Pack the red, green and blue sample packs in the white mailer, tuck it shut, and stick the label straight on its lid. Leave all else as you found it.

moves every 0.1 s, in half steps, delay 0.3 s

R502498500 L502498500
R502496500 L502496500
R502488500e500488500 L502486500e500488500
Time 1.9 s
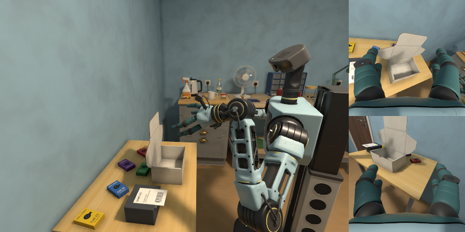C518 R555595508410517460458487590112t519434631i519566631m481566631r481434631e679599542 L509555403428533560547460579112t519566631i519434631m481434631r481566631e559607342

R502474498e500474500 L502474498e502476500
R502458498e500458500 L502458498e502460502
R502446498e500448500 L504446498e500448500
R502432500e498440502 L502434500e494434496
R502432500e498440502 L502432500e494432496
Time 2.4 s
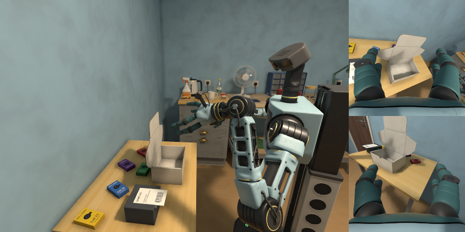C518 R555593508410517460458488590112t519434631i519566631m481566631r481434631e679598542 L509552403428533560547460579112t519566631i519434631m481434631r481566631e559605342

R502432500e498440502 L502432500e494432496
R502438500e500440502 L502436500e498438498
R502440500e500440500 L502438500e500440500
R502440500e500440500 L502440500e502444500
R502438500e500440500 L504438500e500440500
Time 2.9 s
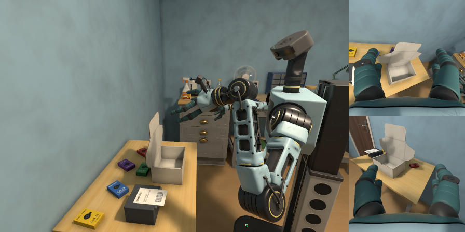C518 R555580508410517460458488590112t519434631i519566631m481566631r481434631e678586542 L509540403428534560547460579112t519566631i519434631m481434631r481566631e558592342

R502438498e500440500 L504440498e500442500
R502440498e500442500 L502442498e500444500
R502444498e500444500 L502444498e502446502
R502442500e500442500 L502442500e500442500
R502442500e500442500 L502440500e500442500
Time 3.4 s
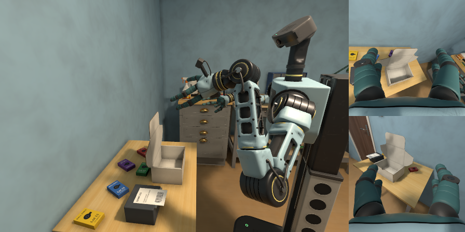C518 R555568508410517460458488590112t519434631i519566631m481566631r481434631e678574543 L509527403428533560547460579112t519566631i519434631m481434631r481566631e558580342

R504442500e500442500 L502440500e500442500
R504444500e500444500 L502444500e502446502
R502452500e502446498 L504452500e506454504
R502464500e502456498 L504464500e508468505
hold
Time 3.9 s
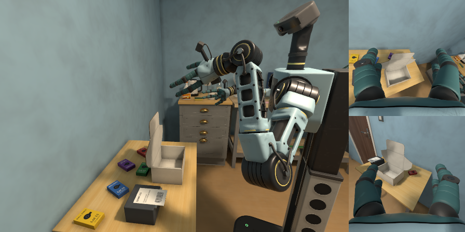C518 R555556508410517460458487590112t519434631i519566631m481566631r481434631e678563543 L509516403428533560547460579112t519566631i519434631m481434631r481566631e558569342

hold
hold
hold
hold
L502498498 B506502505
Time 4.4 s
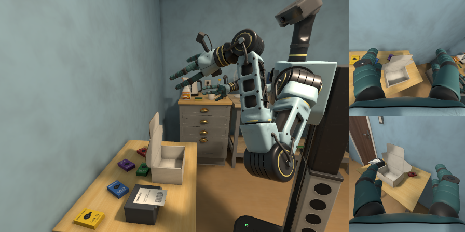C518 R555551508410517460458488590112t519434631i519566631m481566631r481434631e679555542 L509510403428533560547460579112t519566631i519434631m481434631r481566631e559563342

B516505513
B528508523
B538511531
B546514537
B551516542
B554517545
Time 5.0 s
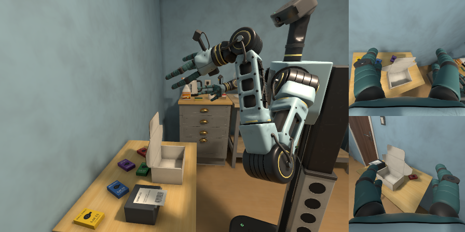C518 R544550505412517456453487588112t519434631i519566631m481566631r481434631e668555545 L504510398425533557544461581112t519566631i519434631m481434631r481566631e556562340

B554517545
B552517543
B548515540
B541513534
B532510526
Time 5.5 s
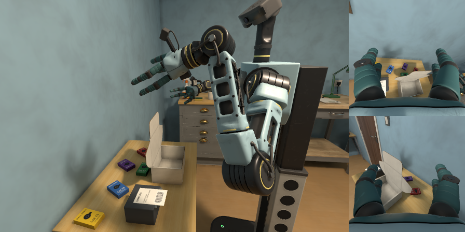C518 R501551491420517442440488579112t519434631i519566631m481566631r481434631e621555551 L479511380417534544530460587112t519566631i519434631m481434631r481566631e542562332

B522506518
B510502509
hold
hold
hold
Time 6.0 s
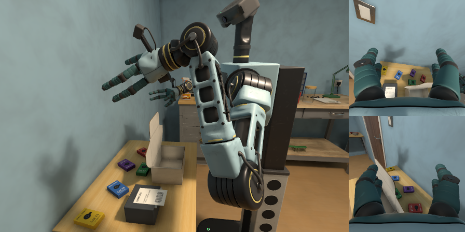C518 R477551479427518434432488572112t519434631i519566631m481566631r481434631e586555550 L466511365413534536521460589112t519566631i519434631m481434631r481566631e533562323

hold
hold
hold
R504498499
hold
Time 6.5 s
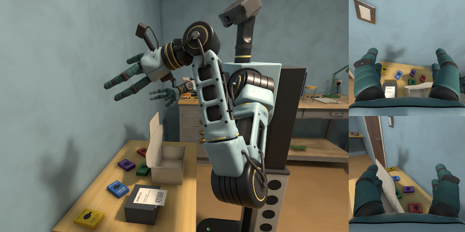C518 R478551479427517434432487572112t519434631i519566631m481566631r481434631e585555550 L467510366413533535521460589112t519566631i519434631m481434631r481566631e533562323

hold
hold
hold
E494504
E474517
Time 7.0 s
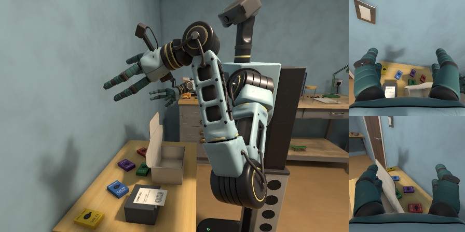C518 R478551479427517434432487572112t519434631i519566631m481566631r481434631e585555550 L467510366413533535521460589112t519566631i519434631m481434631r481566631e533562323

E445536
E422551
E418554
E437542
hold
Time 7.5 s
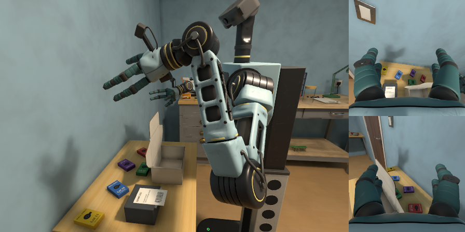C518 R478551479427517434432487572112t519434631i519566631m481566631r481434631e585555550 L467510366413533535521460589112t519566631i519434631m481434631r481566631e533562323

hold
hold
hold
hold
hold
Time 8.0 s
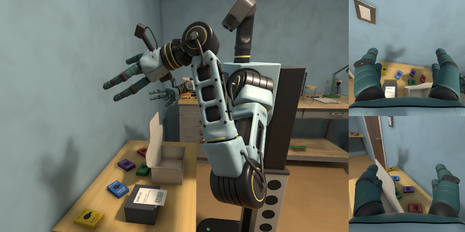C518 R477551479427517434432487572112t519434631i519566631m481566631r481434631e585555550 L467510366413533535521460589112t519566631i519434631m481434631r481566631e533562323

hold
R502494500 L502494500
R502480500e500482500 L504480499e500480500
R502464500e500464500 L504464499e500466500
R504454499e502454500 L504456499e502456502
R504460499e502458500 L502460500e502462502
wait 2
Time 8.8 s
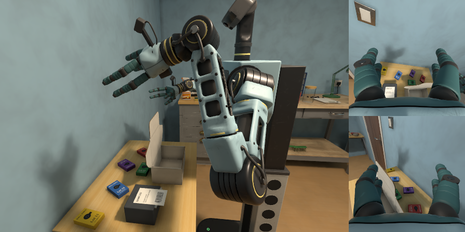C518 R477547479427517434432487572112t519434631i519566631m481566631r481434631e584553550 L467507366413533535521460589112t519566631i519434631m481434631r481566631e533560323

hold
hold
hold
R502500502 L504500501t500499500i500501500m500501500r500499500
R493508507505500495500 L499514506497502496500t500488500i500512500m500512500r500488500
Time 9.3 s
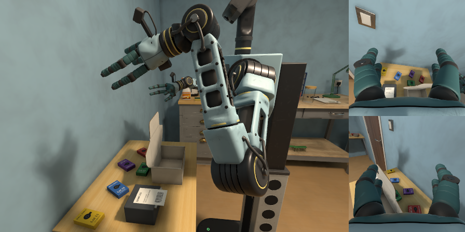C518 R477543479427517434432488572112t519434631i519566631m481566631r481434631e585547550 L466503366413533535521460589112t519566631i519434631m481434631r481566631e533555323

R478522517510500486500 L492534513493506493500
R457544533518502475500 L482568525486512488500t500489500i500511500m500511500r500489500
R438562546527502465500 L473598535481516481500t500499500i500502500m500502500r500498500
R429580553534504458500 L466616542476518477500t500494501i500509501m500509501r500491501
R427592554537504454500 L464626544474520476500t500499500i500502500m500502500r500498500
R434604545537504454500 L465630546474520476500t500493500i500510501m500510501r500490501
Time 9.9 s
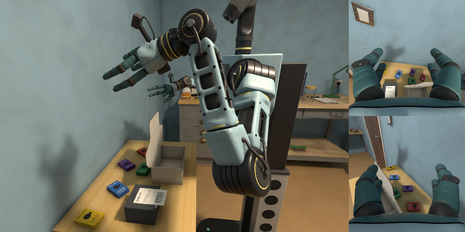C518 R474547481428524435431488572112t519434631i519566631m481566631r481434631e581545552 L465508367415537536522463590093t519554631i519445631m481445631r481555631e534556324

R442612533537502454500 L467630546474522476500t500500499i500500499m500500499r500500499
R452620518536500456500 L467632546474522476500t500497500i500505500m500505500r500495500
R460624506534500458500 L465632546474522476500t500502500i500497499m500497499r500503499
R469630497532500461500 L465632546474520476500
R476632490531500463500 L465632546474520478500
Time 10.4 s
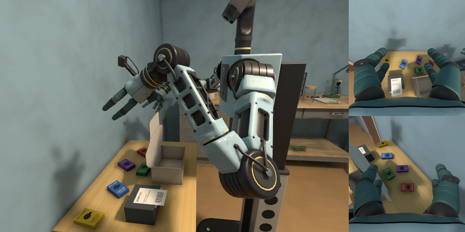C518 R460567491440559446429493570112t519434631i519566631m481566631r481434631e563546551 L457533377427557539529474592080t519549632i519452632m481452632r481548632e538559324

R481634485529500465500 L465630546475520480500
R485632482527500467500 L465630546477520481500
R487630482526500470500 L465630548477520483500i500499500m500499500r500501500
R487626482524498474500 L465632548477520483500
R489618483521498479500 L465632548477522485500
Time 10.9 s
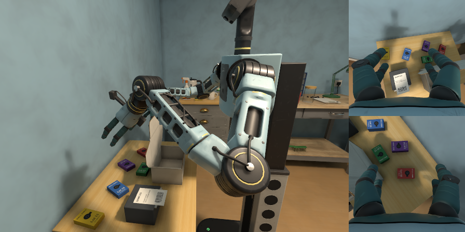C518 R453593491460583461427497569112t519434631i519566631m481566631r481434631e547554541 L450560386444574536539485591084t519551632i519450631m481450631r481550631e533558325

R494608487516500485500 L463630548477522485500
R496584490511500490500 L463630550477520485500
R501560492507500495500 L465630550478520487500
R501534496 L467628548480518487500
L470624541482516489500
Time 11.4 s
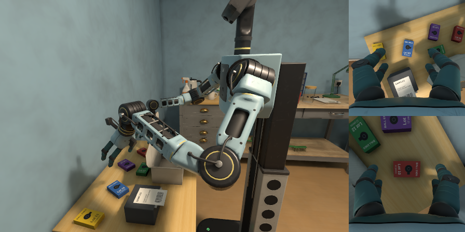C518 R451619488476594474427500568112t519434631i519566631m481566631r481434631e536559528 L442588395459586531550493586085t519551632i519449631m481449631r481551631e525562335

L477618532484512488500
L483608523487508492500
L490586514491504493500
L493560507493502497500
L496534503
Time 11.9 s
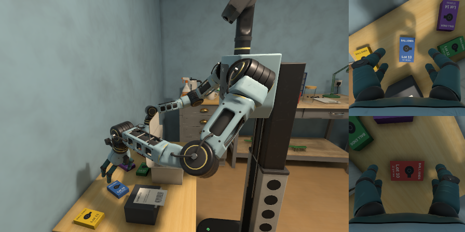C518 R450627488478595477427500568112t519434631i519566631m481566631r481434631e534561524 L435614404471593523560498580085t519551632i519449631m481449631r481551631e516565351

hold
hold
L502500500
hold
hold
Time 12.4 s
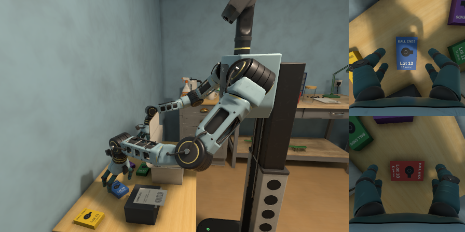C518 R450627488478595477427500568112t519434631i519566631m481566631r481434631e534561524 L434627406475595519562500578085t519551632i519449631m481449631r481551631e514566358

hold
hold
L504496499
hold
hold
R504498499
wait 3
R500506498502500498500t500505500i500495500m500495500r500505500 L500506500497500496500t500496500i500505500m500505500r500495500
R500514498505500495500 L498514502495500495500
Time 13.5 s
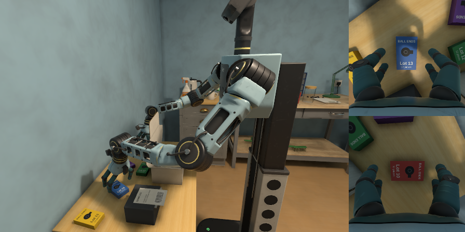C518 R451627488478595477427500568112t519434631i519566631m481566631r481434631e534561525 L434627406475595519562500579085t519551632i519449631m481449631r481551631e514566357

R497528496509502493500t500505500 L497528505493502491500
R495538497511502490500t500504500i500496500m500496500r500504500 L495538507492502489500t500496500i500505500m500505500r500495500
R495542497509502493500t500505500i500496500m500496500r500504500 L495542505493502491500i500505500m500505500r500495500
R500540498t500504500i500496500m500496500r500504500 L497538505495500495500t500496500i500505500m500505500r500495500
R502530498t500504500i500496500m500496500r500504500 L500530502t500496500i500505500m500505500r500495500
R502520498502500500500t500504500i500496500m500496500r500504500 L502522502t500496500i500505500m500505500r500495500
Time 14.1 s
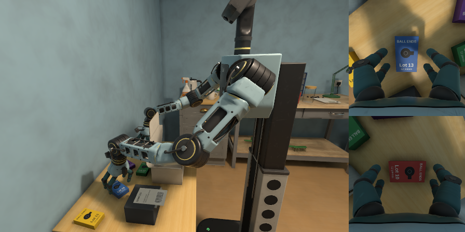C518 R450631487482596480427500568104t519440631i519560631m481560631r481440631e532561521 L433631406479596517562500578076t519546632i519454631m481454631r481546631e512565362

R502512500t500504500i500496500m500496500r500504500 Lt500496500i500505500m500505500r500495500
Rt500504500i500496500m500496500r500504500 Lt500496500i500505500m500505500r500495500
Rt500502500i500496500m500496500r500504500 Lt500496500i500505500m500505500r500495500
Rt500499500i500501500m500501500r500500499 Lt500495500i500505500m500505500r500495500
Rt500505501i500494501m500494501r500506501 Lt500495500i500505500m500505500r500495500
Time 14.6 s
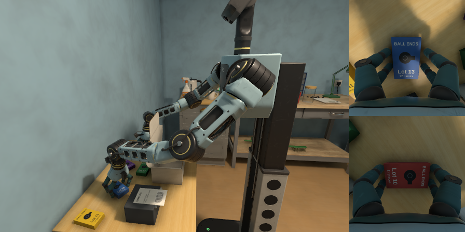C518 R450637487484597483427500569091t519447631i519554631m481554631r481446631e530562517 L432637407482597515562500578063t519540632i519461631m481461631r481539631e510564367

Rt500510501i500486502m500486502r500514502 Lt500495500i500505500m500505500r500495500
Rt500514501i500479501m500479501r500521502 L502502498t500500499i500500499m500505500r500495500
Rr500520501 Lm500500499r500495500
Lt500497499i500505499m500504499
Lt500491499i500513498m500511498r500488498
R502492498498500502500 L502494498500500502500t500486498i500520497m500519497r500481497
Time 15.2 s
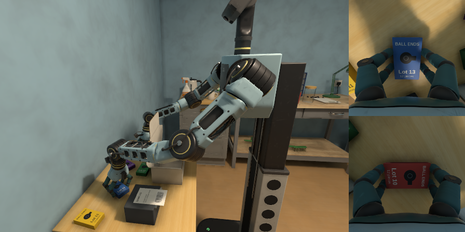C518 R450637487484597483427500569086t519449631i519552632m481552632r481449632e529562516 L432637407482597514562500578053t519535632i519466631m481466631r481536631e509564367

R502480500495500505500 L502482498503500506500r500480496
R507458509491502507500 L502460500505500507500t500487498m500518497e507500467
R520432525488506512500 L504430499505500507500i500519496m500518496
R536420547487514510500e557486582 L504418501503500504500
R552418573491520507500 L504422501497500496500
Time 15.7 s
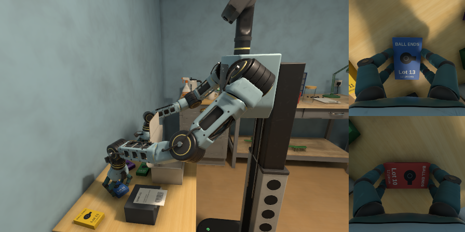C518 R449636487483597482427500569085t519449631i519551632m481551632r481449632e530562517 L432636407481597515562500578050t519534631i519467631m481467631r481534631e510564366

R565424591494526503500 L502442502495500493500
R574430598498530500500 L500466500
R587434592500534498500
R603440575499538496500
R619448550501540494500
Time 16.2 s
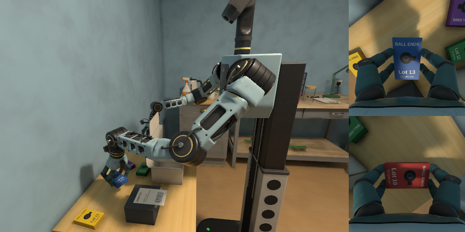C518 R457621499474594479436500577085t519449631i519551632m481551632r481449632e542559533 L432622407480597515562500578050t519533631i519467631m481467631r481534631e510563360

R631460522503542493500
R634472489505542491500
R631482456505542493500
R611488422503542493500e531490507
R587490394503538495500e503534483
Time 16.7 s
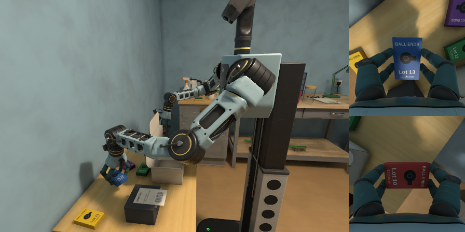C518 R479610512471595487459500591085t519449631i519551632m481551632r481449632e562549549 L432621407481597515562500578050t519533631i519467631m481467631r481534631e509562360

R557490374502534498500
R531488362500530502500
R510488357499526504500
R500490354499524504500
R495490351499522504500
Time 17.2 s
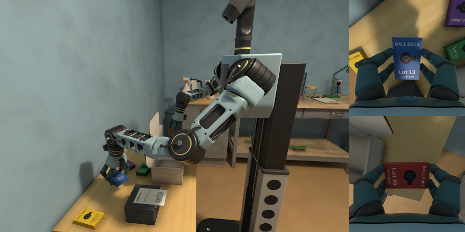C518 R497608494472596497485498599085t519449631i519551632m481551632r481449632e568549550 L432621407481597514562500578050t519533631i519467631m481467631r481534631e509562361

R493490351499522506500e430578375
R494492353499520506500e433562371
R492496356499520506500e439548370
R490518370498518502500e453536382
R488552397497514496500e473524405
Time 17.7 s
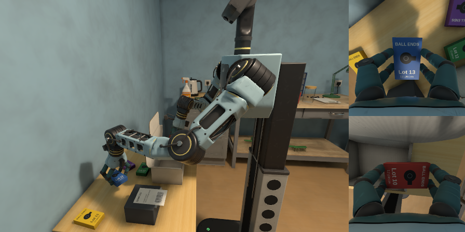C518 R497607465469595502502499600085t519449631i519551632m481551632r481449632e557570529 L432621407481597515562500578050t519533631i519467631m481467631r481534631e509562361

R488586433497508492500e491516439
R487612468496504488500e503510465
R488618490496502488500e507506483
R490614502496500488500e508504489
R495594505e507504493
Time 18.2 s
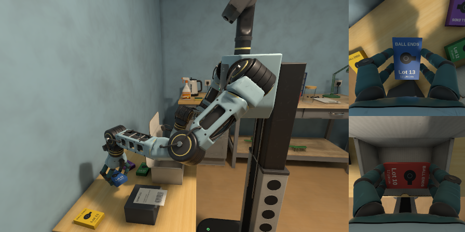C518 R494615443471595505512499599085t519449631i519551632m481551632r481449632e548577507 L432621407481597515562500578050t519533631i519467631m481467631r481534631e509562361

R499566504
R501538504498500498500
hold
hold
R503502504498500500500
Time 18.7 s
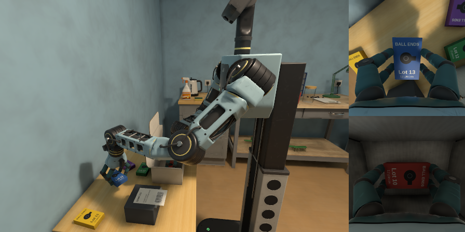C518 R492635442477597504513499599085t519449631i519551632m481551632r481449632e549578503 L432621407481597515562500578050t519533631i519467631m481467631r481534631e509562361

hold
hold
R502498502t500509501i500486501m500486501r500514501 L506490485500498500500
R502494502t500503500i500495500m500495500r500505500 L511480466500492500500
R504482499500500502500t500499500i500501500m500501500r500499500 L520466432502486502500
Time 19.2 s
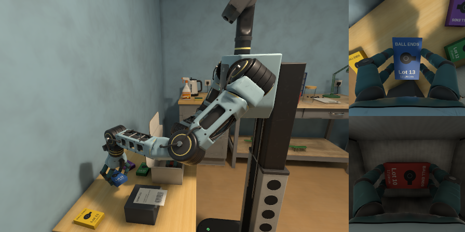C518 R492636443477597503513500599085t519449631i519551632m481551632r481449632e550579503 L432621407481597515562500578050t519533631i519467631m481467631r481534631e509562360

R506466499501500504500t500497500i500503500m500503500r500497500 L532454408503480504500
R510436498501500508500t500495500i500505500m500504500r500495500 L553448397504476501500
R514408500502500510500t500489500i500511500m500511500r500489500e494496513 L571446398504474499500
R516388500502500512500i500509500m500509500r500491500e490494512 L594448415506476497500
R517380505502498512500t500494500i500505500m500506500e486492512 L613454432505478495500
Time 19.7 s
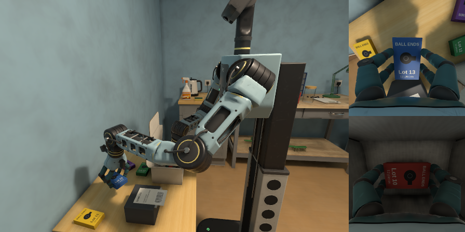C518 R493633443476597503513500599091t519447631i519554631m481554631r481446631e550579504 L435616396479597514556500583050t519533631i519467631m481467631r481534631e513563352

R517380520498490510500t500499500e490488528 L626460454505480493500
R516382540493480507500e493482550 L635466471507482491500
R516390564486468500500 L640472490507484491500
R515398585481458495500 L641476509507484491500e578468439
R513404599479450493500 L635480536505484493500
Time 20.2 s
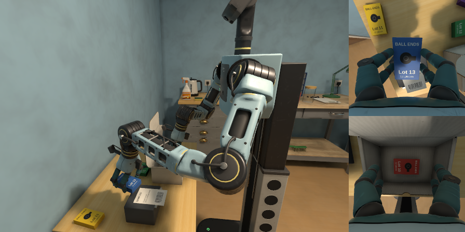C518 R495610444468595501510502599110t519437631i519563632m481563632r481437631e549577507 L455607381478596515542496591050t519533631i519467631m481467631r481534631e529562332

R512406603476446491500 L625484564503484495500
R506410604477444493500 L603492591500484498500
R500414603479444495500 L579498615498484502500
R486424603482444501500 L555502631497484507500
R469434602484442504500 L538504640497486509500
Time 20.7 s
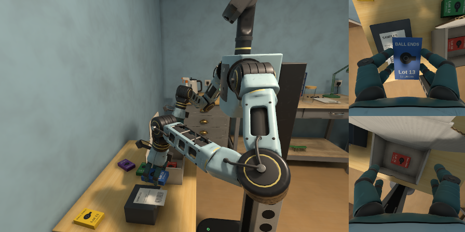C518 R498591460474594479480516597110t519437631i519563632m481563632r481437631e553570526 L482602386479597516531491595050t519533631i519467631m481467631r481534631e544557321

R450446599485442510500 L528504643495488509500
R436458597488444516500 L526504644495488509500e460560632
R421474591493446521500 L524504644496490511500e462548635
R410486587496448527500 L524508642496490511500e470536634
R401496582499448531500 L520526632495490507500e479526625
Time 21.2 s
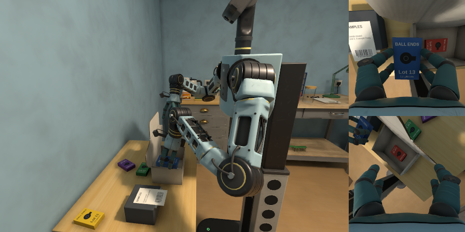C518 R493577480485591460444526579110t519437631i519563632m481563632r481437631e558558543 L491604412474596510521495598050t519533631i519467631m481467631r481534631e541572339

R397502579499450533500 L514548615496492503500
R395504577499450535500 L502580581497494494500
R398506572501454532500 L493602546498498488500
R414506558502462528500 L491610518500498486500e505502517
R436504542501472522500 L490604504500500488500
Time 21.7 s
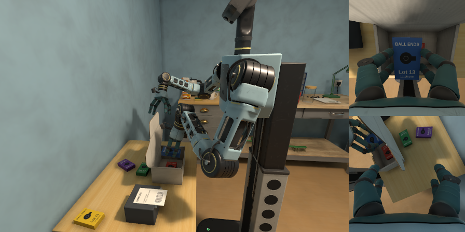C518 R473575498486586451416515551110t519437631i519563632m481563632r481437631e552554544 L494609439469595504514500599050t519533631i519467631m481467631r481534631e535579365

R461502524502482514500 L495578497
L499550494
hold
hold
L501504496502500500500
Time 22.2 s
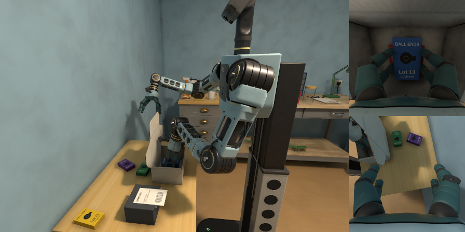C518 R459576508485584447405501530110t519437631i519563632m481563632r481437631e542551540 L492628443476597502513501599050t519533631i519467631m481467631r481534631e535580372

hold
hold
R502498498
hold
hold
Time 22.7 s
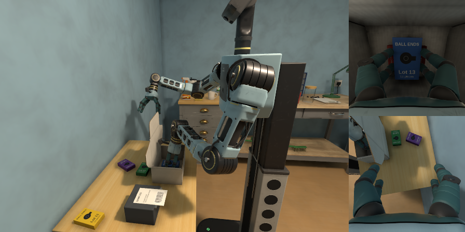C518 R458576508484584448405500530110t519437631i519563632m481563632r481437631e541551540 L492631443477597503513500599050t519533631i519467631m481467631r481534631e536580371

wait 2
Lt500494500i500510499m500509499r500491499
L502494498t500499500i500499500m500499500r500499500
L504482497500500502500t500502500i500498500m500498500r500502500
L508464497501500506500t500504500i500496500m500496500r500504500
L512434496502500510500t500511500i500490500m500490500r500511500
L515406494502500514500t500517500i500482500m500482500r500517500e495498491
L515392477502506514500t500513500i500486500m500486500r500513500e488494478
L509394456500512514500e485492458
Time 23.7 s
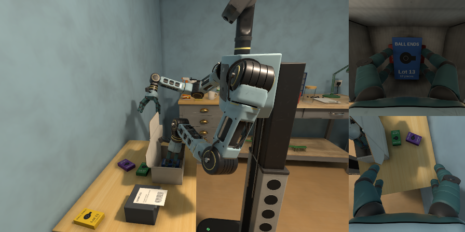C518 R458576508484584448405500530110t519437631i519563632m481563632r481437631e541551540 L493627443475597503513500599057t519537631i519464631m481464631r481537631e536580371

L498422421500524512500t500501500e489484419
L487452391499534508500i500499500m500499500e496472381
L478478368497542505500e503454352
L472490359497546505500e510436341
L472496357497548505500e516414340
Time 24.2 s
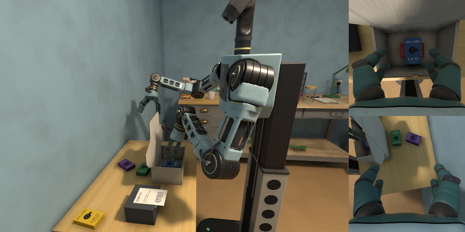C518 R458576509484584448405500530110t519437631i519563632m481563632r481437631e541551540 L494609435467594507521500598086t519551631i519449631m481449631r481551631e535579363

L470498359496548503500
L461496362496548503500
L447494369498550502500
L429494379498548500500
L411494392498546500500
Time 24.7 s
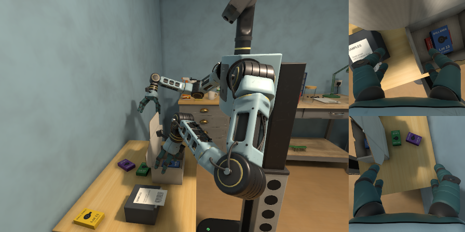C518 R458576508484584448405500530110t519437631i519563632m481563632r481437631e541551540 L488607408468593516551503586086t519551631i519449631m481449631r481551631e538566332

L391492410498544500500
L378492428500542500500
L368492446500538498500
L364492458500536498500
L363494466498536498500
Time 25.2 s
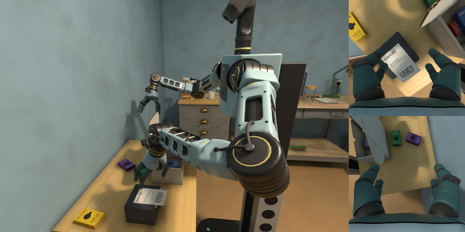C518 R458576508484584448405500530110t519437631i519563632m481563632r481437631e541551540 L472607385475594524577504564086t519551631i519449631m481449631r481551631e538546316

L365496478498538498500
L375498501498544498500
L392502533497552496500
L434506573499554496500
L480510606500552498500
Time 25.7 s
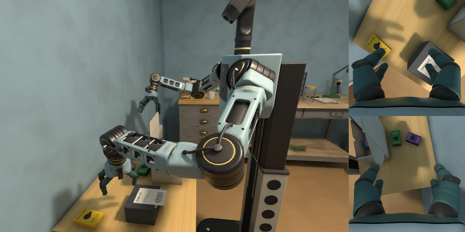C518 R458576508484584448405500530110t519437631i519563632m481563632r481437631e541551540 L444606377484594530591502542086t519551631i519449631m481449631r481551631e524550325

L521514624500544500500
L544516631500538500500
L556516629500536500500
L560516628502534500500e486516553
L560516628502534498500
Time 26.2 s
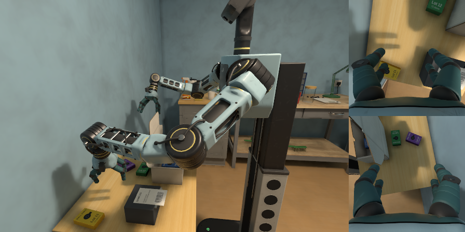C518 R458576508484584448405500530110t519437631i519563632m481563632r481437631e541551540 L435608394498594533600499509086t519551631i519449631m481449631r481551631e508552344

L560518628504534497500
L560524624504532497500
L556532617502530498500
L547550594500524500500
L535566567498516500500
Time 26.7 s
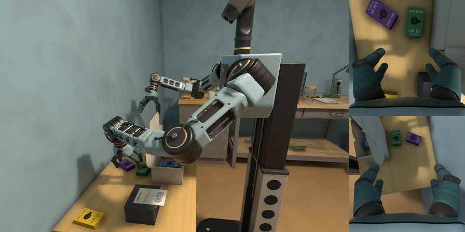C518 R458576508484584448405500530110t519437631i519563632m481563632r481437631e541551540 L447612420507594534599498485086t519551631i519449631m481449631r481551631e505556355

L522566539
L513554520498504502500
L507532507
L504516501
hold
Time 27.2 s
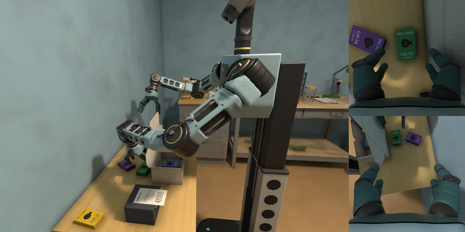C518 R458576508484584448405500530110t519437631i519563632m481563632r481437631e541551540 L454623436512594532596497472086t519551631i519449631m481449631r481551631e505559368

hold
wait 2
L502504500498500500500t500495500i500504500m500505500r500495500
L503514504
L503528508496502501500i500504500r500495500
L504538510494502503500t500495500i500504500m500505500r500495500
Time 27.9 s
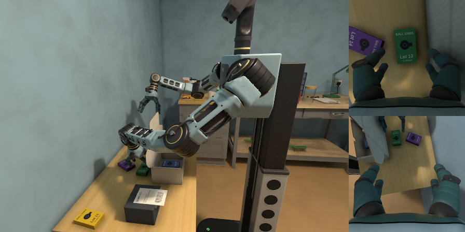C518 R458576508484584448405500530110t519437631i519563632m481563632r481437631e541551540 L455626437511594531596498471086t519551631i519449631m481449631r481551631e506560370

L505542509t500495500i500504500m500505500r500495500
L505540505t500495500i500504500r500495500
L505532503t500495500i500504500m500505500r500495500
L502522500t500495500i500504500m500505500r500495500
L502512500t500495500i500504500m500505500r500495500
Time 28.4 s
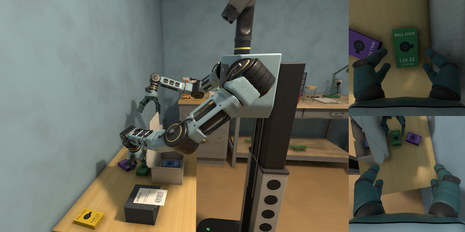C518 R458576508484584448405500530110t519437631i519563632m481563632r481437631e541551540 L455632439511595529596498470073t519543631i519454631m481455631r481544631e506560374

Lt500495500i500504500m500505500r500495500
Lt500495500i500504500m500505500r500495500
Lt500495500i500505500m500505500r500495500
Lt500495500i500505500m500505500r500495500
Lt500495500i500505500m500505500r500495500
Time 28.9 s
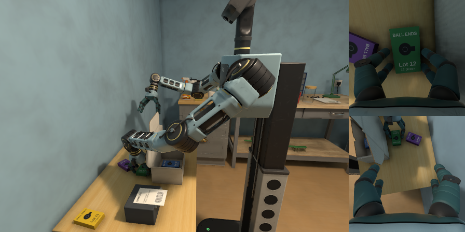C518 R458576508484584448405500530110t519437631i519563632m481563632r481437631e541551540 L455636439510595528595498470061t519536631i519459631m481461631r481538631e506561377

Lt500500499i500499500m500505500r500501500
Lt500499500i500501500m500501500r500499500
Lt500494499i500509499m500508499r500492499
Lt500489498i500517498m500515498r500484497
L504492497t500487497i500521496m500520496r500480495
L504480497502500498500
L496456490504498497500r500482496
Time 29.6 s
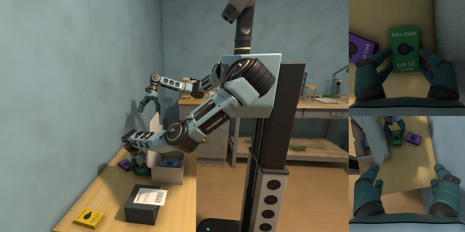C518 R458576508484584448405500530110t519437631i519563632m481563632r481437631e541551540 L455636439510595528595499470052t519530631i519462631m481464631r481533631e506561377

L488430476504490497500
L475412455502480498500e485482442
L463408431499468496500
L455414408497458494500
L459424391497450496500
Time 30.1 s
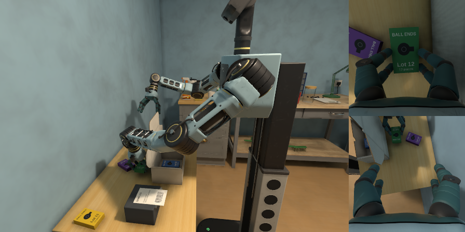C518 R458576508484584448405500530110t519437631i519563632m481563632r481437631e541551540 L454629437510595530596498473049t519529631i519463631m481465631r481531631e506561374

L469438377496446499500
L483452365496444503500
L498468359495444505500
L512482354495444507500
L529492358495444507500e570484388
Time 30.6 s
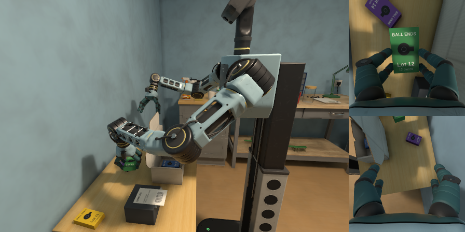C518 R458576508484584448405500530110t519437631i519563632m481563632r481437631e541551540 L446614418502595530600496504049t519529631i519463631m481465631r481531631e505557357

L548498365497442507500
L573500382499440504500
L598498404500440502500
L619496433502444498500
L634494463505450495500
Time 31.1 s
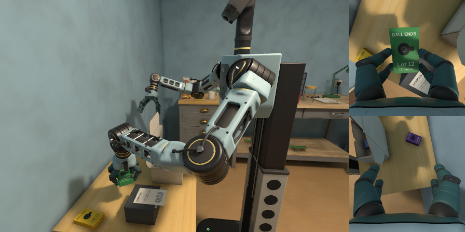C518 R458576508484584448405500530110t519437631i519563632m481563632r481437631e541551540 L449611390486596525590502543049t519529631i519463631m481465631r481531631e518555334

L640492492507454495500
L641492521509456495500
L633492550507456495500
L619492579507456495500
L595490605506458497500
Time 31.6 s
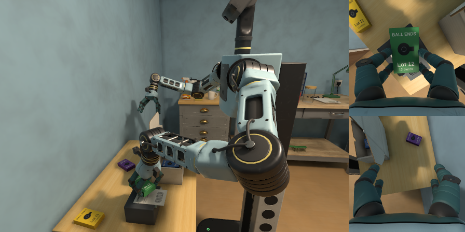C518 R458576508484584448405500530110t519437631i519563632m481563632r481437631e541551540 L473610379478595521568500573049t519529631i519463631m481465631r481531631e537545315

L568490623502462500500e494624578
L545488635500464502500e481640610
L528486643499468504500e469636638
L521486647499470504500e465620655
L519486649497470505500e465598665
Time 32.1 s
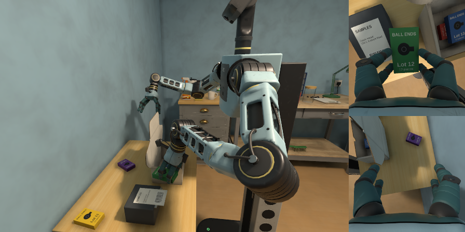C518 R458576508484584448405500530110t519437631i519563632m481563632r481437631e541551540 L493609397474595517544496590049t519529631i519463631m481465631r481531631e543551317

L519488647497470505500e468576671
L517492647497472505500t500509502i500495501m500505500r500498500e472554670
L510514630499476504500i500490503m500506500e482534644
L504534594500482502500m500507500
L502532550500490500500m500508500r500496500
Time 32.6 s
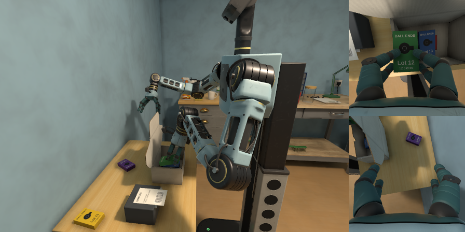C518 R458576508484584448405500530110t519437631i519563632m481563632r481437631e541551540 L497607426469595508523499597022t519519628i519481628m481465631r481532631e536575347

Lm500509500r500494500
L500506502502500500500m500509500r500493500
Lr500492499
Lm500509499r500491499
L502500500500500500500m500509499r500490499
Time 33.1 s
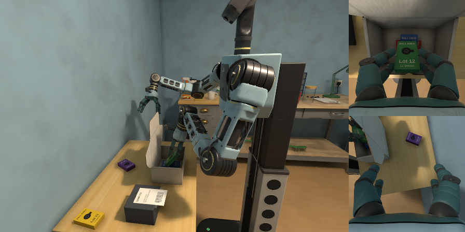C518 R458576508484584448405500530110t519437631i519563632m481563632r481437631e541551540 L497611441468595504513501599043t519530631i519470631m481467632r481535632e534579367

Lm500510498r500489498
L502498498r500488498
Lm500511498r500488498
Lr500487498
L504500497m500512498
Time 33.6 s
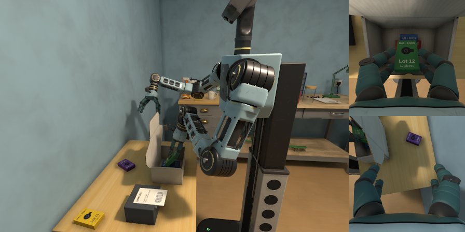C518 R458576508484584448405500530110t519437631i519563632m481563632r481437631e541551540 L497612441468595504513500599043t519530631i519470631m481468632r481534632e534579367

L506502497500500502500r500486497
L510506496m500513497r500485497
L516512498501498506500m500514497r500484497
L518520497501498508500m500515497e527508494
L512528498501498508500r500484497e538512496
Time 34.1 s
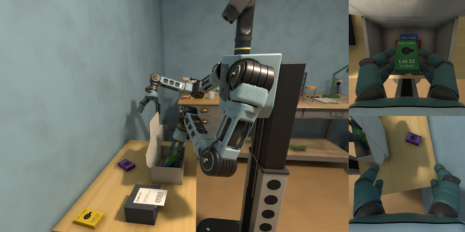C518 R458576508484584448405500530110t519437631i519563632m481563632r481437631e541551540 L498612441467594504513500599043t519530631i519470631m481467632r481534631e534579367

L502534500501500508500m500516497r500483497e545512501
L494536501m500517497r500482497e541510506
L490536502m500517496r500482496e529508506
L490536502m500518496r500481496e515504504
L488534500
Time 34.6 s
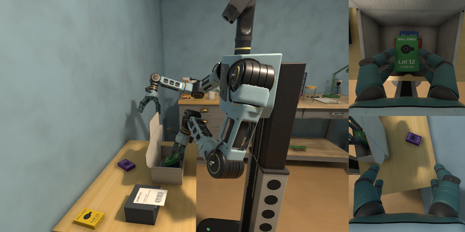C518 R458576508484584448405500530110t519437631i519563632m481563632r481437631e541551540 L499616441463593504512500599043t519530631i519470631m481467631r481533631e540581367

L490528500m500519496r500480496
L494522499
Lm500520495r500479495
Lm500521495
Lr500478495
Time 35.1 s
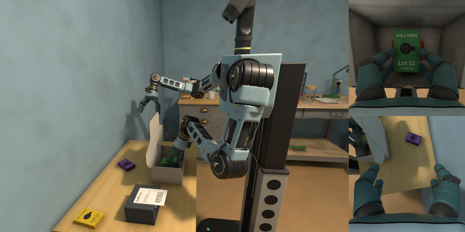C518 R458576508484584448405500530110t519437631i519563632m481563632r481437631e541551540 L497623442462592504512500599043t519530631i519470631m481467631r481533631e543582368

Lm500522495
Lr500477495
Lt500502500i500497500m500521495r500479495
Lt500514500i500484499m500509498r500491498
L500496498t500515500i500480499m500505499r500494499
L502486498i500487500m500503499r500496499
L506472497500500498500i500495500m500502499r500498499
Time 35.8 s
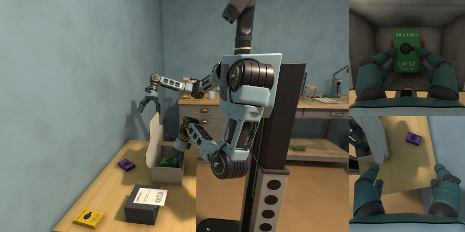C518 R458576508484584448405500530110t519437631i519563632m481563632r481437631e541551540 L496624442462592504512500599044t519530631i519470631m481467631r481533631e543582368

L512446496499500496500m500500499r500500499
L517416491499502492500i500501500m500498500r500502500e487498506
L516394473498514490500m500497500r500504500e479494493
L510388448498528486500m500495500r500505500e471490472
L502396423497542482500m500493500r500508500e468486450
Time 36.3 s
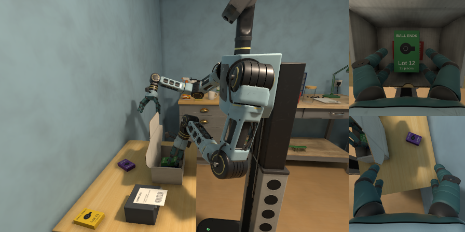C518 R458576508484584448405500530110t519437631i519563632m481563632r481437631e541551540 L497621442463593504513500599075t519545631i519454631m481465631r481534631e543582368

L496408408497552480500m500493500r500507500e466480436
L489418401497558482500r500506500e464474427
L481426402500560484500e456458412
L471434405502562490500e447440395
L462440413505564495500e447422381
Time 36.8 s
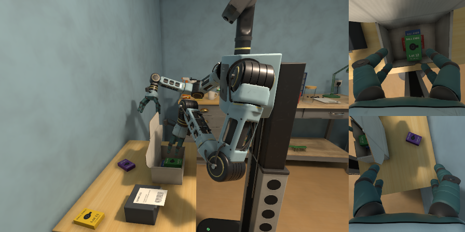C518 R458576508484584448405500530110t519437631i519563632m481563632r481437631e541551540 L499600432473596510532499595074t519545631i519454631m481458631r481542631e539580361

L455448418508562501500e457410377
L448452427513562504500e477414390
L443458434517560507500
L440462440520560511500
L437468445523558515500
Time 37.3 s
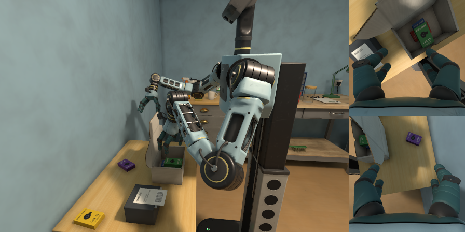C518 R458576508484584448405500530110t519437631i519563632m481563632r481437631e541551540 L493588414486597521568495573074t519545631i519455631m481456631r481545631e530568340

L432472450525556516500
L430474452527554516500
L428476454527554518500
L437480461523548517500
L451484469518538513500
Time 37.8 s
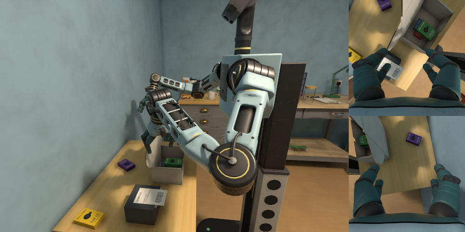C518 R458576508484584448405500530110t519437631i519563632m481563632r481437631e541551540 L481581402491592538592493537074t519545631i519455631m481456631r481545631e531556325

L469488481512526510500
hold
hold
L500498498
hold
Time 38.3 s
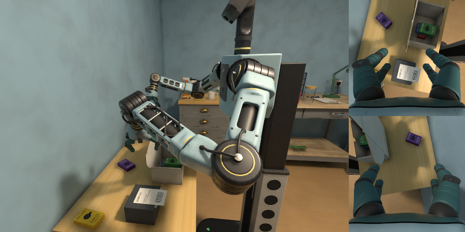C518 R458576508484584448405500530110t519437631i519563632m481563632r481437631e541551540 L469577395497584554600499507074t519545631i519455631m481456631r481545631e530553324

L502500498
B498500500
B489499501
B475497501
B461496502
B453496502
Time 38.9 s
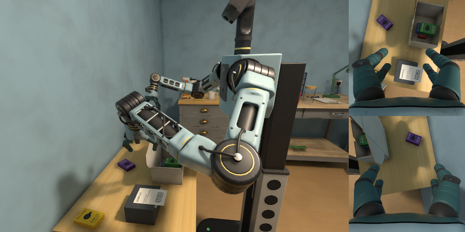C518 R458576508484584448405500530110t519437631i519563632m481563632r481437631e541551540 L468576395498584554600500504074t519545631i519455631m481456631r481545631e530553324

B453496502
B462496502
B477497502
hold
hold
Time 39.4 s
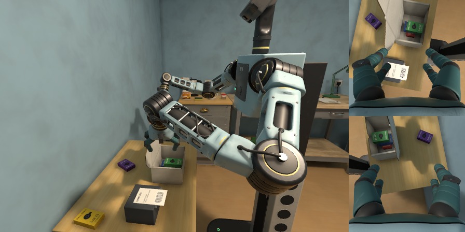C518 R480575507484584448404500529110t519437631i519563632m481563632r481437631e561551539 L490576393497584554600501505074t519545631i519455631m481456631r481545631e551553322

hold
L504498499
hold
hold
hold
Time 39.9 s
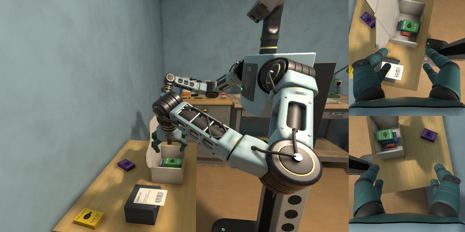C518 R482577506485584448404501529110t519437631i519563632m481563632r481437631e566551539 L493577393497584554600500505074t519545631i519455631m481456631r481545631e557553323

hold
hold
R502508500e500510500 L502508500e498510500
R506522499e500524500 L506522499e500526500
R506540499e498542498 L506540499e498542502
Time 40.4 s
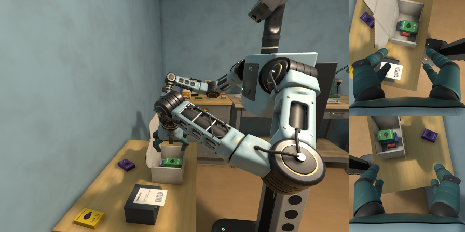C518 R484576506484584448404500529110t519437631i519563632m481563632r481437631e566551539 L495576393497584554600500505074t519545631i519455631m481456631r481545631e557553322

R504548499e498550498 L502548500e498552502
R500546500e496546499 L500546500e496548503
R500530500e498532498 L500530500e498532500
Le498516500
hold
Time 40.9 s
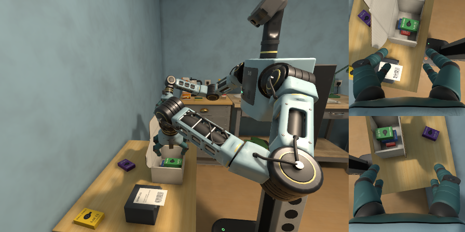C518 R484582506484584448404500529110t519437631i519563632m481563632r481437631e566556539 L495582393497584554600500505074t519545631i519455631m481456631r481545631e557558322

hold
hold
L502500500
hold
R501496496t500509500i500492500m500492500r500509500 L503500504500498500500t500504500i500496500m500495500r500504500
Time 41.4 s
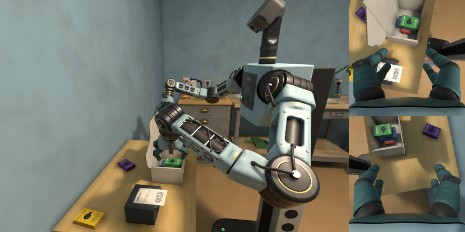C518 R484585506484584448404500529110t519437631i519563632m481563632r481437631e566560539 L495585393497584554600500505074t519545631i519455631m481456631r481545631e557562322

R502490484t500511500i500489500m500489500r500511500 L504504512498490500500
R499486466t500511499i500490499m500490499r500511499 L506510525498480498500i500497500
R496488442t500510499i500490499m500490499r500510499 L508518543495466497500
R492496432t500511500i500490500m500490500r500510500 L509524559495454495500
R494508444500502500500t500512500i500488500m500489500r500512500 L510526567493448493500
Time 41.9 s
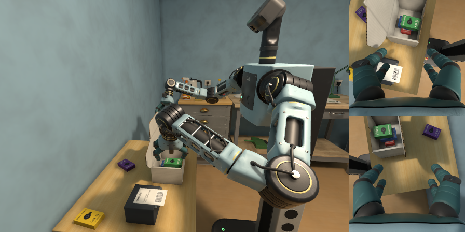C518 R483585505484584448404500529093t519446632i519555632m481555632r481445632e566560539 L495586394496584554600500508080t519548631i519452631m481452631r481548631e557562322

R495512462t500512500i500488500m500488500r500512500 L508526572493444495500
Rt500512500i500489500m500489500r500511500 L508526572493442495500
R501506494t500512500i500488500m500489500r500512500 L508526572493442495500
Rt500507500i500488500m500488500r500512500 L510526571493442495500
Rt500505500i500494500m500489500r500506500 L510524571493442495500
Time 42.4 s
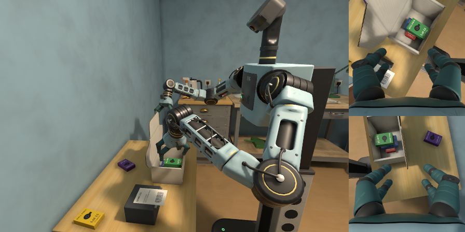C518 R482585494484584448404500530060t519463631i519540631m481540631r481460631e563562535 L495591406483587546592497539081t519549631i519451631m481451631r481549631e556567327

Rt500503500i500495500m500495500r500505500 L510526571493442495500
Rt500501500 L508526572493442495500
Rt500505499i500491498m500493498r500509498 L508526572493442495500
Rt500502499i500497499m500496499r500503499 L508526572493442493500
Rt500501500i500499500m500499500r500501500 L508528572491442493500
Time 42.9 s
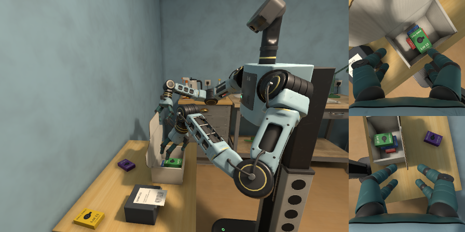C518 R482586494484584448405500530038t519474631i519528631m481527631r481472631e563562535 L496597420471590532568496573081t519549631i519451631m481451631r481549631e551576341

L508536572491444493500
L506552570490446489500
L503570562492454487500
L498590541491470483500
L495596521493484483500e505502536
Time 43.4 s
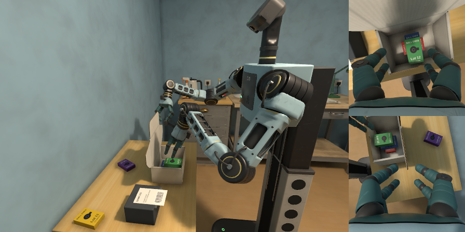C518 R482586494484584448405500530033t519475631i519525631m481525631r481475631e563562535 L497604434467593514534498594081t519549631i519451631m481451631r481549631e548582362

L497588505e506502513
L500570498e506504501
L501550496
L503532495
L502516498502502500500
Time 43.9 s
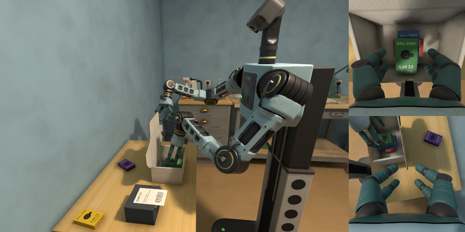C518 R482586494484584448405500530033t519475631i519525631m481525631r481475631e563562535 L496621441475597503517501599081t519549631i519451631m481451631r481549631e548583375

hold
hold
hold
hold
hold
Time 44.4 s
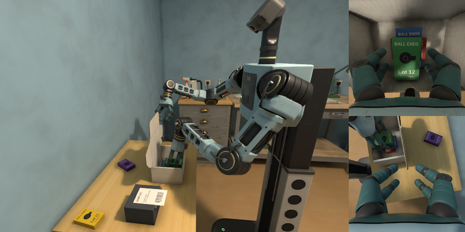C518 R482586494484584448405500530033t519475631i519525631m481525631r481475631e563562535 L496626441476597504517500598081t519549631i519451631m481451631r481549631e549584374

hold
R503498495
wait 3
Lt500496500i500504500m500505500r500496500
L500498498t500487500i500513500m500513500r500487500
Lm500513500
Lt500488500i500512500m500513500r500487500
Lt500498500i500502500m500503500r500498500
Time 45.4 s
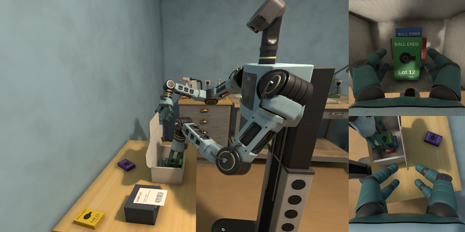C518 R482586494484584448405500530033t519475631i519525631m481525631r481475631e563562535 L496626441476597504517500598078t519547631i519453631m481453631r481547631e549584374

Lt500494499i500509499m500509499r500491499
L500496500t500499500i500505500m500500501r500495500
L496494501t500500501i500501500r500499500
L490492503500498500500t500496500i500506500m500507500r500494500
L485490506500494500500t500490499i500514498m500516497r500486498
L479494509500492500500t500487497i500520496m500521495r500481496
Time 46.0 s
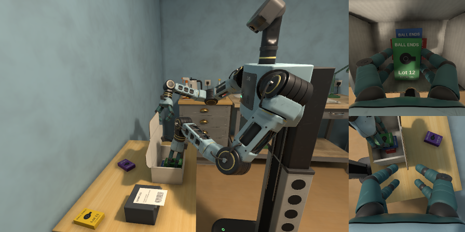C518 R482586494484584448405500530033t519475631i519525631m481525631r481475631e563562535 L496626441476597504517500598053t519534631i519465631m481465631r481534631e549584374

L479500509500492500500r500481496
L485504506
L492506501
hold
hold
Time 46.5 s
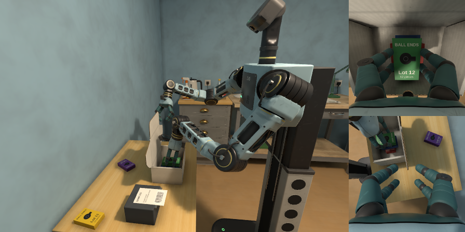C518 R482586494484584448405500530033t519475631i519525631m481525631r481475631e563562535 L493625443476597503514500599050t519533631i519467631m481467631r481533631e547582377

hold
Lt500491499i500514498m500514498r500486498
L502496498t500497500i500505500m500505500r500495500
Lt500501500i500499500m500499500r500501500
L502492498t500503500i500497500m500497500r500503500
L504482497500498502500t500505500i500495500m500495500r500505500
L508466497501500506500t500512500i500489500m500488500r500512500
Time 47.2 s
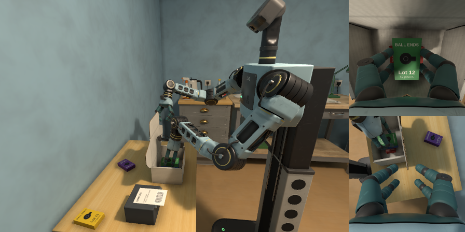C518 R482586494484584448405500530033t519475631i519525631m481525631r481475631e563562535 L491626443476597503513500599051t519533631i519466631m481467631r481534631e547582378

L515434494502500512500t500510500m500490500r500510500
L521406489502504516500t500506500i500494500m500494500r500506500e495498477
L521394467504518516500t500501500e493496452
L520396443506534515500e493494424
L517412421508548511500e500492399
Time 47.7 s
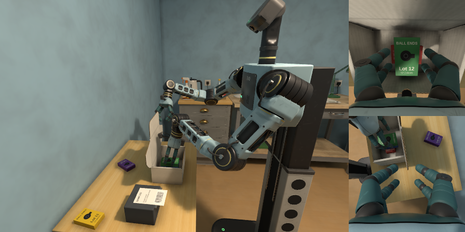C518 R482586494484584448405500530033t519475631i519525631m481525631r481475631e563562535 L492621443473596503513500599071t519544631i519457631m481457632r481543631e547582377

L513428407507556509500e506486386
L508438402507560507500e511478381
L504444402505562507500e515470381
L494448404505564507500
L485452409507564507500
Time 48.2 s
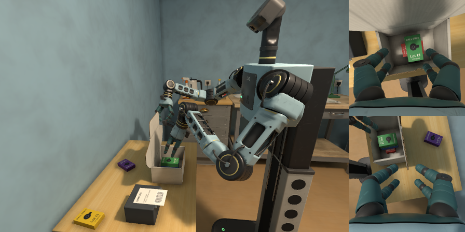C518 R482586494484584448404500530033t519475631i519525631m481525631r481475631e563562535 L496602433466593515535497594074t519545631i519455631m481455631r481545631e547581362

L473454413507564507500
L460456417509564507500
L446460423509564507500
L435462429509562507500
L424464434509562509500
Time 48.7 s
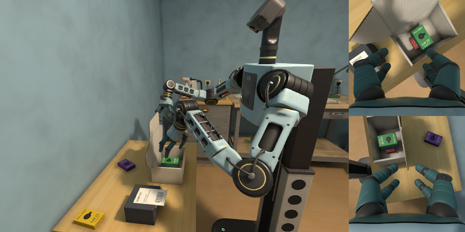C518 R482586494484584448404500530033t519475631i519525631m481525631r481475631e563562535 L494592414472590533571497570074t519545631i519455631m481455631r481545631e551574340

L416468439509562509500
L413476446509562509500
L417488457509558507500
L440504478507542505500
L467516499
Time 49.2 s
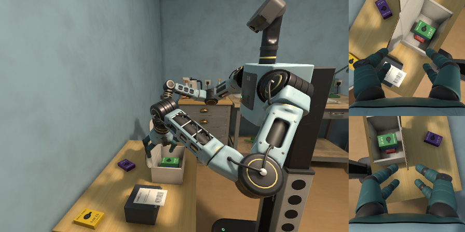C518 R482586494484584448405500530033t519475631i519525631m481525631r481475631e563562535 L481585400486586548595497532074t519545631i519455631m481455631r481545631e547566333

L489518506501510504500
hold
hold
hold
L502500502
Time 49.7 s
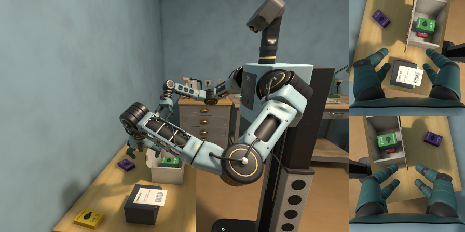C518 R482586494484584448405500530033t519475631i519525631m481525631r481475631e563562535 L470585396498584555600499505074t519545631i519455631m481455631r481545631e539562338

hold
hold
hold
L504498501
hold
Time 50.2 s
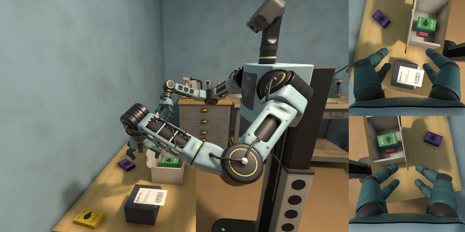C518 R482586494484584448405500530033t519475631i519525631m481525631r481475631e563562535 L469586396497584554600500505074t519545631i519455631m481455631r481545631e539562338

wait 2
R501504496t500501500i500498500m500498500r500502500 L503504504t500488500i500511500m500511500r500488500
R499512492t500505499i500492498m500492498r500508498 L501512510
R498524484t500501500i500498500m500498500r500502500 L500524516t500488500i500511500m500511500r500489500
R495534479t500505499i500492498m500492498r500508498 L501534522t500488500i500512500m500511500r500488500
R494542473t500502501i500499501m500499501r500501501 L500540526t500488500i500512500m500512500r500488500
R494542473t500503499i500495499m500495499r500505499 L502542528t500489500i500512500m500512500r500488500
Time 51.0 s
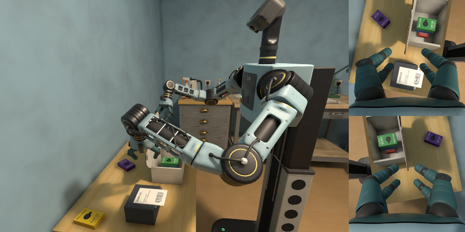C518 R482587493484584448404500530027t519478630i519521630m481521630r481479630e563562535 L470587398497584554600500505055t519535631i519463631m481463632r481536631e539563338

R497536476t500499501i500502501m500502501r500498501 L501536524t500497500i500505499m500506499r500495499
R497526482t500500501 L503526518t500493498i500511497m500512497r500489497
Rt500499501m500502501 L501514510t500498500i500504499m500505499r500496499
L503508506t500494498i500510497m500510497r500490497
R502502498 L502502502t500499500i500502500m500502500r500499500
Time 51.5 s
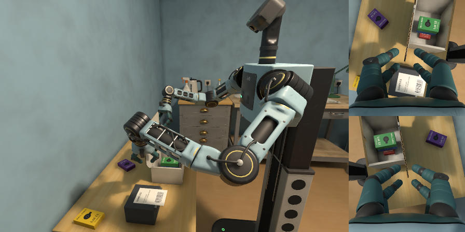C518 R480595488484584448404501530022t519480631i519518630m481518630r481482630e562565532 L469595403497584554600500505028t519522631i519477631m481477631r481522631e539565341

Lt500502501i500498501m500497501r500503501
Lr500505502
hold
hold
hold
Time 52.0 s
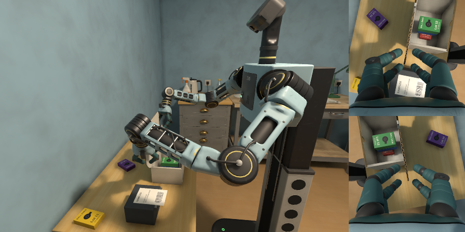C518 R480596487484584448405500530024t519480631i519520631m481520631r481480631e562566531 L469596404497584554600500505020t519519631i519483630m481483630r481517630e539566342

R502498502
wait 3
Rt500506500i500495500m500495500r500505500 Lt500495500i500504500m500504500r500495500
hold
Rt500506500m500495500 Lt500495500m500504500
Rt500506500i500495500m500495500r500505500 Lt500495500i500504500m500504500r500495500
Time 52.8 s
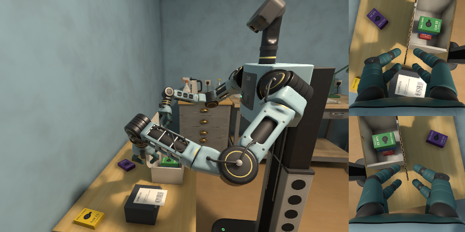C518 R480596488484584448405500530024t519480631i519520631m481520631r481480631e562566531 L469596404497584554600500505023t519520631i519481631m481480631r481520631e539566342

Rt500506500i500495500m500495500r500505500 Lt500495500i500504500m500504500r500495500
Rt500506500i500495500m500495500 Lt500495500i500504500m500504500
Rt500506500i500495500m500495500r500505500 Lt500495500i500504500m500504500r500495500
Rt500506500i500495500m500495500r500505500 Lt500495500i500504500m500504500r500495500
Rt500502499i500495500m500495500r500505500 Lt500495500i500504500m500504500r500495500
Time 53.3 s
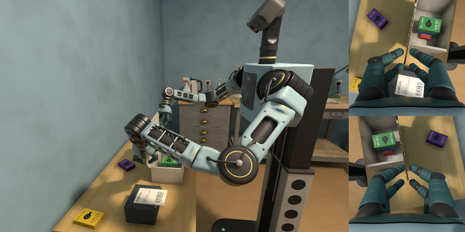C518 R480596488484584448405500530008t519489631i519513631m481513631r481487631e562566531 L469596404497584554600500505010t519512631i519486631m481486631r481513631e539566342

Ri500500499m500495500r500505500 Lt500496500i500504500m500504500r500495500
Rt500505498i500495498m500496499r500503499 Lt500499499i500499500m500504500
Rt500511496i500488495m500490495r500510495 Lt500500499m500504500
Rt500515494i500481491m500483490r500516491 Lt500495498i500506498m500504498r500496498
Rt500515493i500480490m500482489r500517490 Lt500491496i500514494m500511494r500489494
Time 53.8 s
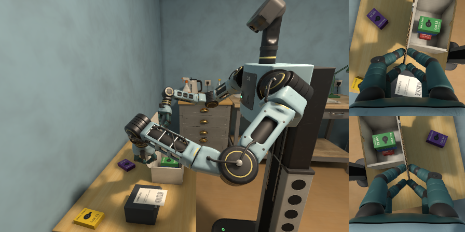C518 R480596488484584448405500530001t519493631i519510631m481507632r481493631e562566531 L469596403497584554600500505000t519506632i519490631m481491631r481506631e539566342

R504498499t500514493 Lt500489495i500516493m500513493r500486492
R508498499500506500500 L508500501500494500500t500492497i500512495m500509496r500490495
R514498498500514500500 L514498500500486500500m500509496r500490495
R523498495500528500500 L524498501500472500500t500492497i500513495m500510495r500489495
R531498489500540500500 L533498501500460500500t500491496i500514494m500512494r500488494
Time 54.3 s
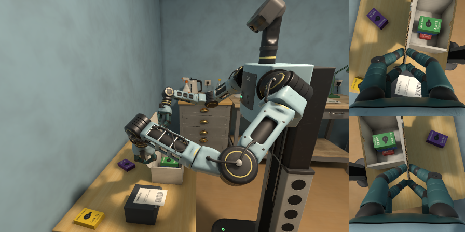C518 R480596487484584448404500530000t519495631i519509631m481506631r481495630e562566531 L469596404497584554600500505000t519504631i519490631m481493630r481504630e539566342

R538500486498548500500 L539500504502454500500t500490495i500516492m500513493r500487493
R538500482498550498500 L542500508504450497500t500489494i500517491m500515492r500485492
R537500478496550499500 L542500512504448497500i500518491m500516492
R535500475494552499500 L540500514505448495500t500487493i500520490m500518490r500483490
R532500471492552497500 L539500519507448495500
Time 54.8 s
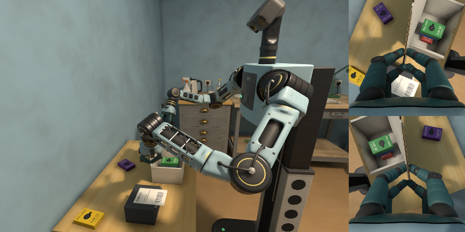C518 R484596486472584453414500551000t519495631i519509631m481506631r481495630e569568534 L474596404485584552596500527000t519504631i519490631m481493630r481504630e545569338

R532500469492552497500 L537500521507448495500m500518491
R528500468489552495500 L536500525509448495500
R525500466489550495500 L534500527509450495500
R523502464487550496500 L533502530511450492500
R523502462487550496500 L531502532511450490500
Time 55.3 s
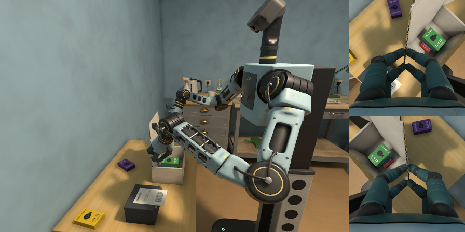C518 R491596481458583463438504578000t519495631i519509631m481506630r481495630e579572535 L481596407469583547580496560000t518504631i519491631m481493630r481503630e554573335

R523504460485550494500 L531504534513450490500
R520506459483550492500 L531506534515450490500
R520506459482550490500 L529508534514450488500
R520508459482548490500 L529508534516452486500
R518510459480548491500 L527510534516452486500
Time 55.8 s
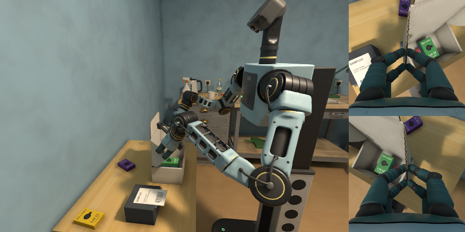C518 R495597475450582472468513594000t519495631i519508631m481506630r481495630e583578530 L487596412458582540554487583000t518504631i519491631m481493630r481503630e560579339

R519512461480546489500e507528450 L529512534516454484500i500518491r500484491
R525522466482538490500e517522461 L534522527514462486500
R532532471487526492500 L537532519510474488500
R538542480491516495500 L542542510507484493500
R536548487 L541548502e542506486
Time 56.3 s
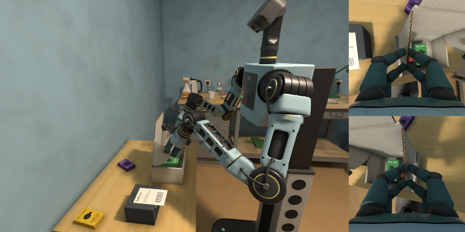C518 R499598467447582479502527596000t519495632i519508631m481506630r481495629e585585519 L493598419454582534522473594000t518505631i519491630m481493630r481503630e564585348

R531544491 L532546499e536502483
R521536495 L524538499
R514524498
hold
hold
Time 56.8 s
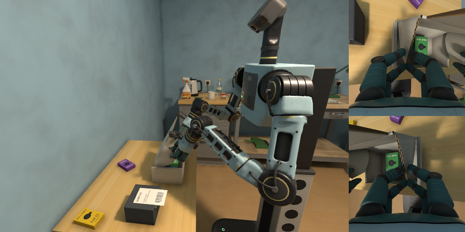C518 R505606464446582480512531594000t519495632i519508631m481506630r481495629e592587517 L500606420453582533511469594000t518505631i519491630m481493630r481503630e572588349

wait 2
L502500500t500490495i500514494m500513493r500487493
L504498499t500496498i500505498m500505498r500496498
L510494499498502498500t500501500i500499500m500499500r500501500
L518488497495502495500t500503500i500497500m500497500r500503500
L534476495491504491500t500505500i500496500m500495500r500505500
L545464487486504488500t500511500i500491500m500493500r500510500
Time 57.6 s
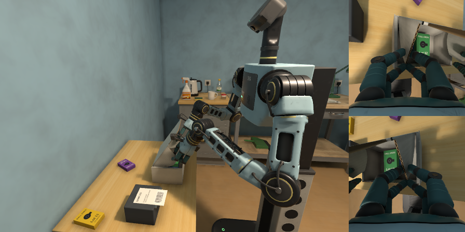C518 R507608464447582480512531594000t518495632i519508631m481506630r481495629e595587517 L501608420453582533512469594000t518505631i519491631m481493631r481504630e575588348

L536462454479504483500i500491499
L519464419477504479500t500506500i500492499m500495500r500507500
L494468388476506477500i500499500e466474458
L473468381480506477500i500504500e461470457
L439462416495504482500e447476481
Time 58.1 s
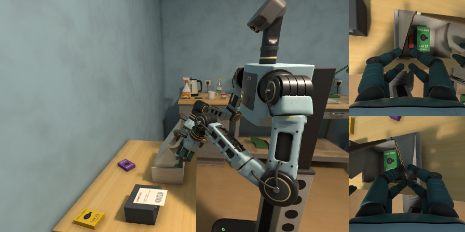C518 R507608464446582480512531594000t518495632i519508631m481506630r481495629e595587517 L507604418459587528512475596018t518515631i519481631m481486631r481513630e573587348

L408456467513500490500r500501500e433486514
L389450514528498498500
L385448545535496501500
L399442569531498506500
L418438589523498507500
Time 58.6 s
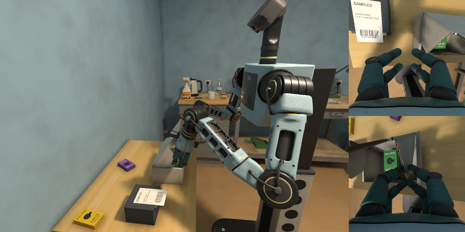C518 R507608464447582480512531594000t519495632i519508631m481506630r481495629e595587517 L500597400472593522512480597018t518517631i519482631m481483631r481516630e565583343

L455434608505502507500
L493434618489504508500
L528434623473506508500
L552440620465506509500
L567460597467506507500
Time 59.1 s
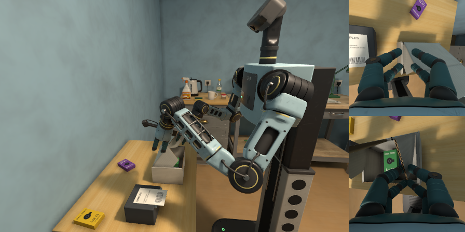C518 R507608464447582480512531594000t519495632i519508631m481506630r481495629e595587517 L481586413471588538512464593018t518517631i519483631m481483631r481517630e548581356

L569482571474504504500e468472545
L558500538484502502500e484484514
L540508514
hold
hold
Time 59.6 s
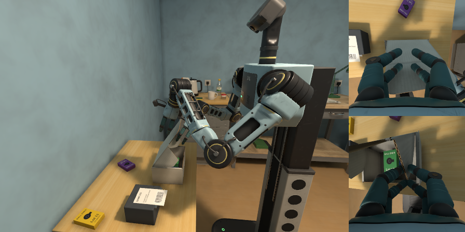C518 R507608464447582480512531594000t518495632i519508631m481506630r481495629e595587517 L490576435468593521516484597018t518517631i519483631m481483631r481517631e537574373

hold
hold
hold
Lm500500501r500500501
L502500498
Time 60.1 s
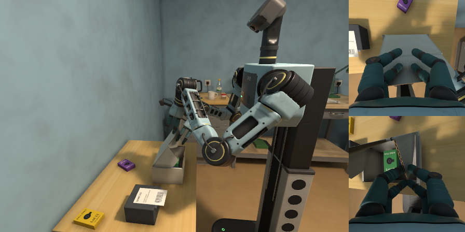C518 R507608464447582480512531594000t518495632i519508631m481506630r481495629e595587517 L494577437468593518517487598018t518517631i519483631m481483631r481517631e536573372

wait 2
R502498498t500511494i500486493m500487493r500511494 L502500498
R504498497t500504498i500495498m500495498r500504498
R510494497502498498500t500499500i500501500m500501500r500499500
R518486497505498493500t500497500i500503500m500503500r500497500
R534474495508496489500t500495500i500504500m500505500r500495500
R545464502510496482500t500488499i500510499m500508500r500492500 Lm500500499
R547462534513494478500t500491499i500510499m500508500r500492501
R539466575516494473500t500494500i500505500r500494501e481482537
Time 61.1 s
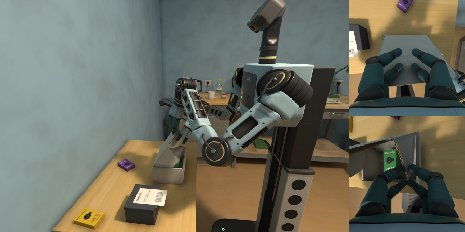C518 R508607464448583481512529595003t518492632i519512631m481508631r481493630e595587517 L494578437468593518517487598018t518517631i519483631m481483632r481517631e536574372

R526472611518494473500t500499500i500499500r500496501e481472553
R506476626518496473500e478468556 L502500500m500499500
R466484614513498478500 L510506501
R424494590506498483500 L522514499
R389502558499498492500 L540530498
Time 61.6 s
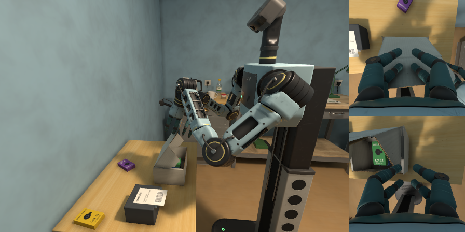C518 R516601475463592487512518598020t518483631i519519631m481517631r481484631e592585521 L494578437468593518517487598018t518517631i519483631m481483631r481517631e536574372

R371506533493500497500 L554542498
R365510505490500501500 L563554499
R370512478488498502500 L564560499
R394512438488496502500 L565564501
R425512402490496499500 L563568501m500501501e542526470
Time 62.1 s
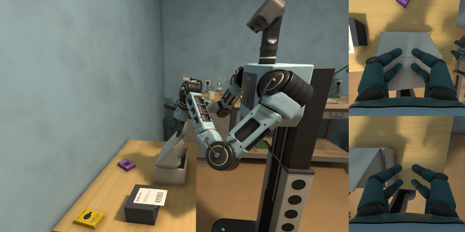C518 R498601490472595488512516598018t518483631i519517631m481517631r481483631e580581524 L500583437468593518517487598018t518517631i519483631m481482631r481517631e539577371

R462510374492494499500 L559570504
R490510360492494499500e462502433 L557572506
R507510355494494499500 L554574508
R514514361493494497500 L548572509m500501500
R514530385494494499500 L538562509
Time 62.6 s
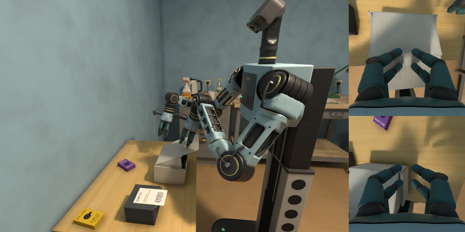C518 R481604475474595480510523597018t518483631i519517631m481517631r481483631e563579513 L512596438468593517517487598018t518517631i519483631m481482632r481517631e548583365

R510548418496496499500 L527548508
R510550454 L521536505
R507538479498498500500 L518530501
R505520493 L522536499
L528544498m500500499
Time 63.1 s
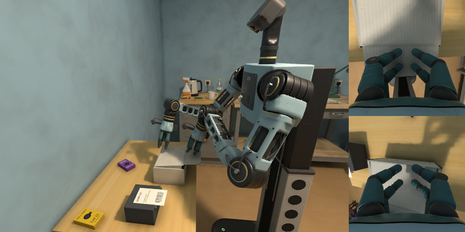C518 R483610451477594476507526596018t518483631i519517631m481517631r481483631e560580500 L520609439468593518517487598018t518517631i519483631m481484631r481517631e556586362

Rm500501501 L530552496
R502502500 L526558496
L514560496m500498501e535510489
L500558498m500496501e530510496
L492550501i500498502m500498501
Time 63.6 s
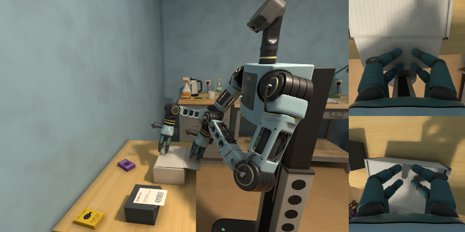C518 R483613450477594475506527596018t518483631i519517631m481516630r481483631e561581499 L525617439468593518517487598018t518517631i519483631m481485630r481517631e561587359

L490538501i500495503
Rm500503502 L498524500502502498500i500493504
L512514498501502496500i500491505
R500496500 L530504496501502494500i500489505
R496484499m500504502 L546492493503502490500i500487506e532506495
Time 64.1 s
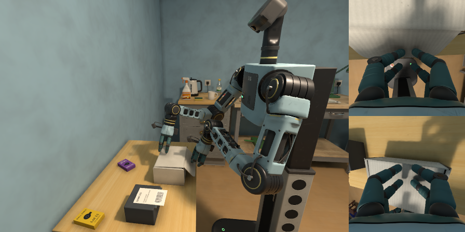C518 R483613450477594475506527596018t518483631i519517631m481515630r481483631e561581499 L525625439467593518517487598011t518517631i519489628m481483631r481517631e565589358

R484470498 L549474493500500486500i500487505e537508507
R469460496 L549458493497500480500i500490503e529508520
R449470493m500500499 L538454497495500480500e512506527
R430488494m500499499 L524460499496500484500i500497500
R418504492 L514474500497500490500i500503499
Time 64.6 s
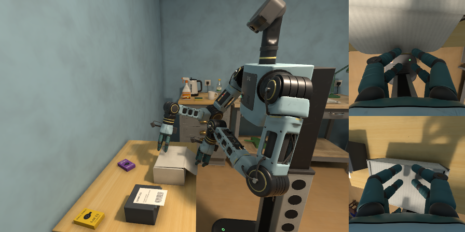C518 R482611450477594475506527596018t518483631i519517631m481518632r481483631e560581499 L532624438473594519517486598021t518517631i519480633m481483631r481517631e570590357

R416516492 Li500505498
R436532493 Li500506498
R463548493 L504496499500500498500i500505498
R489558495 L502498500
R506558499
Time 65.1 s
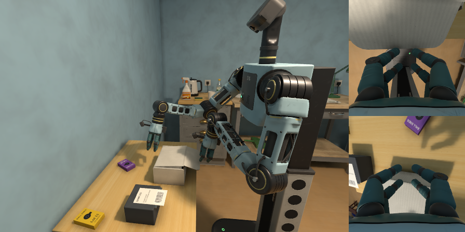C518 R467610448478594475506527596018t518483631i519517631m481518631r481483631e549572493 L536618438481597516516486598022t518517631i519479633m481483631r481517631e571591361

R514546498
R514530498
R512516498
hold
hold
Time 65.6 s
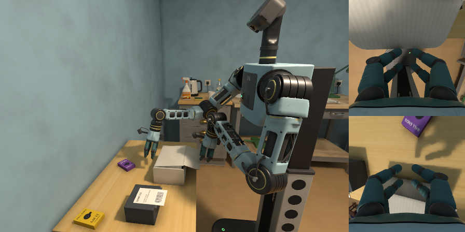C518 R465620447477594475506527596018t518483631i519517631m481518631r481483631e548571490 L536618438481597516515486598018t518517631i519483631m481483631r481517631e571591361

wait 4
L502500502
hold
hold
R504498501 L506510501499500494500t500503500i500497500m500497500r500503500
R508498501 L508522501498500488500i500496500
R514498502500502500500 L506534501499502480500
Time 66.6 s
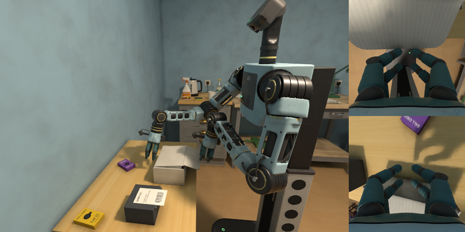C518 R466622447477594475506527596018t518483631i519517631m481518631r481483631e549572490 L536618438481597516515486598018t518517631i519483631m481483631r481517631e571591361

R518498501 L498536502501502476500
R522498501 L484518502503502481500i500499500
R522498501e512512514 L468496505506500489500i500501500
R520500501 L456474506508500497500i500501500
R514500502 L451464507507500503500
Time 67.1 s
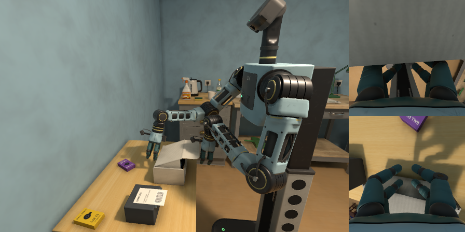C518 R468622447477594475507527596018t518483631i519517631m481518631r481483631e551574491 L537623438492598516515485598024t518520631i519479631m481480631r481520632e572591362

R510500501 L444460506505500507500
Rm500499499 L442464506505500509500
L440474507506500513500e464490505
R506500499 L441486509505500518500
L440496507505500521500
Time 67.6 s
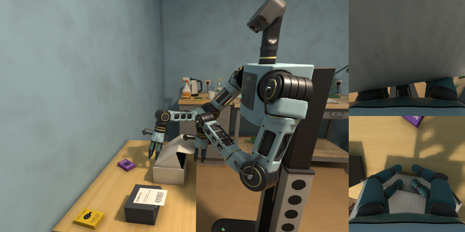C518 R470622448476594475507527596018t518483631i519517631m481517631r481483631e553576493 L528618439493598520515481597024t518520631i519480631m481480631r481520632e567590365

R506500499500500500500 L444502506503500524500
L454504507503500520500
Rm500501501 L466504505502500516500
L482510503502500512500
L494516501504500512500
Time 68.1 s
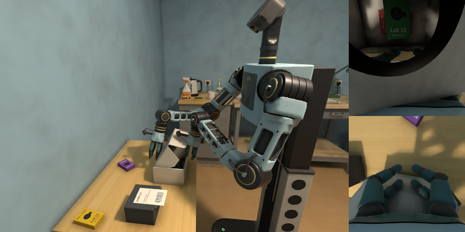C518 R470622448477594475507527596018t518483631i519517631m481516630r481483631e553576493 L516616441479595523518480596024t518520631i519480631m481480631r481520632e562589365

L502522500504500512500t501500500
L506522499501502510500
L508518499501502508500t500501500
Lt499500500
L502506500500500500500
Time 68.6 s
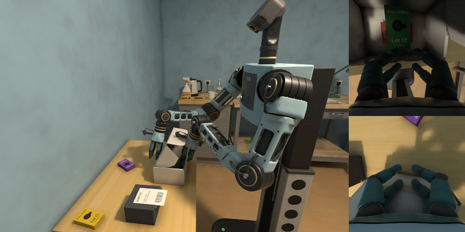C518 R471622448477594476507527596018t518483631i519517631m481517631r481483631e553576493 L513618441470592525520480596024t519520631i519480631m481480631r481520632e563589363

hold
Rm500499500
hold
L504500497
L505498493500502500500
Rm500500499 L512492488501504504500
L520484483503506506500
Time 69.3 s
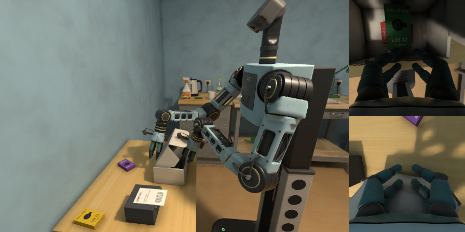C518 R471622448477594476507527596018t518483631i519517631m481517631r481483631e553576493 L513620441467591525521481596024t518520631i519480631m481480631r481520632e565589361

R500494498 L534476481
R494482499500502500500 L546472483500504500500e511498478
R488460500m500500501 L559472485497500496500e512500486
R484432502500506500500 L569476488495500491500
R497412510 L575480489492498487500
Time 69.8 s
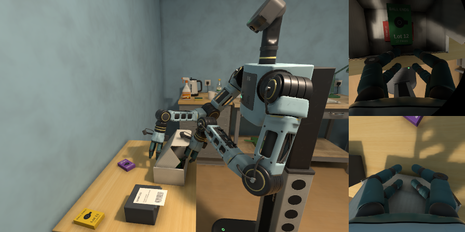C518 R471621448477594475507527596018t518483631i519517631m481517631r481483631e553576493 L516617439465590527524481595024t518520631i519480631m481480631r481520632e567589358

R527400522 L579488489492498485500
R557400532 L577500489492498485500
R578406537 L575516489490498485500
R583432530e534522542 L565526491490498485500e522502499
R579472517 L549528493492498489500
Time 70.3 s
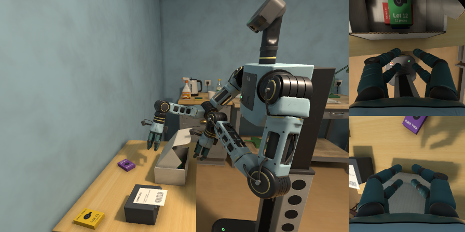C518 R471607449476594476510527596018t518483631i519517631m481517632r481483631e551574494 L530613436470593523522483596024t518520631i519480631m481480631r481520632e571590356

R571508502 L532522495495498491500
R564532495
R555544492
R549550491
R540548494 L504500499
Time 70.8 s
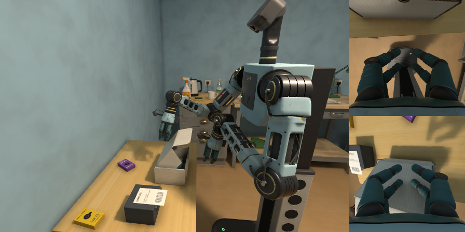C518 R486598454475594476510527596018t518483631i519517631m481517632r481483631e558579501 L541618434478596518520486597024t518520631i519480631m481480631r481520632e575590356

R530542496500500500500m500501499
R518524495
R505506493m500502500
R488484490
R473466484m500502501
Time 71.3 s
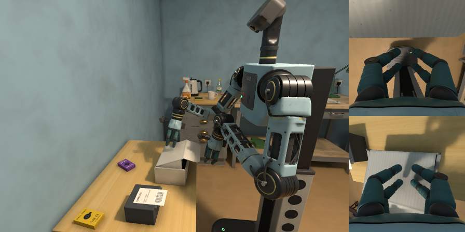C518 R494607452476594476510527596018t518483631i519517631m481516631r481483631e567584503 L541618434479596518519486597024t518520631i519480631m481480631r481520632e576590356

R455464482
R437478483m500500501
R423498487m500499500
R416516490m500499500
R412526492
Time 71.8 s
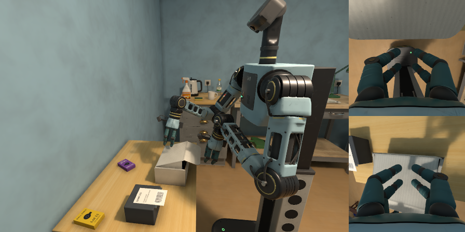C518 R489604450476594476510527596018t518483631i519517631m481518631r481483631e563582501 L541618434479596518519486597024t518520631i519480631m481480631r481520632e576590356

R412532492e448458473
R426542494e456462476
R447554496
R473564496
R497566496
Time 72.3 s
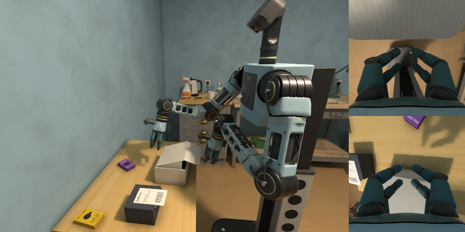C518 R472608448477594476510527596018t518483631i519517631m481517631r481483631e552575494 L541618434479596518519486597024t518520631i519480631m481480631r481520632e576590356

R510556499
R516540498
R514524500
hold
hold
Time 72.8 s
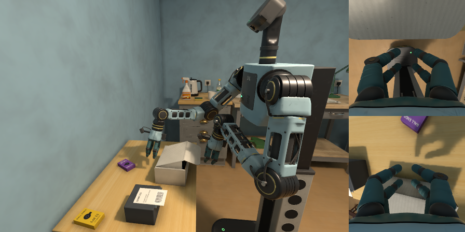C518 R468620447476594476510527596018t518483631i519517631m481517631r481483631e550573491 L541618434479596518519486597024t518520631i519480631m481480631r481520632e576590356

hold
hold
R506498499 L498496500499502492500
R510498497 L492494499498502484500
R518498495 L476490501499500476500
R521498493 L462488501502500471500
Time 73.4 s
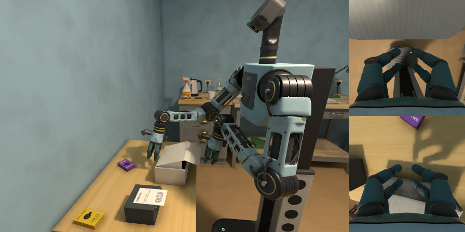C518 R469622447476594476510527596018t518483631i519517631m481517631r481483631e552575491 L541618434479596518519486597024t518520631i519480631m481480631r481520632e576590356

R521500495 L450486505505500477500
R518500495 L445488508506502487500
L439490509505502495500
R510500497 L435492509506500501500t501500500
L435494511505500505500e462494514
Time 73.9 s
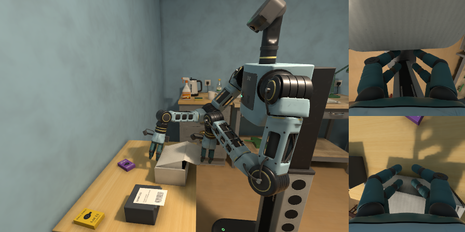C518 R472622446476594476510527596018t518483631i519517631m481517631r481483631e554577492 L536617434493598518518483597024t518520631i519480631m481480631r481520632e572591361

R506500499 L437496511505500507500e463492511
L441498511503500508500e465492511
L443500510503500508500e469492511
L454500507501500508500
Rm500499499r500499500 L458500506
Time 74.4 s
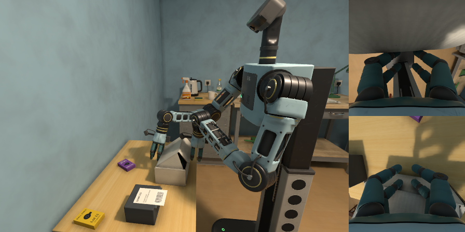C518 R473622445476594476510527596018t518483631i519517631m481517631r481483631e555577492 L524616436494597522518480596024t519520631i519480631m481480631r481520632e565590364

L466506505501500510500
L475512506
Rm500497499r500497500 L478518503504502512500
L480524503504504512500
Rr500496500 L480522505503504510500i500498503
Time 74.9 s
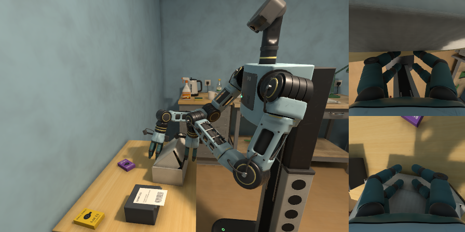C518 R470621447475594476511527596018t518483631i519517631m481519631r481485631e554576492 L518616437492597522518480596023t519520631i519480630m481480631r481520632e562589366

R500500500500500500500m500496499r500495501 L500500500500500500500i500496504
Li500494505
Rm500495499r500494501
R504498499 L500500500t500501500i500493504
Li500493503
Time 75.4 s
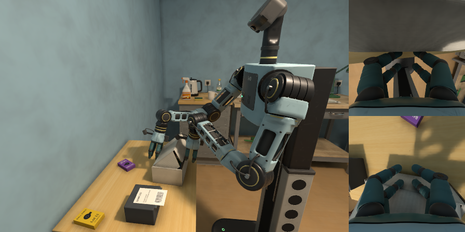C518 R470621447475594476511527596018t518483631i519517631m481519631r481485630e553576492 L518617437488597522517481597020t519520631i519484628m481480631r481520632e563589364

Rm500499500 Li500492503
L500500500500502500500i500492502
Rm500501500r500498500 L500496500502504500500
L500490498502508500500i500491502
Rr500499500 L497484496502512500500t499502501i500492501
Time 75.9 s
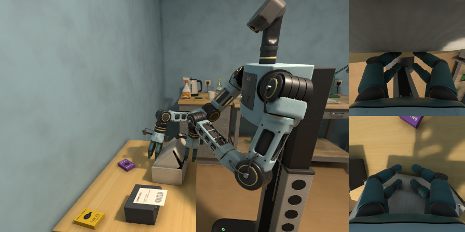C518 R470621447475594476511527596018t518483631i519517631m481515631r481482631e553576492 L517617437489597522517481597021t519520631i519482632m481480631r481520632e563589365

Rm500501500 L490486497502510500500
Rm500502500 L480490501
Rr500500501 L472494504t500501500i500497500
L465496507i500498500
L465496507i500499499
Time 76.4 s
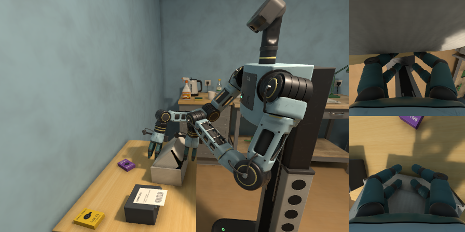C518 R469621447474594476512527596018t518483631i519517631m481516631r481481631e553576492 L517615437491597523522479595028t518521632i519476633m481480631r481520632e562589364

Rm500501501r500499500 L467496507t501501500
Rm500500501 L471496506t501500500i500500499
Rr500498499 Li500501500
Li500502500
hold
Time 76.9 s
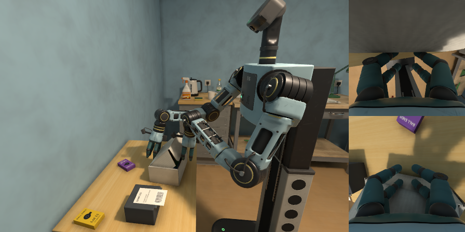C518 R467621448473594477513527595018t518483631i519517631m481518631r481484632e552575492 L514615437494597523521479595028t518521631i519476631m481480631r481520632e560588366

Rm500498499r500497499 Lt501501500i500503500
Li500504500
Rm500497499 L480496503i500505500
L484496502i500506500
Rr500496500 L494496501
L506494499i500507500
L520494495i500507499
L529496494t500499500
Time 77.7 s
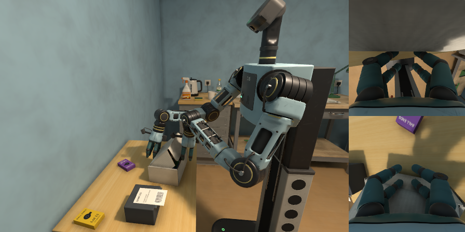C518 R467621448473594477514527595018t518483631i519517631m481518631r481484631e552575492 L514615437494597522520479596028t519521631i519476632m481480631r481520632e560588367

L533498493i500506498e515502478
L531500493
Rr500499500 L525500494t499499500i500501499
Rm500501500 Lt499499500i500497501
Rr500501500 Li500496501
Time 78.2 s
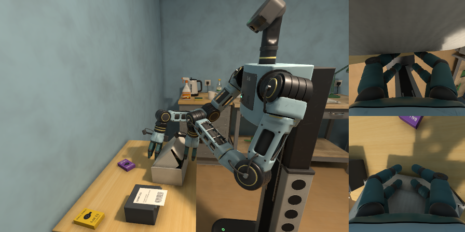C518 R470621447475594476512527595018t518483631i519517631m481516631r481481631e553576492 L518614436491597523522479595023t519521631i519481631m481480631r481520632e563589364

L506500499
hold
Rr500501500 Li500498500
Rr500502500
hold
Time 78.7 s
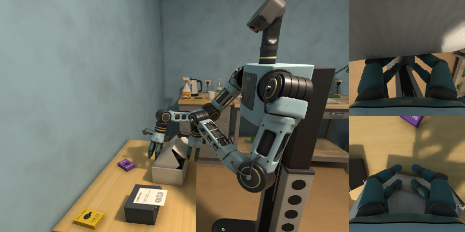C518 R470621447475594476511527596018t518483631i519517631m481516631r481481631e553576492 L521614436491597524523479595023t518520631i519480631m481480631r481520632e564589362

L500498500
Rr500502500 L498496498500502500500t501500500
L493494497
Rr500502500 L484494498
L474496502i500501500
Rr500502500 L466498505
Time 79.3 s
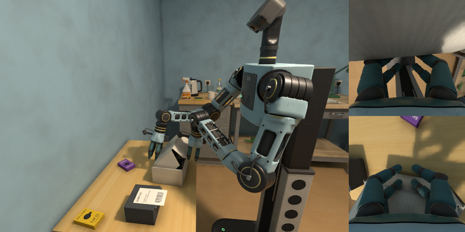C518 R470621447475594476511527596018t518483631i519517631m481517631r481482631e553576492 L521614435491597524523479595025t518520631i519479631m481480631r481520632e564589362

L465500507
L467506509
L471510506501500504500
L480518505501500506500
L490522501501500508500
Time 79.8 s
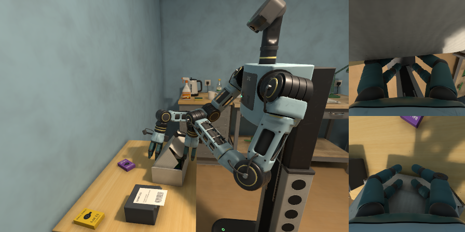C518 R470621447475594476511527596018t518483631i519517631m481517631r481483631e553576492 L516614436491597523524479595024t519520631i519480631m481480631r481520632e561588364

L498522500503500508500
Rr500502499 L502516500t499500500
hold
L502504502500500502500t499500499i500500499
hold
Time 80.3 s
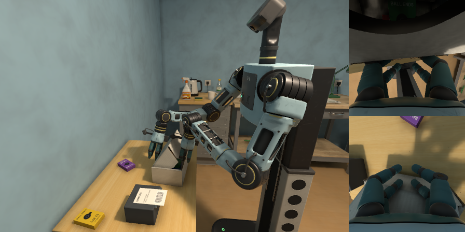C518 R470621447475594476511527596018t518483631i519517631m481517631r481483631e553576492 L512617437488596524525479595024t519520631i519480631m481480631r481520632e560588364

hold
Lt500501500i500499500
R502498502r500501500
R498488502
R492472503500502500500 Lt501500501
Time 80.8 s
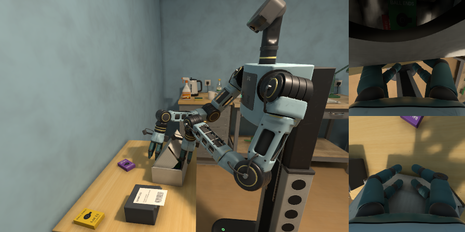C518 R470621447475594476511527596018t518483631i519517631m481517631r481484631e553576492 L512618437486596525525479595024t518520630i519480630m481480631r481520632e561588363

R493444507500504500500 Li500500501
R499420510500506500500r500499500
R525406519
R552402527502504500500
R577410529
R587422528e532520538
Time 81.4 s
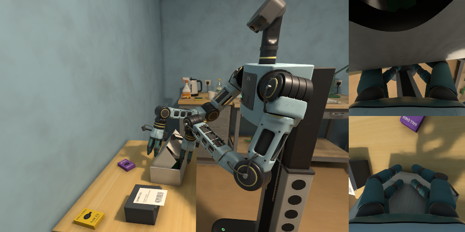C518 R469614448474594477513527595018t518483631i519517631m481517631r481484631e552575492 L512619437486596525525479595025t519521631i519479631m481480631r481520632e561588363

R583454518
R570488506
R552510499
R538516495
R525514494
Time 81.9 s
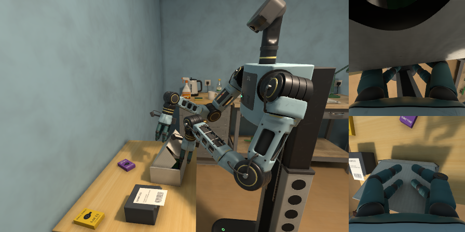C518 R482597453473594478515527595018t518483631i519517631m481517631r481483631e557579499 L512618437486596525525479595025t519521631i519479631m481480631r481520632e561588363

Rm500503501
Rm500504502 L500496500
hold
Rm500505502
Rm500505502
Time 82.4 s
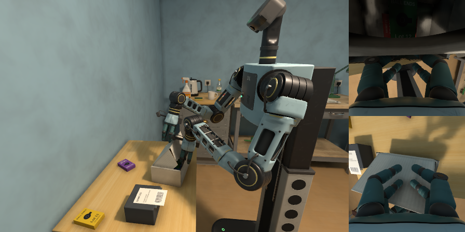C518 R489599452473594478515527595018t518483631i519517631m481515630r481483631e562581500 L512619437486596524525480595024t519520631i519479631m481480631r481520632e561588363

R506504499500502498500m500506502 L500498498501502504500
R508506499500510498500 L497502496504510512500t500501499
R512510496500514500500m500506502 L497508492507514521500
R519516493m500507502 L499510494508512527500
R523522493500506500500 L503510495508506527500
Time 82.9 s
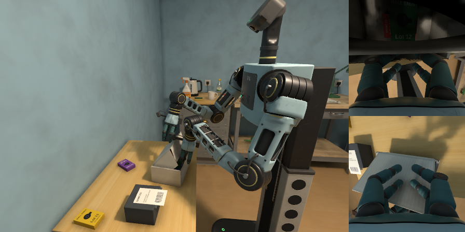C518 R489599452474594478515527595018t518483631i519517631m481515630r481483631e562581500 L512619437486596525526480594025t519520631i519479631m481480631r481520632e561588363

R525528492m500506502 L506506497
R521528495 L508498499
R516522498 L510488499
R510514499 L514480496t500500501i500501499
L523472493e500498488
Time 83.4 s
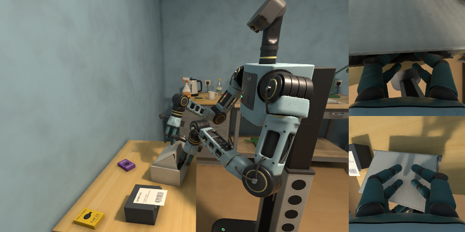C518 R492602451473594480521526594018t518483631i519517631m481518631r481483631e565583500 L512621436473592530535480592025t519521630i519479632m481480631r481520632e566588357

R506506499 L531468491
R506508499 L541468488500500502500t500499500
R510514499m500503501 L546470479497504508500
R512522496 L543474461488512518500
R514528496m500502500 L532482445480520527500
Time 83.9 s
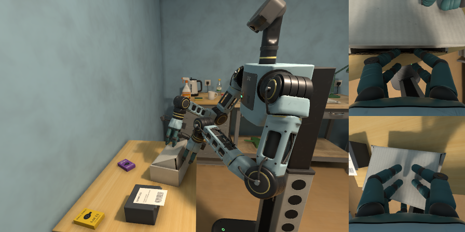C518 R494605451473594480521526594018t518483631i519517631m481518632r481483631e567585500 L515616434472591530535480592025t519521631i519480631m481480631r481520632e567588355

R514532496 L513494434470526533500
R514532498m500501500 L496506430465528535500
R510530499 L484512432463530538500
R508528499m500501500 L480514430461532538500e489458435
R506522499m500501500 L480514430461532538500e491456435
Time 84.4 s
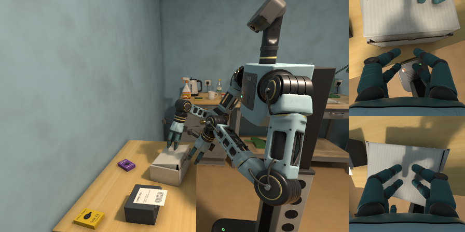C518 R496609450473594480521526594018t518483631i519517631m481519632r481483631e570586500 L521612425461589524547497588024t519520631i519480631m481480631r481520632e570586346

R504516499m500501500 L482514430461532538500e495454436
R502512500m500500501 L482516430461530538500e501452439
R502508500 L480516430461530538500
R502506500m500500501 L480516428461532538500
R502504500 L480516428461532536500
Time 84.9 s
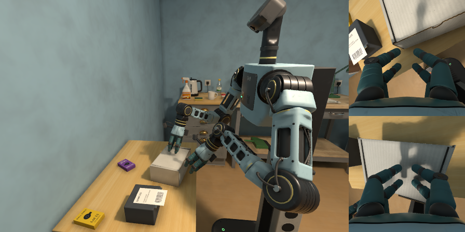C518 R497614450473594480521526594018t518483631i519517631m481518631r481483631e572587501 L517615411442580512560533572024t519520631i519480631m481480631r481520632e569578332

R502494498 L479518426461532536500
R502480502 L479518426463532538500
R501458510500502502500m500502501e487494510 L479516426463532538500
R504444528505502505500m500500499 L480516428461532538500
R504446556511502508500 L482516428461532538500
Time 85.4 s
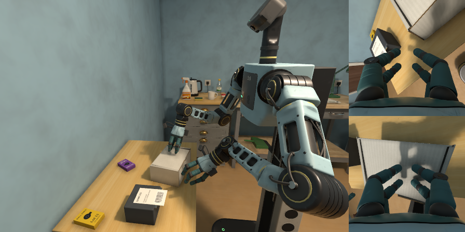C518 R497614450473594480521526594018t518483631i519517631m481517631r481483631e572587501 L512618396424565506560566545024t519520631i519480631m481480631r481520632e571567321

R505456578518504510500 L476516429461530538500
R506466596520504511500 L468516430461530538500
R507472594520506511500 L457516440466528533500
R505480580518504510500 L448510459475520524500
R504486558513504506500 L451506481486512514500
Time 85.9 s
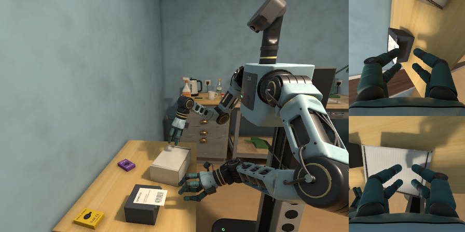C518 R497605459468594486521521595018t518483631i519517631m481517631r481483631e571586505 L506621381411545510546588513024t519520631i519480631m481480631r481520632e573557314

R503492534508502503500 L467502493
hold
L496498501
hold
hold
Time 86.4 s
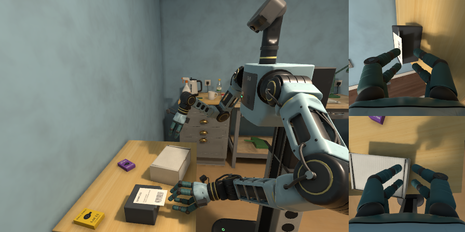C518 R497601472463593496523513596018t518483631i519517631m481517631r481483631e574584513 L497623375407534515534594495024t519520631i519480631m481480631r481520632e572555313

hold
L490500503t500496500i500502501m500504500r500495500
L479500505t500495500i500504501m500505500r500494500
L462500505t500495500i500504500m500505500r500494499
L452500507t500495500i500505500m500505500r500494500
L457498508t500495500i500506500m500505500r500494500
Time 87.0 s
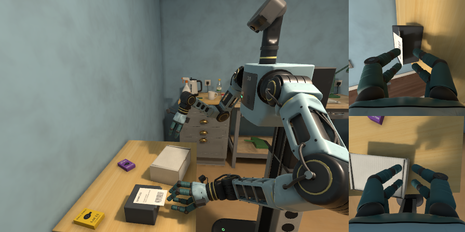C518 R497601473464593496523513596018t518483631i519517631m481517631r481483631e574584513 L496623375407534515534594496021t519518631i519481631m481481631r481518632e572555313

L467498507t500495500m500505500r500495500e483508509
Lt500495500i500505500m500505500r500494500
L492498501t500495500i500506500m500505500r500494500
Lt500495500i500506500m500500499
Lt500499499i500503498m500503498r500497498
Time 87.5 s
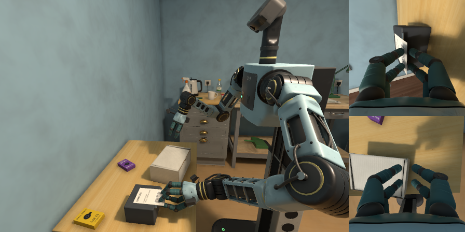C518 R497601473464593496523513596018t518483631i519517631m481517631r481483631e574584513 L488623376407534515534594496006t519511631i519488631m481488631r481510631e569558315

Lt500496498i500508496m500509496r500493496
Lt500492495i500515492m500516493r500486492
Lt500490494i500519490m500519491r500483490
Lt500491495i500518491
hold
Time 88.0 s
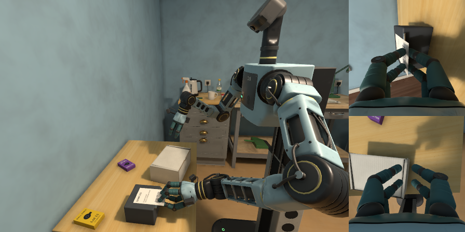C518 R497601473464593496523513596018t518483631i519517631m481517631r481483631e574584513 L487623376407534515534594496000t519506630i519491631m481491630r481505630e568558315

hold
L506488499i500516492
L508472499
L514444498
L520418501
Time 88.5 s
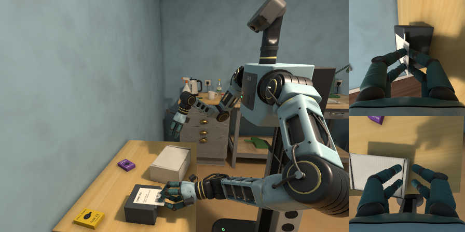C518 R497601473463593496523513596018t518483631i519517631m481517631r481483631e574584513 L487623376407534514534594496000t519505629i519492630m481492630r481504630e568558315

L524398513
L520392529498502500500
L514394557498506498500
L512400581497510494500
L513408603499512492500
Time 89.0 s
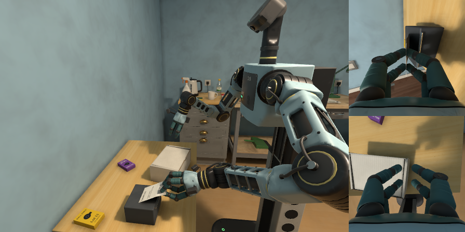C518 R498601472463593496523513596018t518483631i519517631m481517631r481483631e574584513 L490610376407535514534594495000t519504629i519493630m481493630r481504630e569551311

L515418615499514492500e462544532
L516436625499514492500e453568549
L519456631497514492500e447584566
L521482632497514494500e449594582
L523504628497512494500e455592593
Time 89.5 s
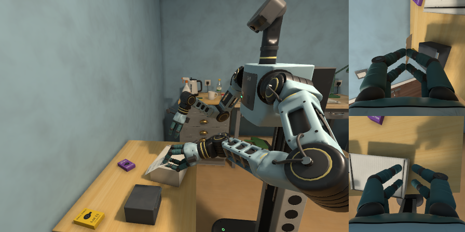C518 R497601473464593496523513596018t518483631i519517631m481517631r481483631e574584513 L492591394410539520538592492000t519504629i519493630m481493630r481504630e566550312

L524522624499512494500
L525534618499510494500t500493497m500517491
L526542613499508496500
L525544605499508496500
L523536588499508496500e489540574
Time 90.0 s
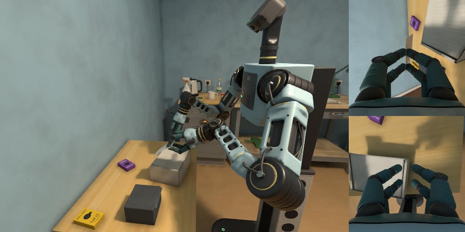C518 R497601473464593496523513596018t518483631i519517631m481517631r481483631e574584513 L495590420414544526542590487000t519504629i519493630m481493630r481504630e556568328

L518528566e490524556
L512516539
hold
hold
hold
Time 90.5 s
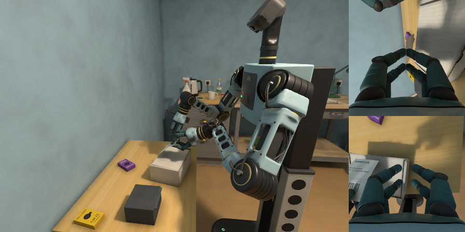C518 R497601473464593496523513596018t518483631i519517631m481517631r481483631e574584513 L499598438416546529543589485000t519504629i519493630m481493630r481504630e553579346

hold
R492502485502502500500 L500506500
R481506468504504497500 L500516500
R461510439507506495500e442490450 L502532500500502498500
R445516415511510492500e423482426 L506544497499502494500
R435518396513512490500e412472406 L513552492496500488500
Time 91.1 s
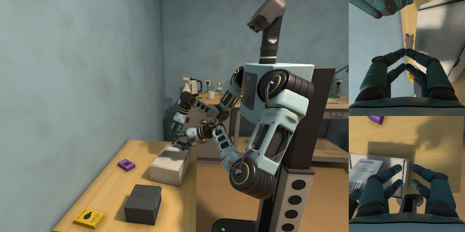C518 R497602472464593497523513596018t518483631i519517631m481517631r481483631e574584513 L500598440416546530543589484000t519504629i519493630m481493630r481504630e553580347

R434520390513512490500e414464395 L519554491493500483500m500518490r500485492
R449530400511510492500 L521552491490500471500
R472540417509508495500 L520548495487500464500
R494546444 L514538498487500464500
R508546469 L508528501489500469500
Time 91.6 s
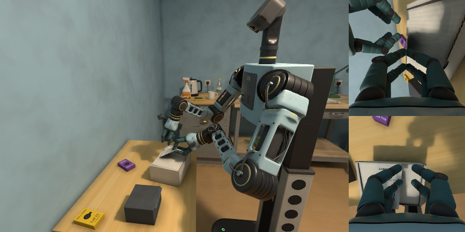C518 R486605457470595505530504595018t518483631i519517631m481517631r481483631e559580498 L501607439419551530548586483000t519504629i519493630m481493630r481504630e554581347

R510538488 L504516501493500481500
R508526497
R504514499
R504510501
Rm500500501r500499501
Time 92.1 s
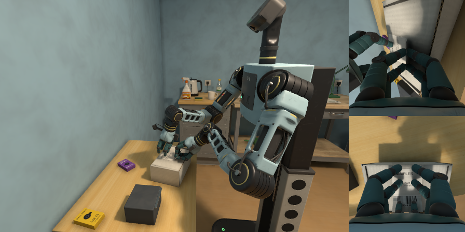C518 R484614445473596511534499594018t518483631i519517631m481517631r481483631e556578487 L503615438432569525565573477000t519504629i519493630m481493630r481504630e553581349

Rm500499501
hold
Rr500498501
Lt501500500i500497500m500497500r500499500
Lt501500500r500499500
Rm500500501 Lt500499500i500497500r500499500
Rr500498501 Lt499500500i500497500m500497500
Li500497499m500497499
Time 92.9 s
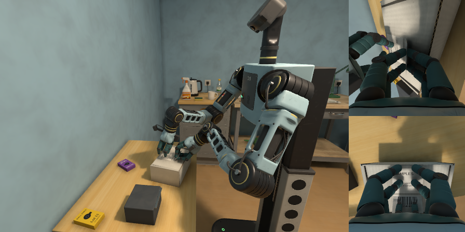C518 R484614445472596510534500594018t518483631i519517631m481517631r481483631e556579487 L503615438433570525566572477000t519504629i519492630m481492630r481504630e553581349

Li500497499m500497499
L500500500i500497499m500497499
Rr500498502
hold
Rm500500501
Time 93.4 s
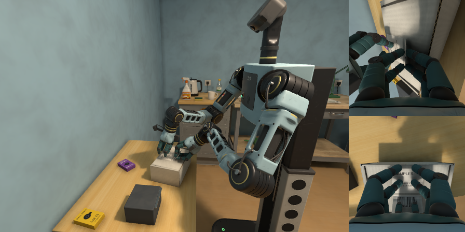C518 R484614445472596510534500594018t518483631i519517631m481517631r481483631e556579487 L503615438433570525566571477000t518504629i519488630m481487630r481503630e553581350

Li500494501m500495501
Rm500500501
Li500494501m500495501
Rr500497501 Li500495500m500495500
L502500500i500495500m500495500
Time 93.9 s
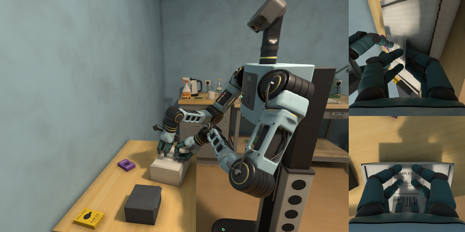C518 R484614445472596510534500594018t518483631i519517631m481517631r481484631e556579487 L503615438433570525566572477003t518504629i519485629m481485629r481503630e553581349

R502514500m500501501 L504500499i500495500m500495500
R502516500 L506500499
L508498499
L508498497
L510498497
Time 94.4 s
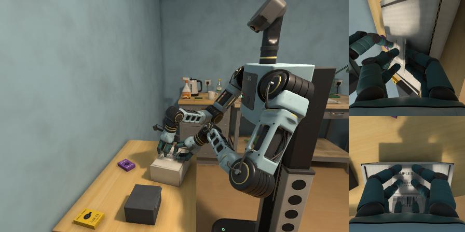C518 R484614445472596510534500594018t518483631i519517631m481516631r481483631e556579487 L503615438433570525566572477011t518504629i519477630m481477630r481503630e553581349

L510496497
L512496496
Rr500496501 L512496496
L514496496
R502516502 L514494496
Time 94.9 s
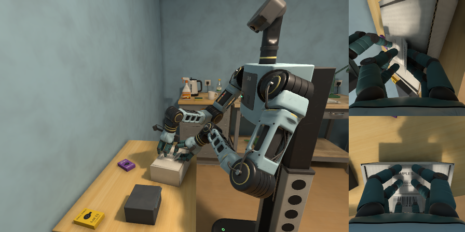C518 R484614445473596510534500594018t518483631i519517631m481517631r481484631e556578487 L504616438433570525566571476014t518505630i519475630m481475630r481505631e554581349

L514494496i500497500m500496500
Rm500502501 L514494496
Rm500503501 L514496496
L514496496
Rr500496502 L516494496
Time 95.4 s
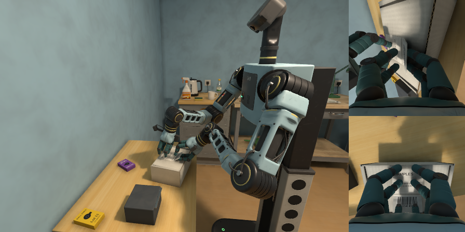C518 R484614445473596510533500594018t518483631i519517631m481516631r481483631e556579487 L506616437433570525566572477015t518506630i519474630m481475630r481505631e554581348

L518494495
L519494493
Rm500503502 L523494493e501496492
L527494492
Rm500504502 L529494490
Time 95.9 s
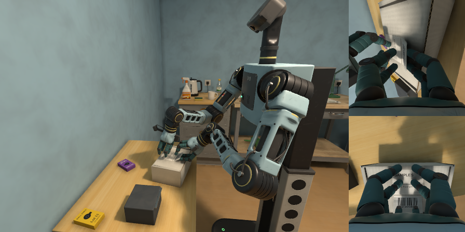C518 R484614445473596509533500594018t518483631i519517631m481516630r481484630e556579487 L507615437433570525566572477018t518506630i519472630m481472630r481505631e555581348

Rr500495502 L527496490i500499500
Rr500495503 L521498493i500499501m500499501
Rm500505502r500494503
Li500499501
hold
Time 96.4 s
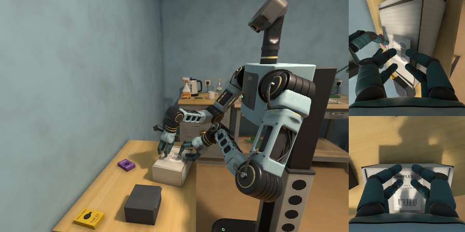C518 R484614445473596510533500594018t518483631i519517631m481516630r481484630e556578487 L512614435433570525566572477017t518505629i519472630m481472630r481503630e556581346

Rm500505503
R498500502500500500500r500493503
hold
R498502500
hold
Rm500504501r500495501
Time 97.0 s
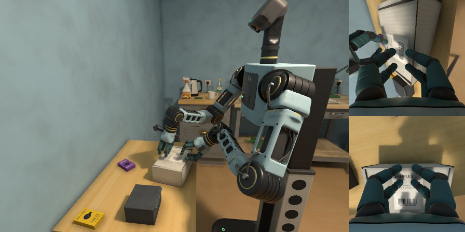C518 R484614445473596509533500594018t518483631i519517631m481516631r481484631e556579487 L514614435433570525566572477018t518505629i519470631m481470631r481503630e557581345

L504498497t501518502i500506500m500506500r500520501
R503510504m500504500r500496500 L508492489t501531502i500494500m500494500r500532501
R507514503503500504500r500497500 L512482474i500491500m500491500r500532501
R516514500m500503500 L515472447500502502500t500522500r500523500
R530514496r500498500 L503464421501504504500t500509500m500494500r500511500
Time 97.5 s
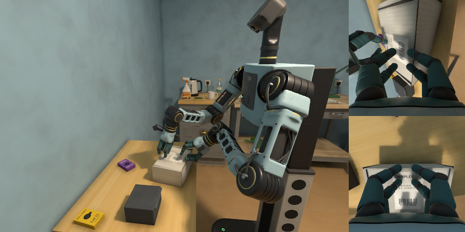C518 R484614444473596509533500594018t518483631i519517631m481518632r481481632e556578487 L514614434433570525566572477025t518513631i519472631m481473631r481511631e557581345

R543514490r500499500 L477468398503508506500
R552516484 L453474386503512508500r500501500
R558516482r500500501 L438480380503514510500
R560516481m500503501r500500501 L430482379503516510500t500499500
R560516483r500500501 L428482379503516510500
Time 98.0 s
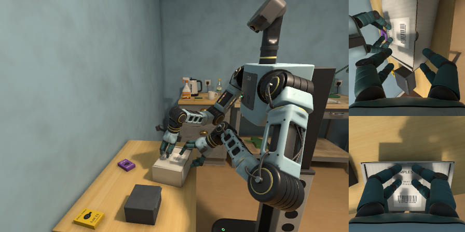C518 R488614443471595510533500594018t518483631i519517631m481518631r481481631e559580488 L513609421432568528564573475060t519539631i519463631m481463631r481538631e559574333

R558516484e529516506 L433482386503514510500
R553514486r500499501 L446484407503512510500
R545514489 L462488431
R530514496m500502502 L478492461
hold
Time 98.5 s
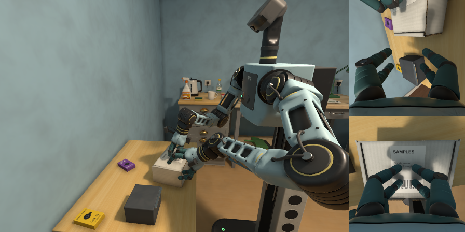C518 R499615439471595510533500594018t518483631i519517631m481518631r481483631e564584488 L500605397432563536556577471059t519538631i519463631m481462631r481538631e564548311

Rr500497502
hold
hold
R509498505t500498500i500503501m500506502r500494502
R510480513t500486500i500515501m500520501r500480501
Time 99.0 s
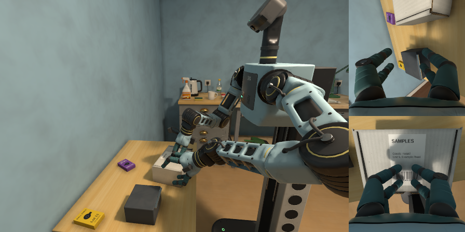C518 R503615438471595510533500594018t518483631i519517631m481517631r481484631e567585488 L496604390431561539554579470059t519538631i519462631m481462631r481538631e567539308

R513454533500496500500t500474500i500526500m500536499r500464499
R514430557501494504500t500473500i500528500m500534498r500466498
R518430584501490504500m500518498r500482498e505500562
R523442602503488506500m500504499r500496499e516500581
R523452616503486508500e525498591
R523458620503486508500e534496596
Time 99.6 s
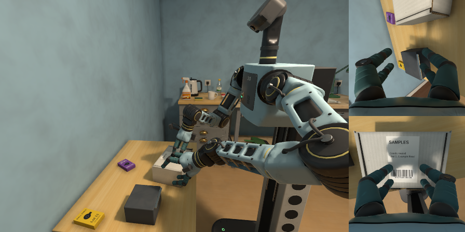C518 R504609442471595509532500595061t518460632i519538632m481544632r481456632e567585491 L496604390431561539554579470059t519538631i519462631m481462631r481538631e567539308

R524460622505484507500e540492597
R523462618505484505500e544486593
R520468598505488505500e539484577
R515476575503490504500m500499500
R511486547
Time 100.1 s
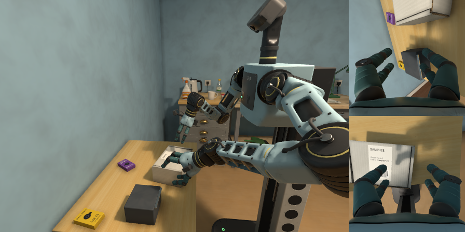C518 R508599464465594507523501597080t518452631i519548631m481549631r481451631e573585508 L496604390431561539554579470059t519538631i519462631m481462631r481538631e567539308

hold
hold
hold
hold
hold
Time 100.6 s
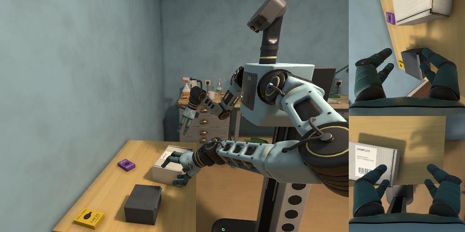C518 R510595478462593506516500599080t518452631i519548631m481548631r481451631e579583520 L496604390431561539554579470059t519538631i519462631m481462631r481538631e567539308

hold
hold
R502500502
hold
hold
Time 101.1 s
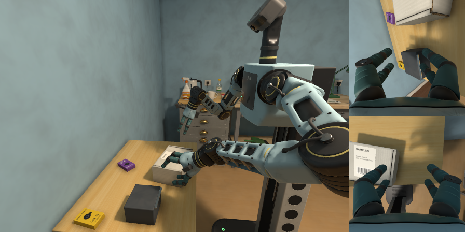C518 R511595478463593506516500599080t518452631i519548631m481548631r481451631e579583520 L496604390431561539554579470059t519538631i519462631m481462631r481538631e567539308

hold
hold
hold
hold
hold
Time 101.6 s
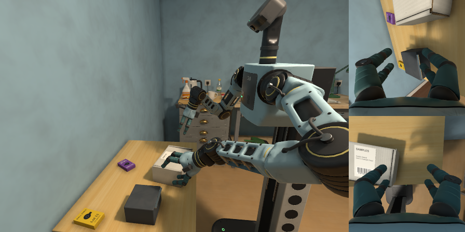C518 R511595478463593506516500599080t518452631i519548631m481548631r481451631e579583520 L496604390431561539554579470059t519538631i519462631m481462631r481538631e567539308

done
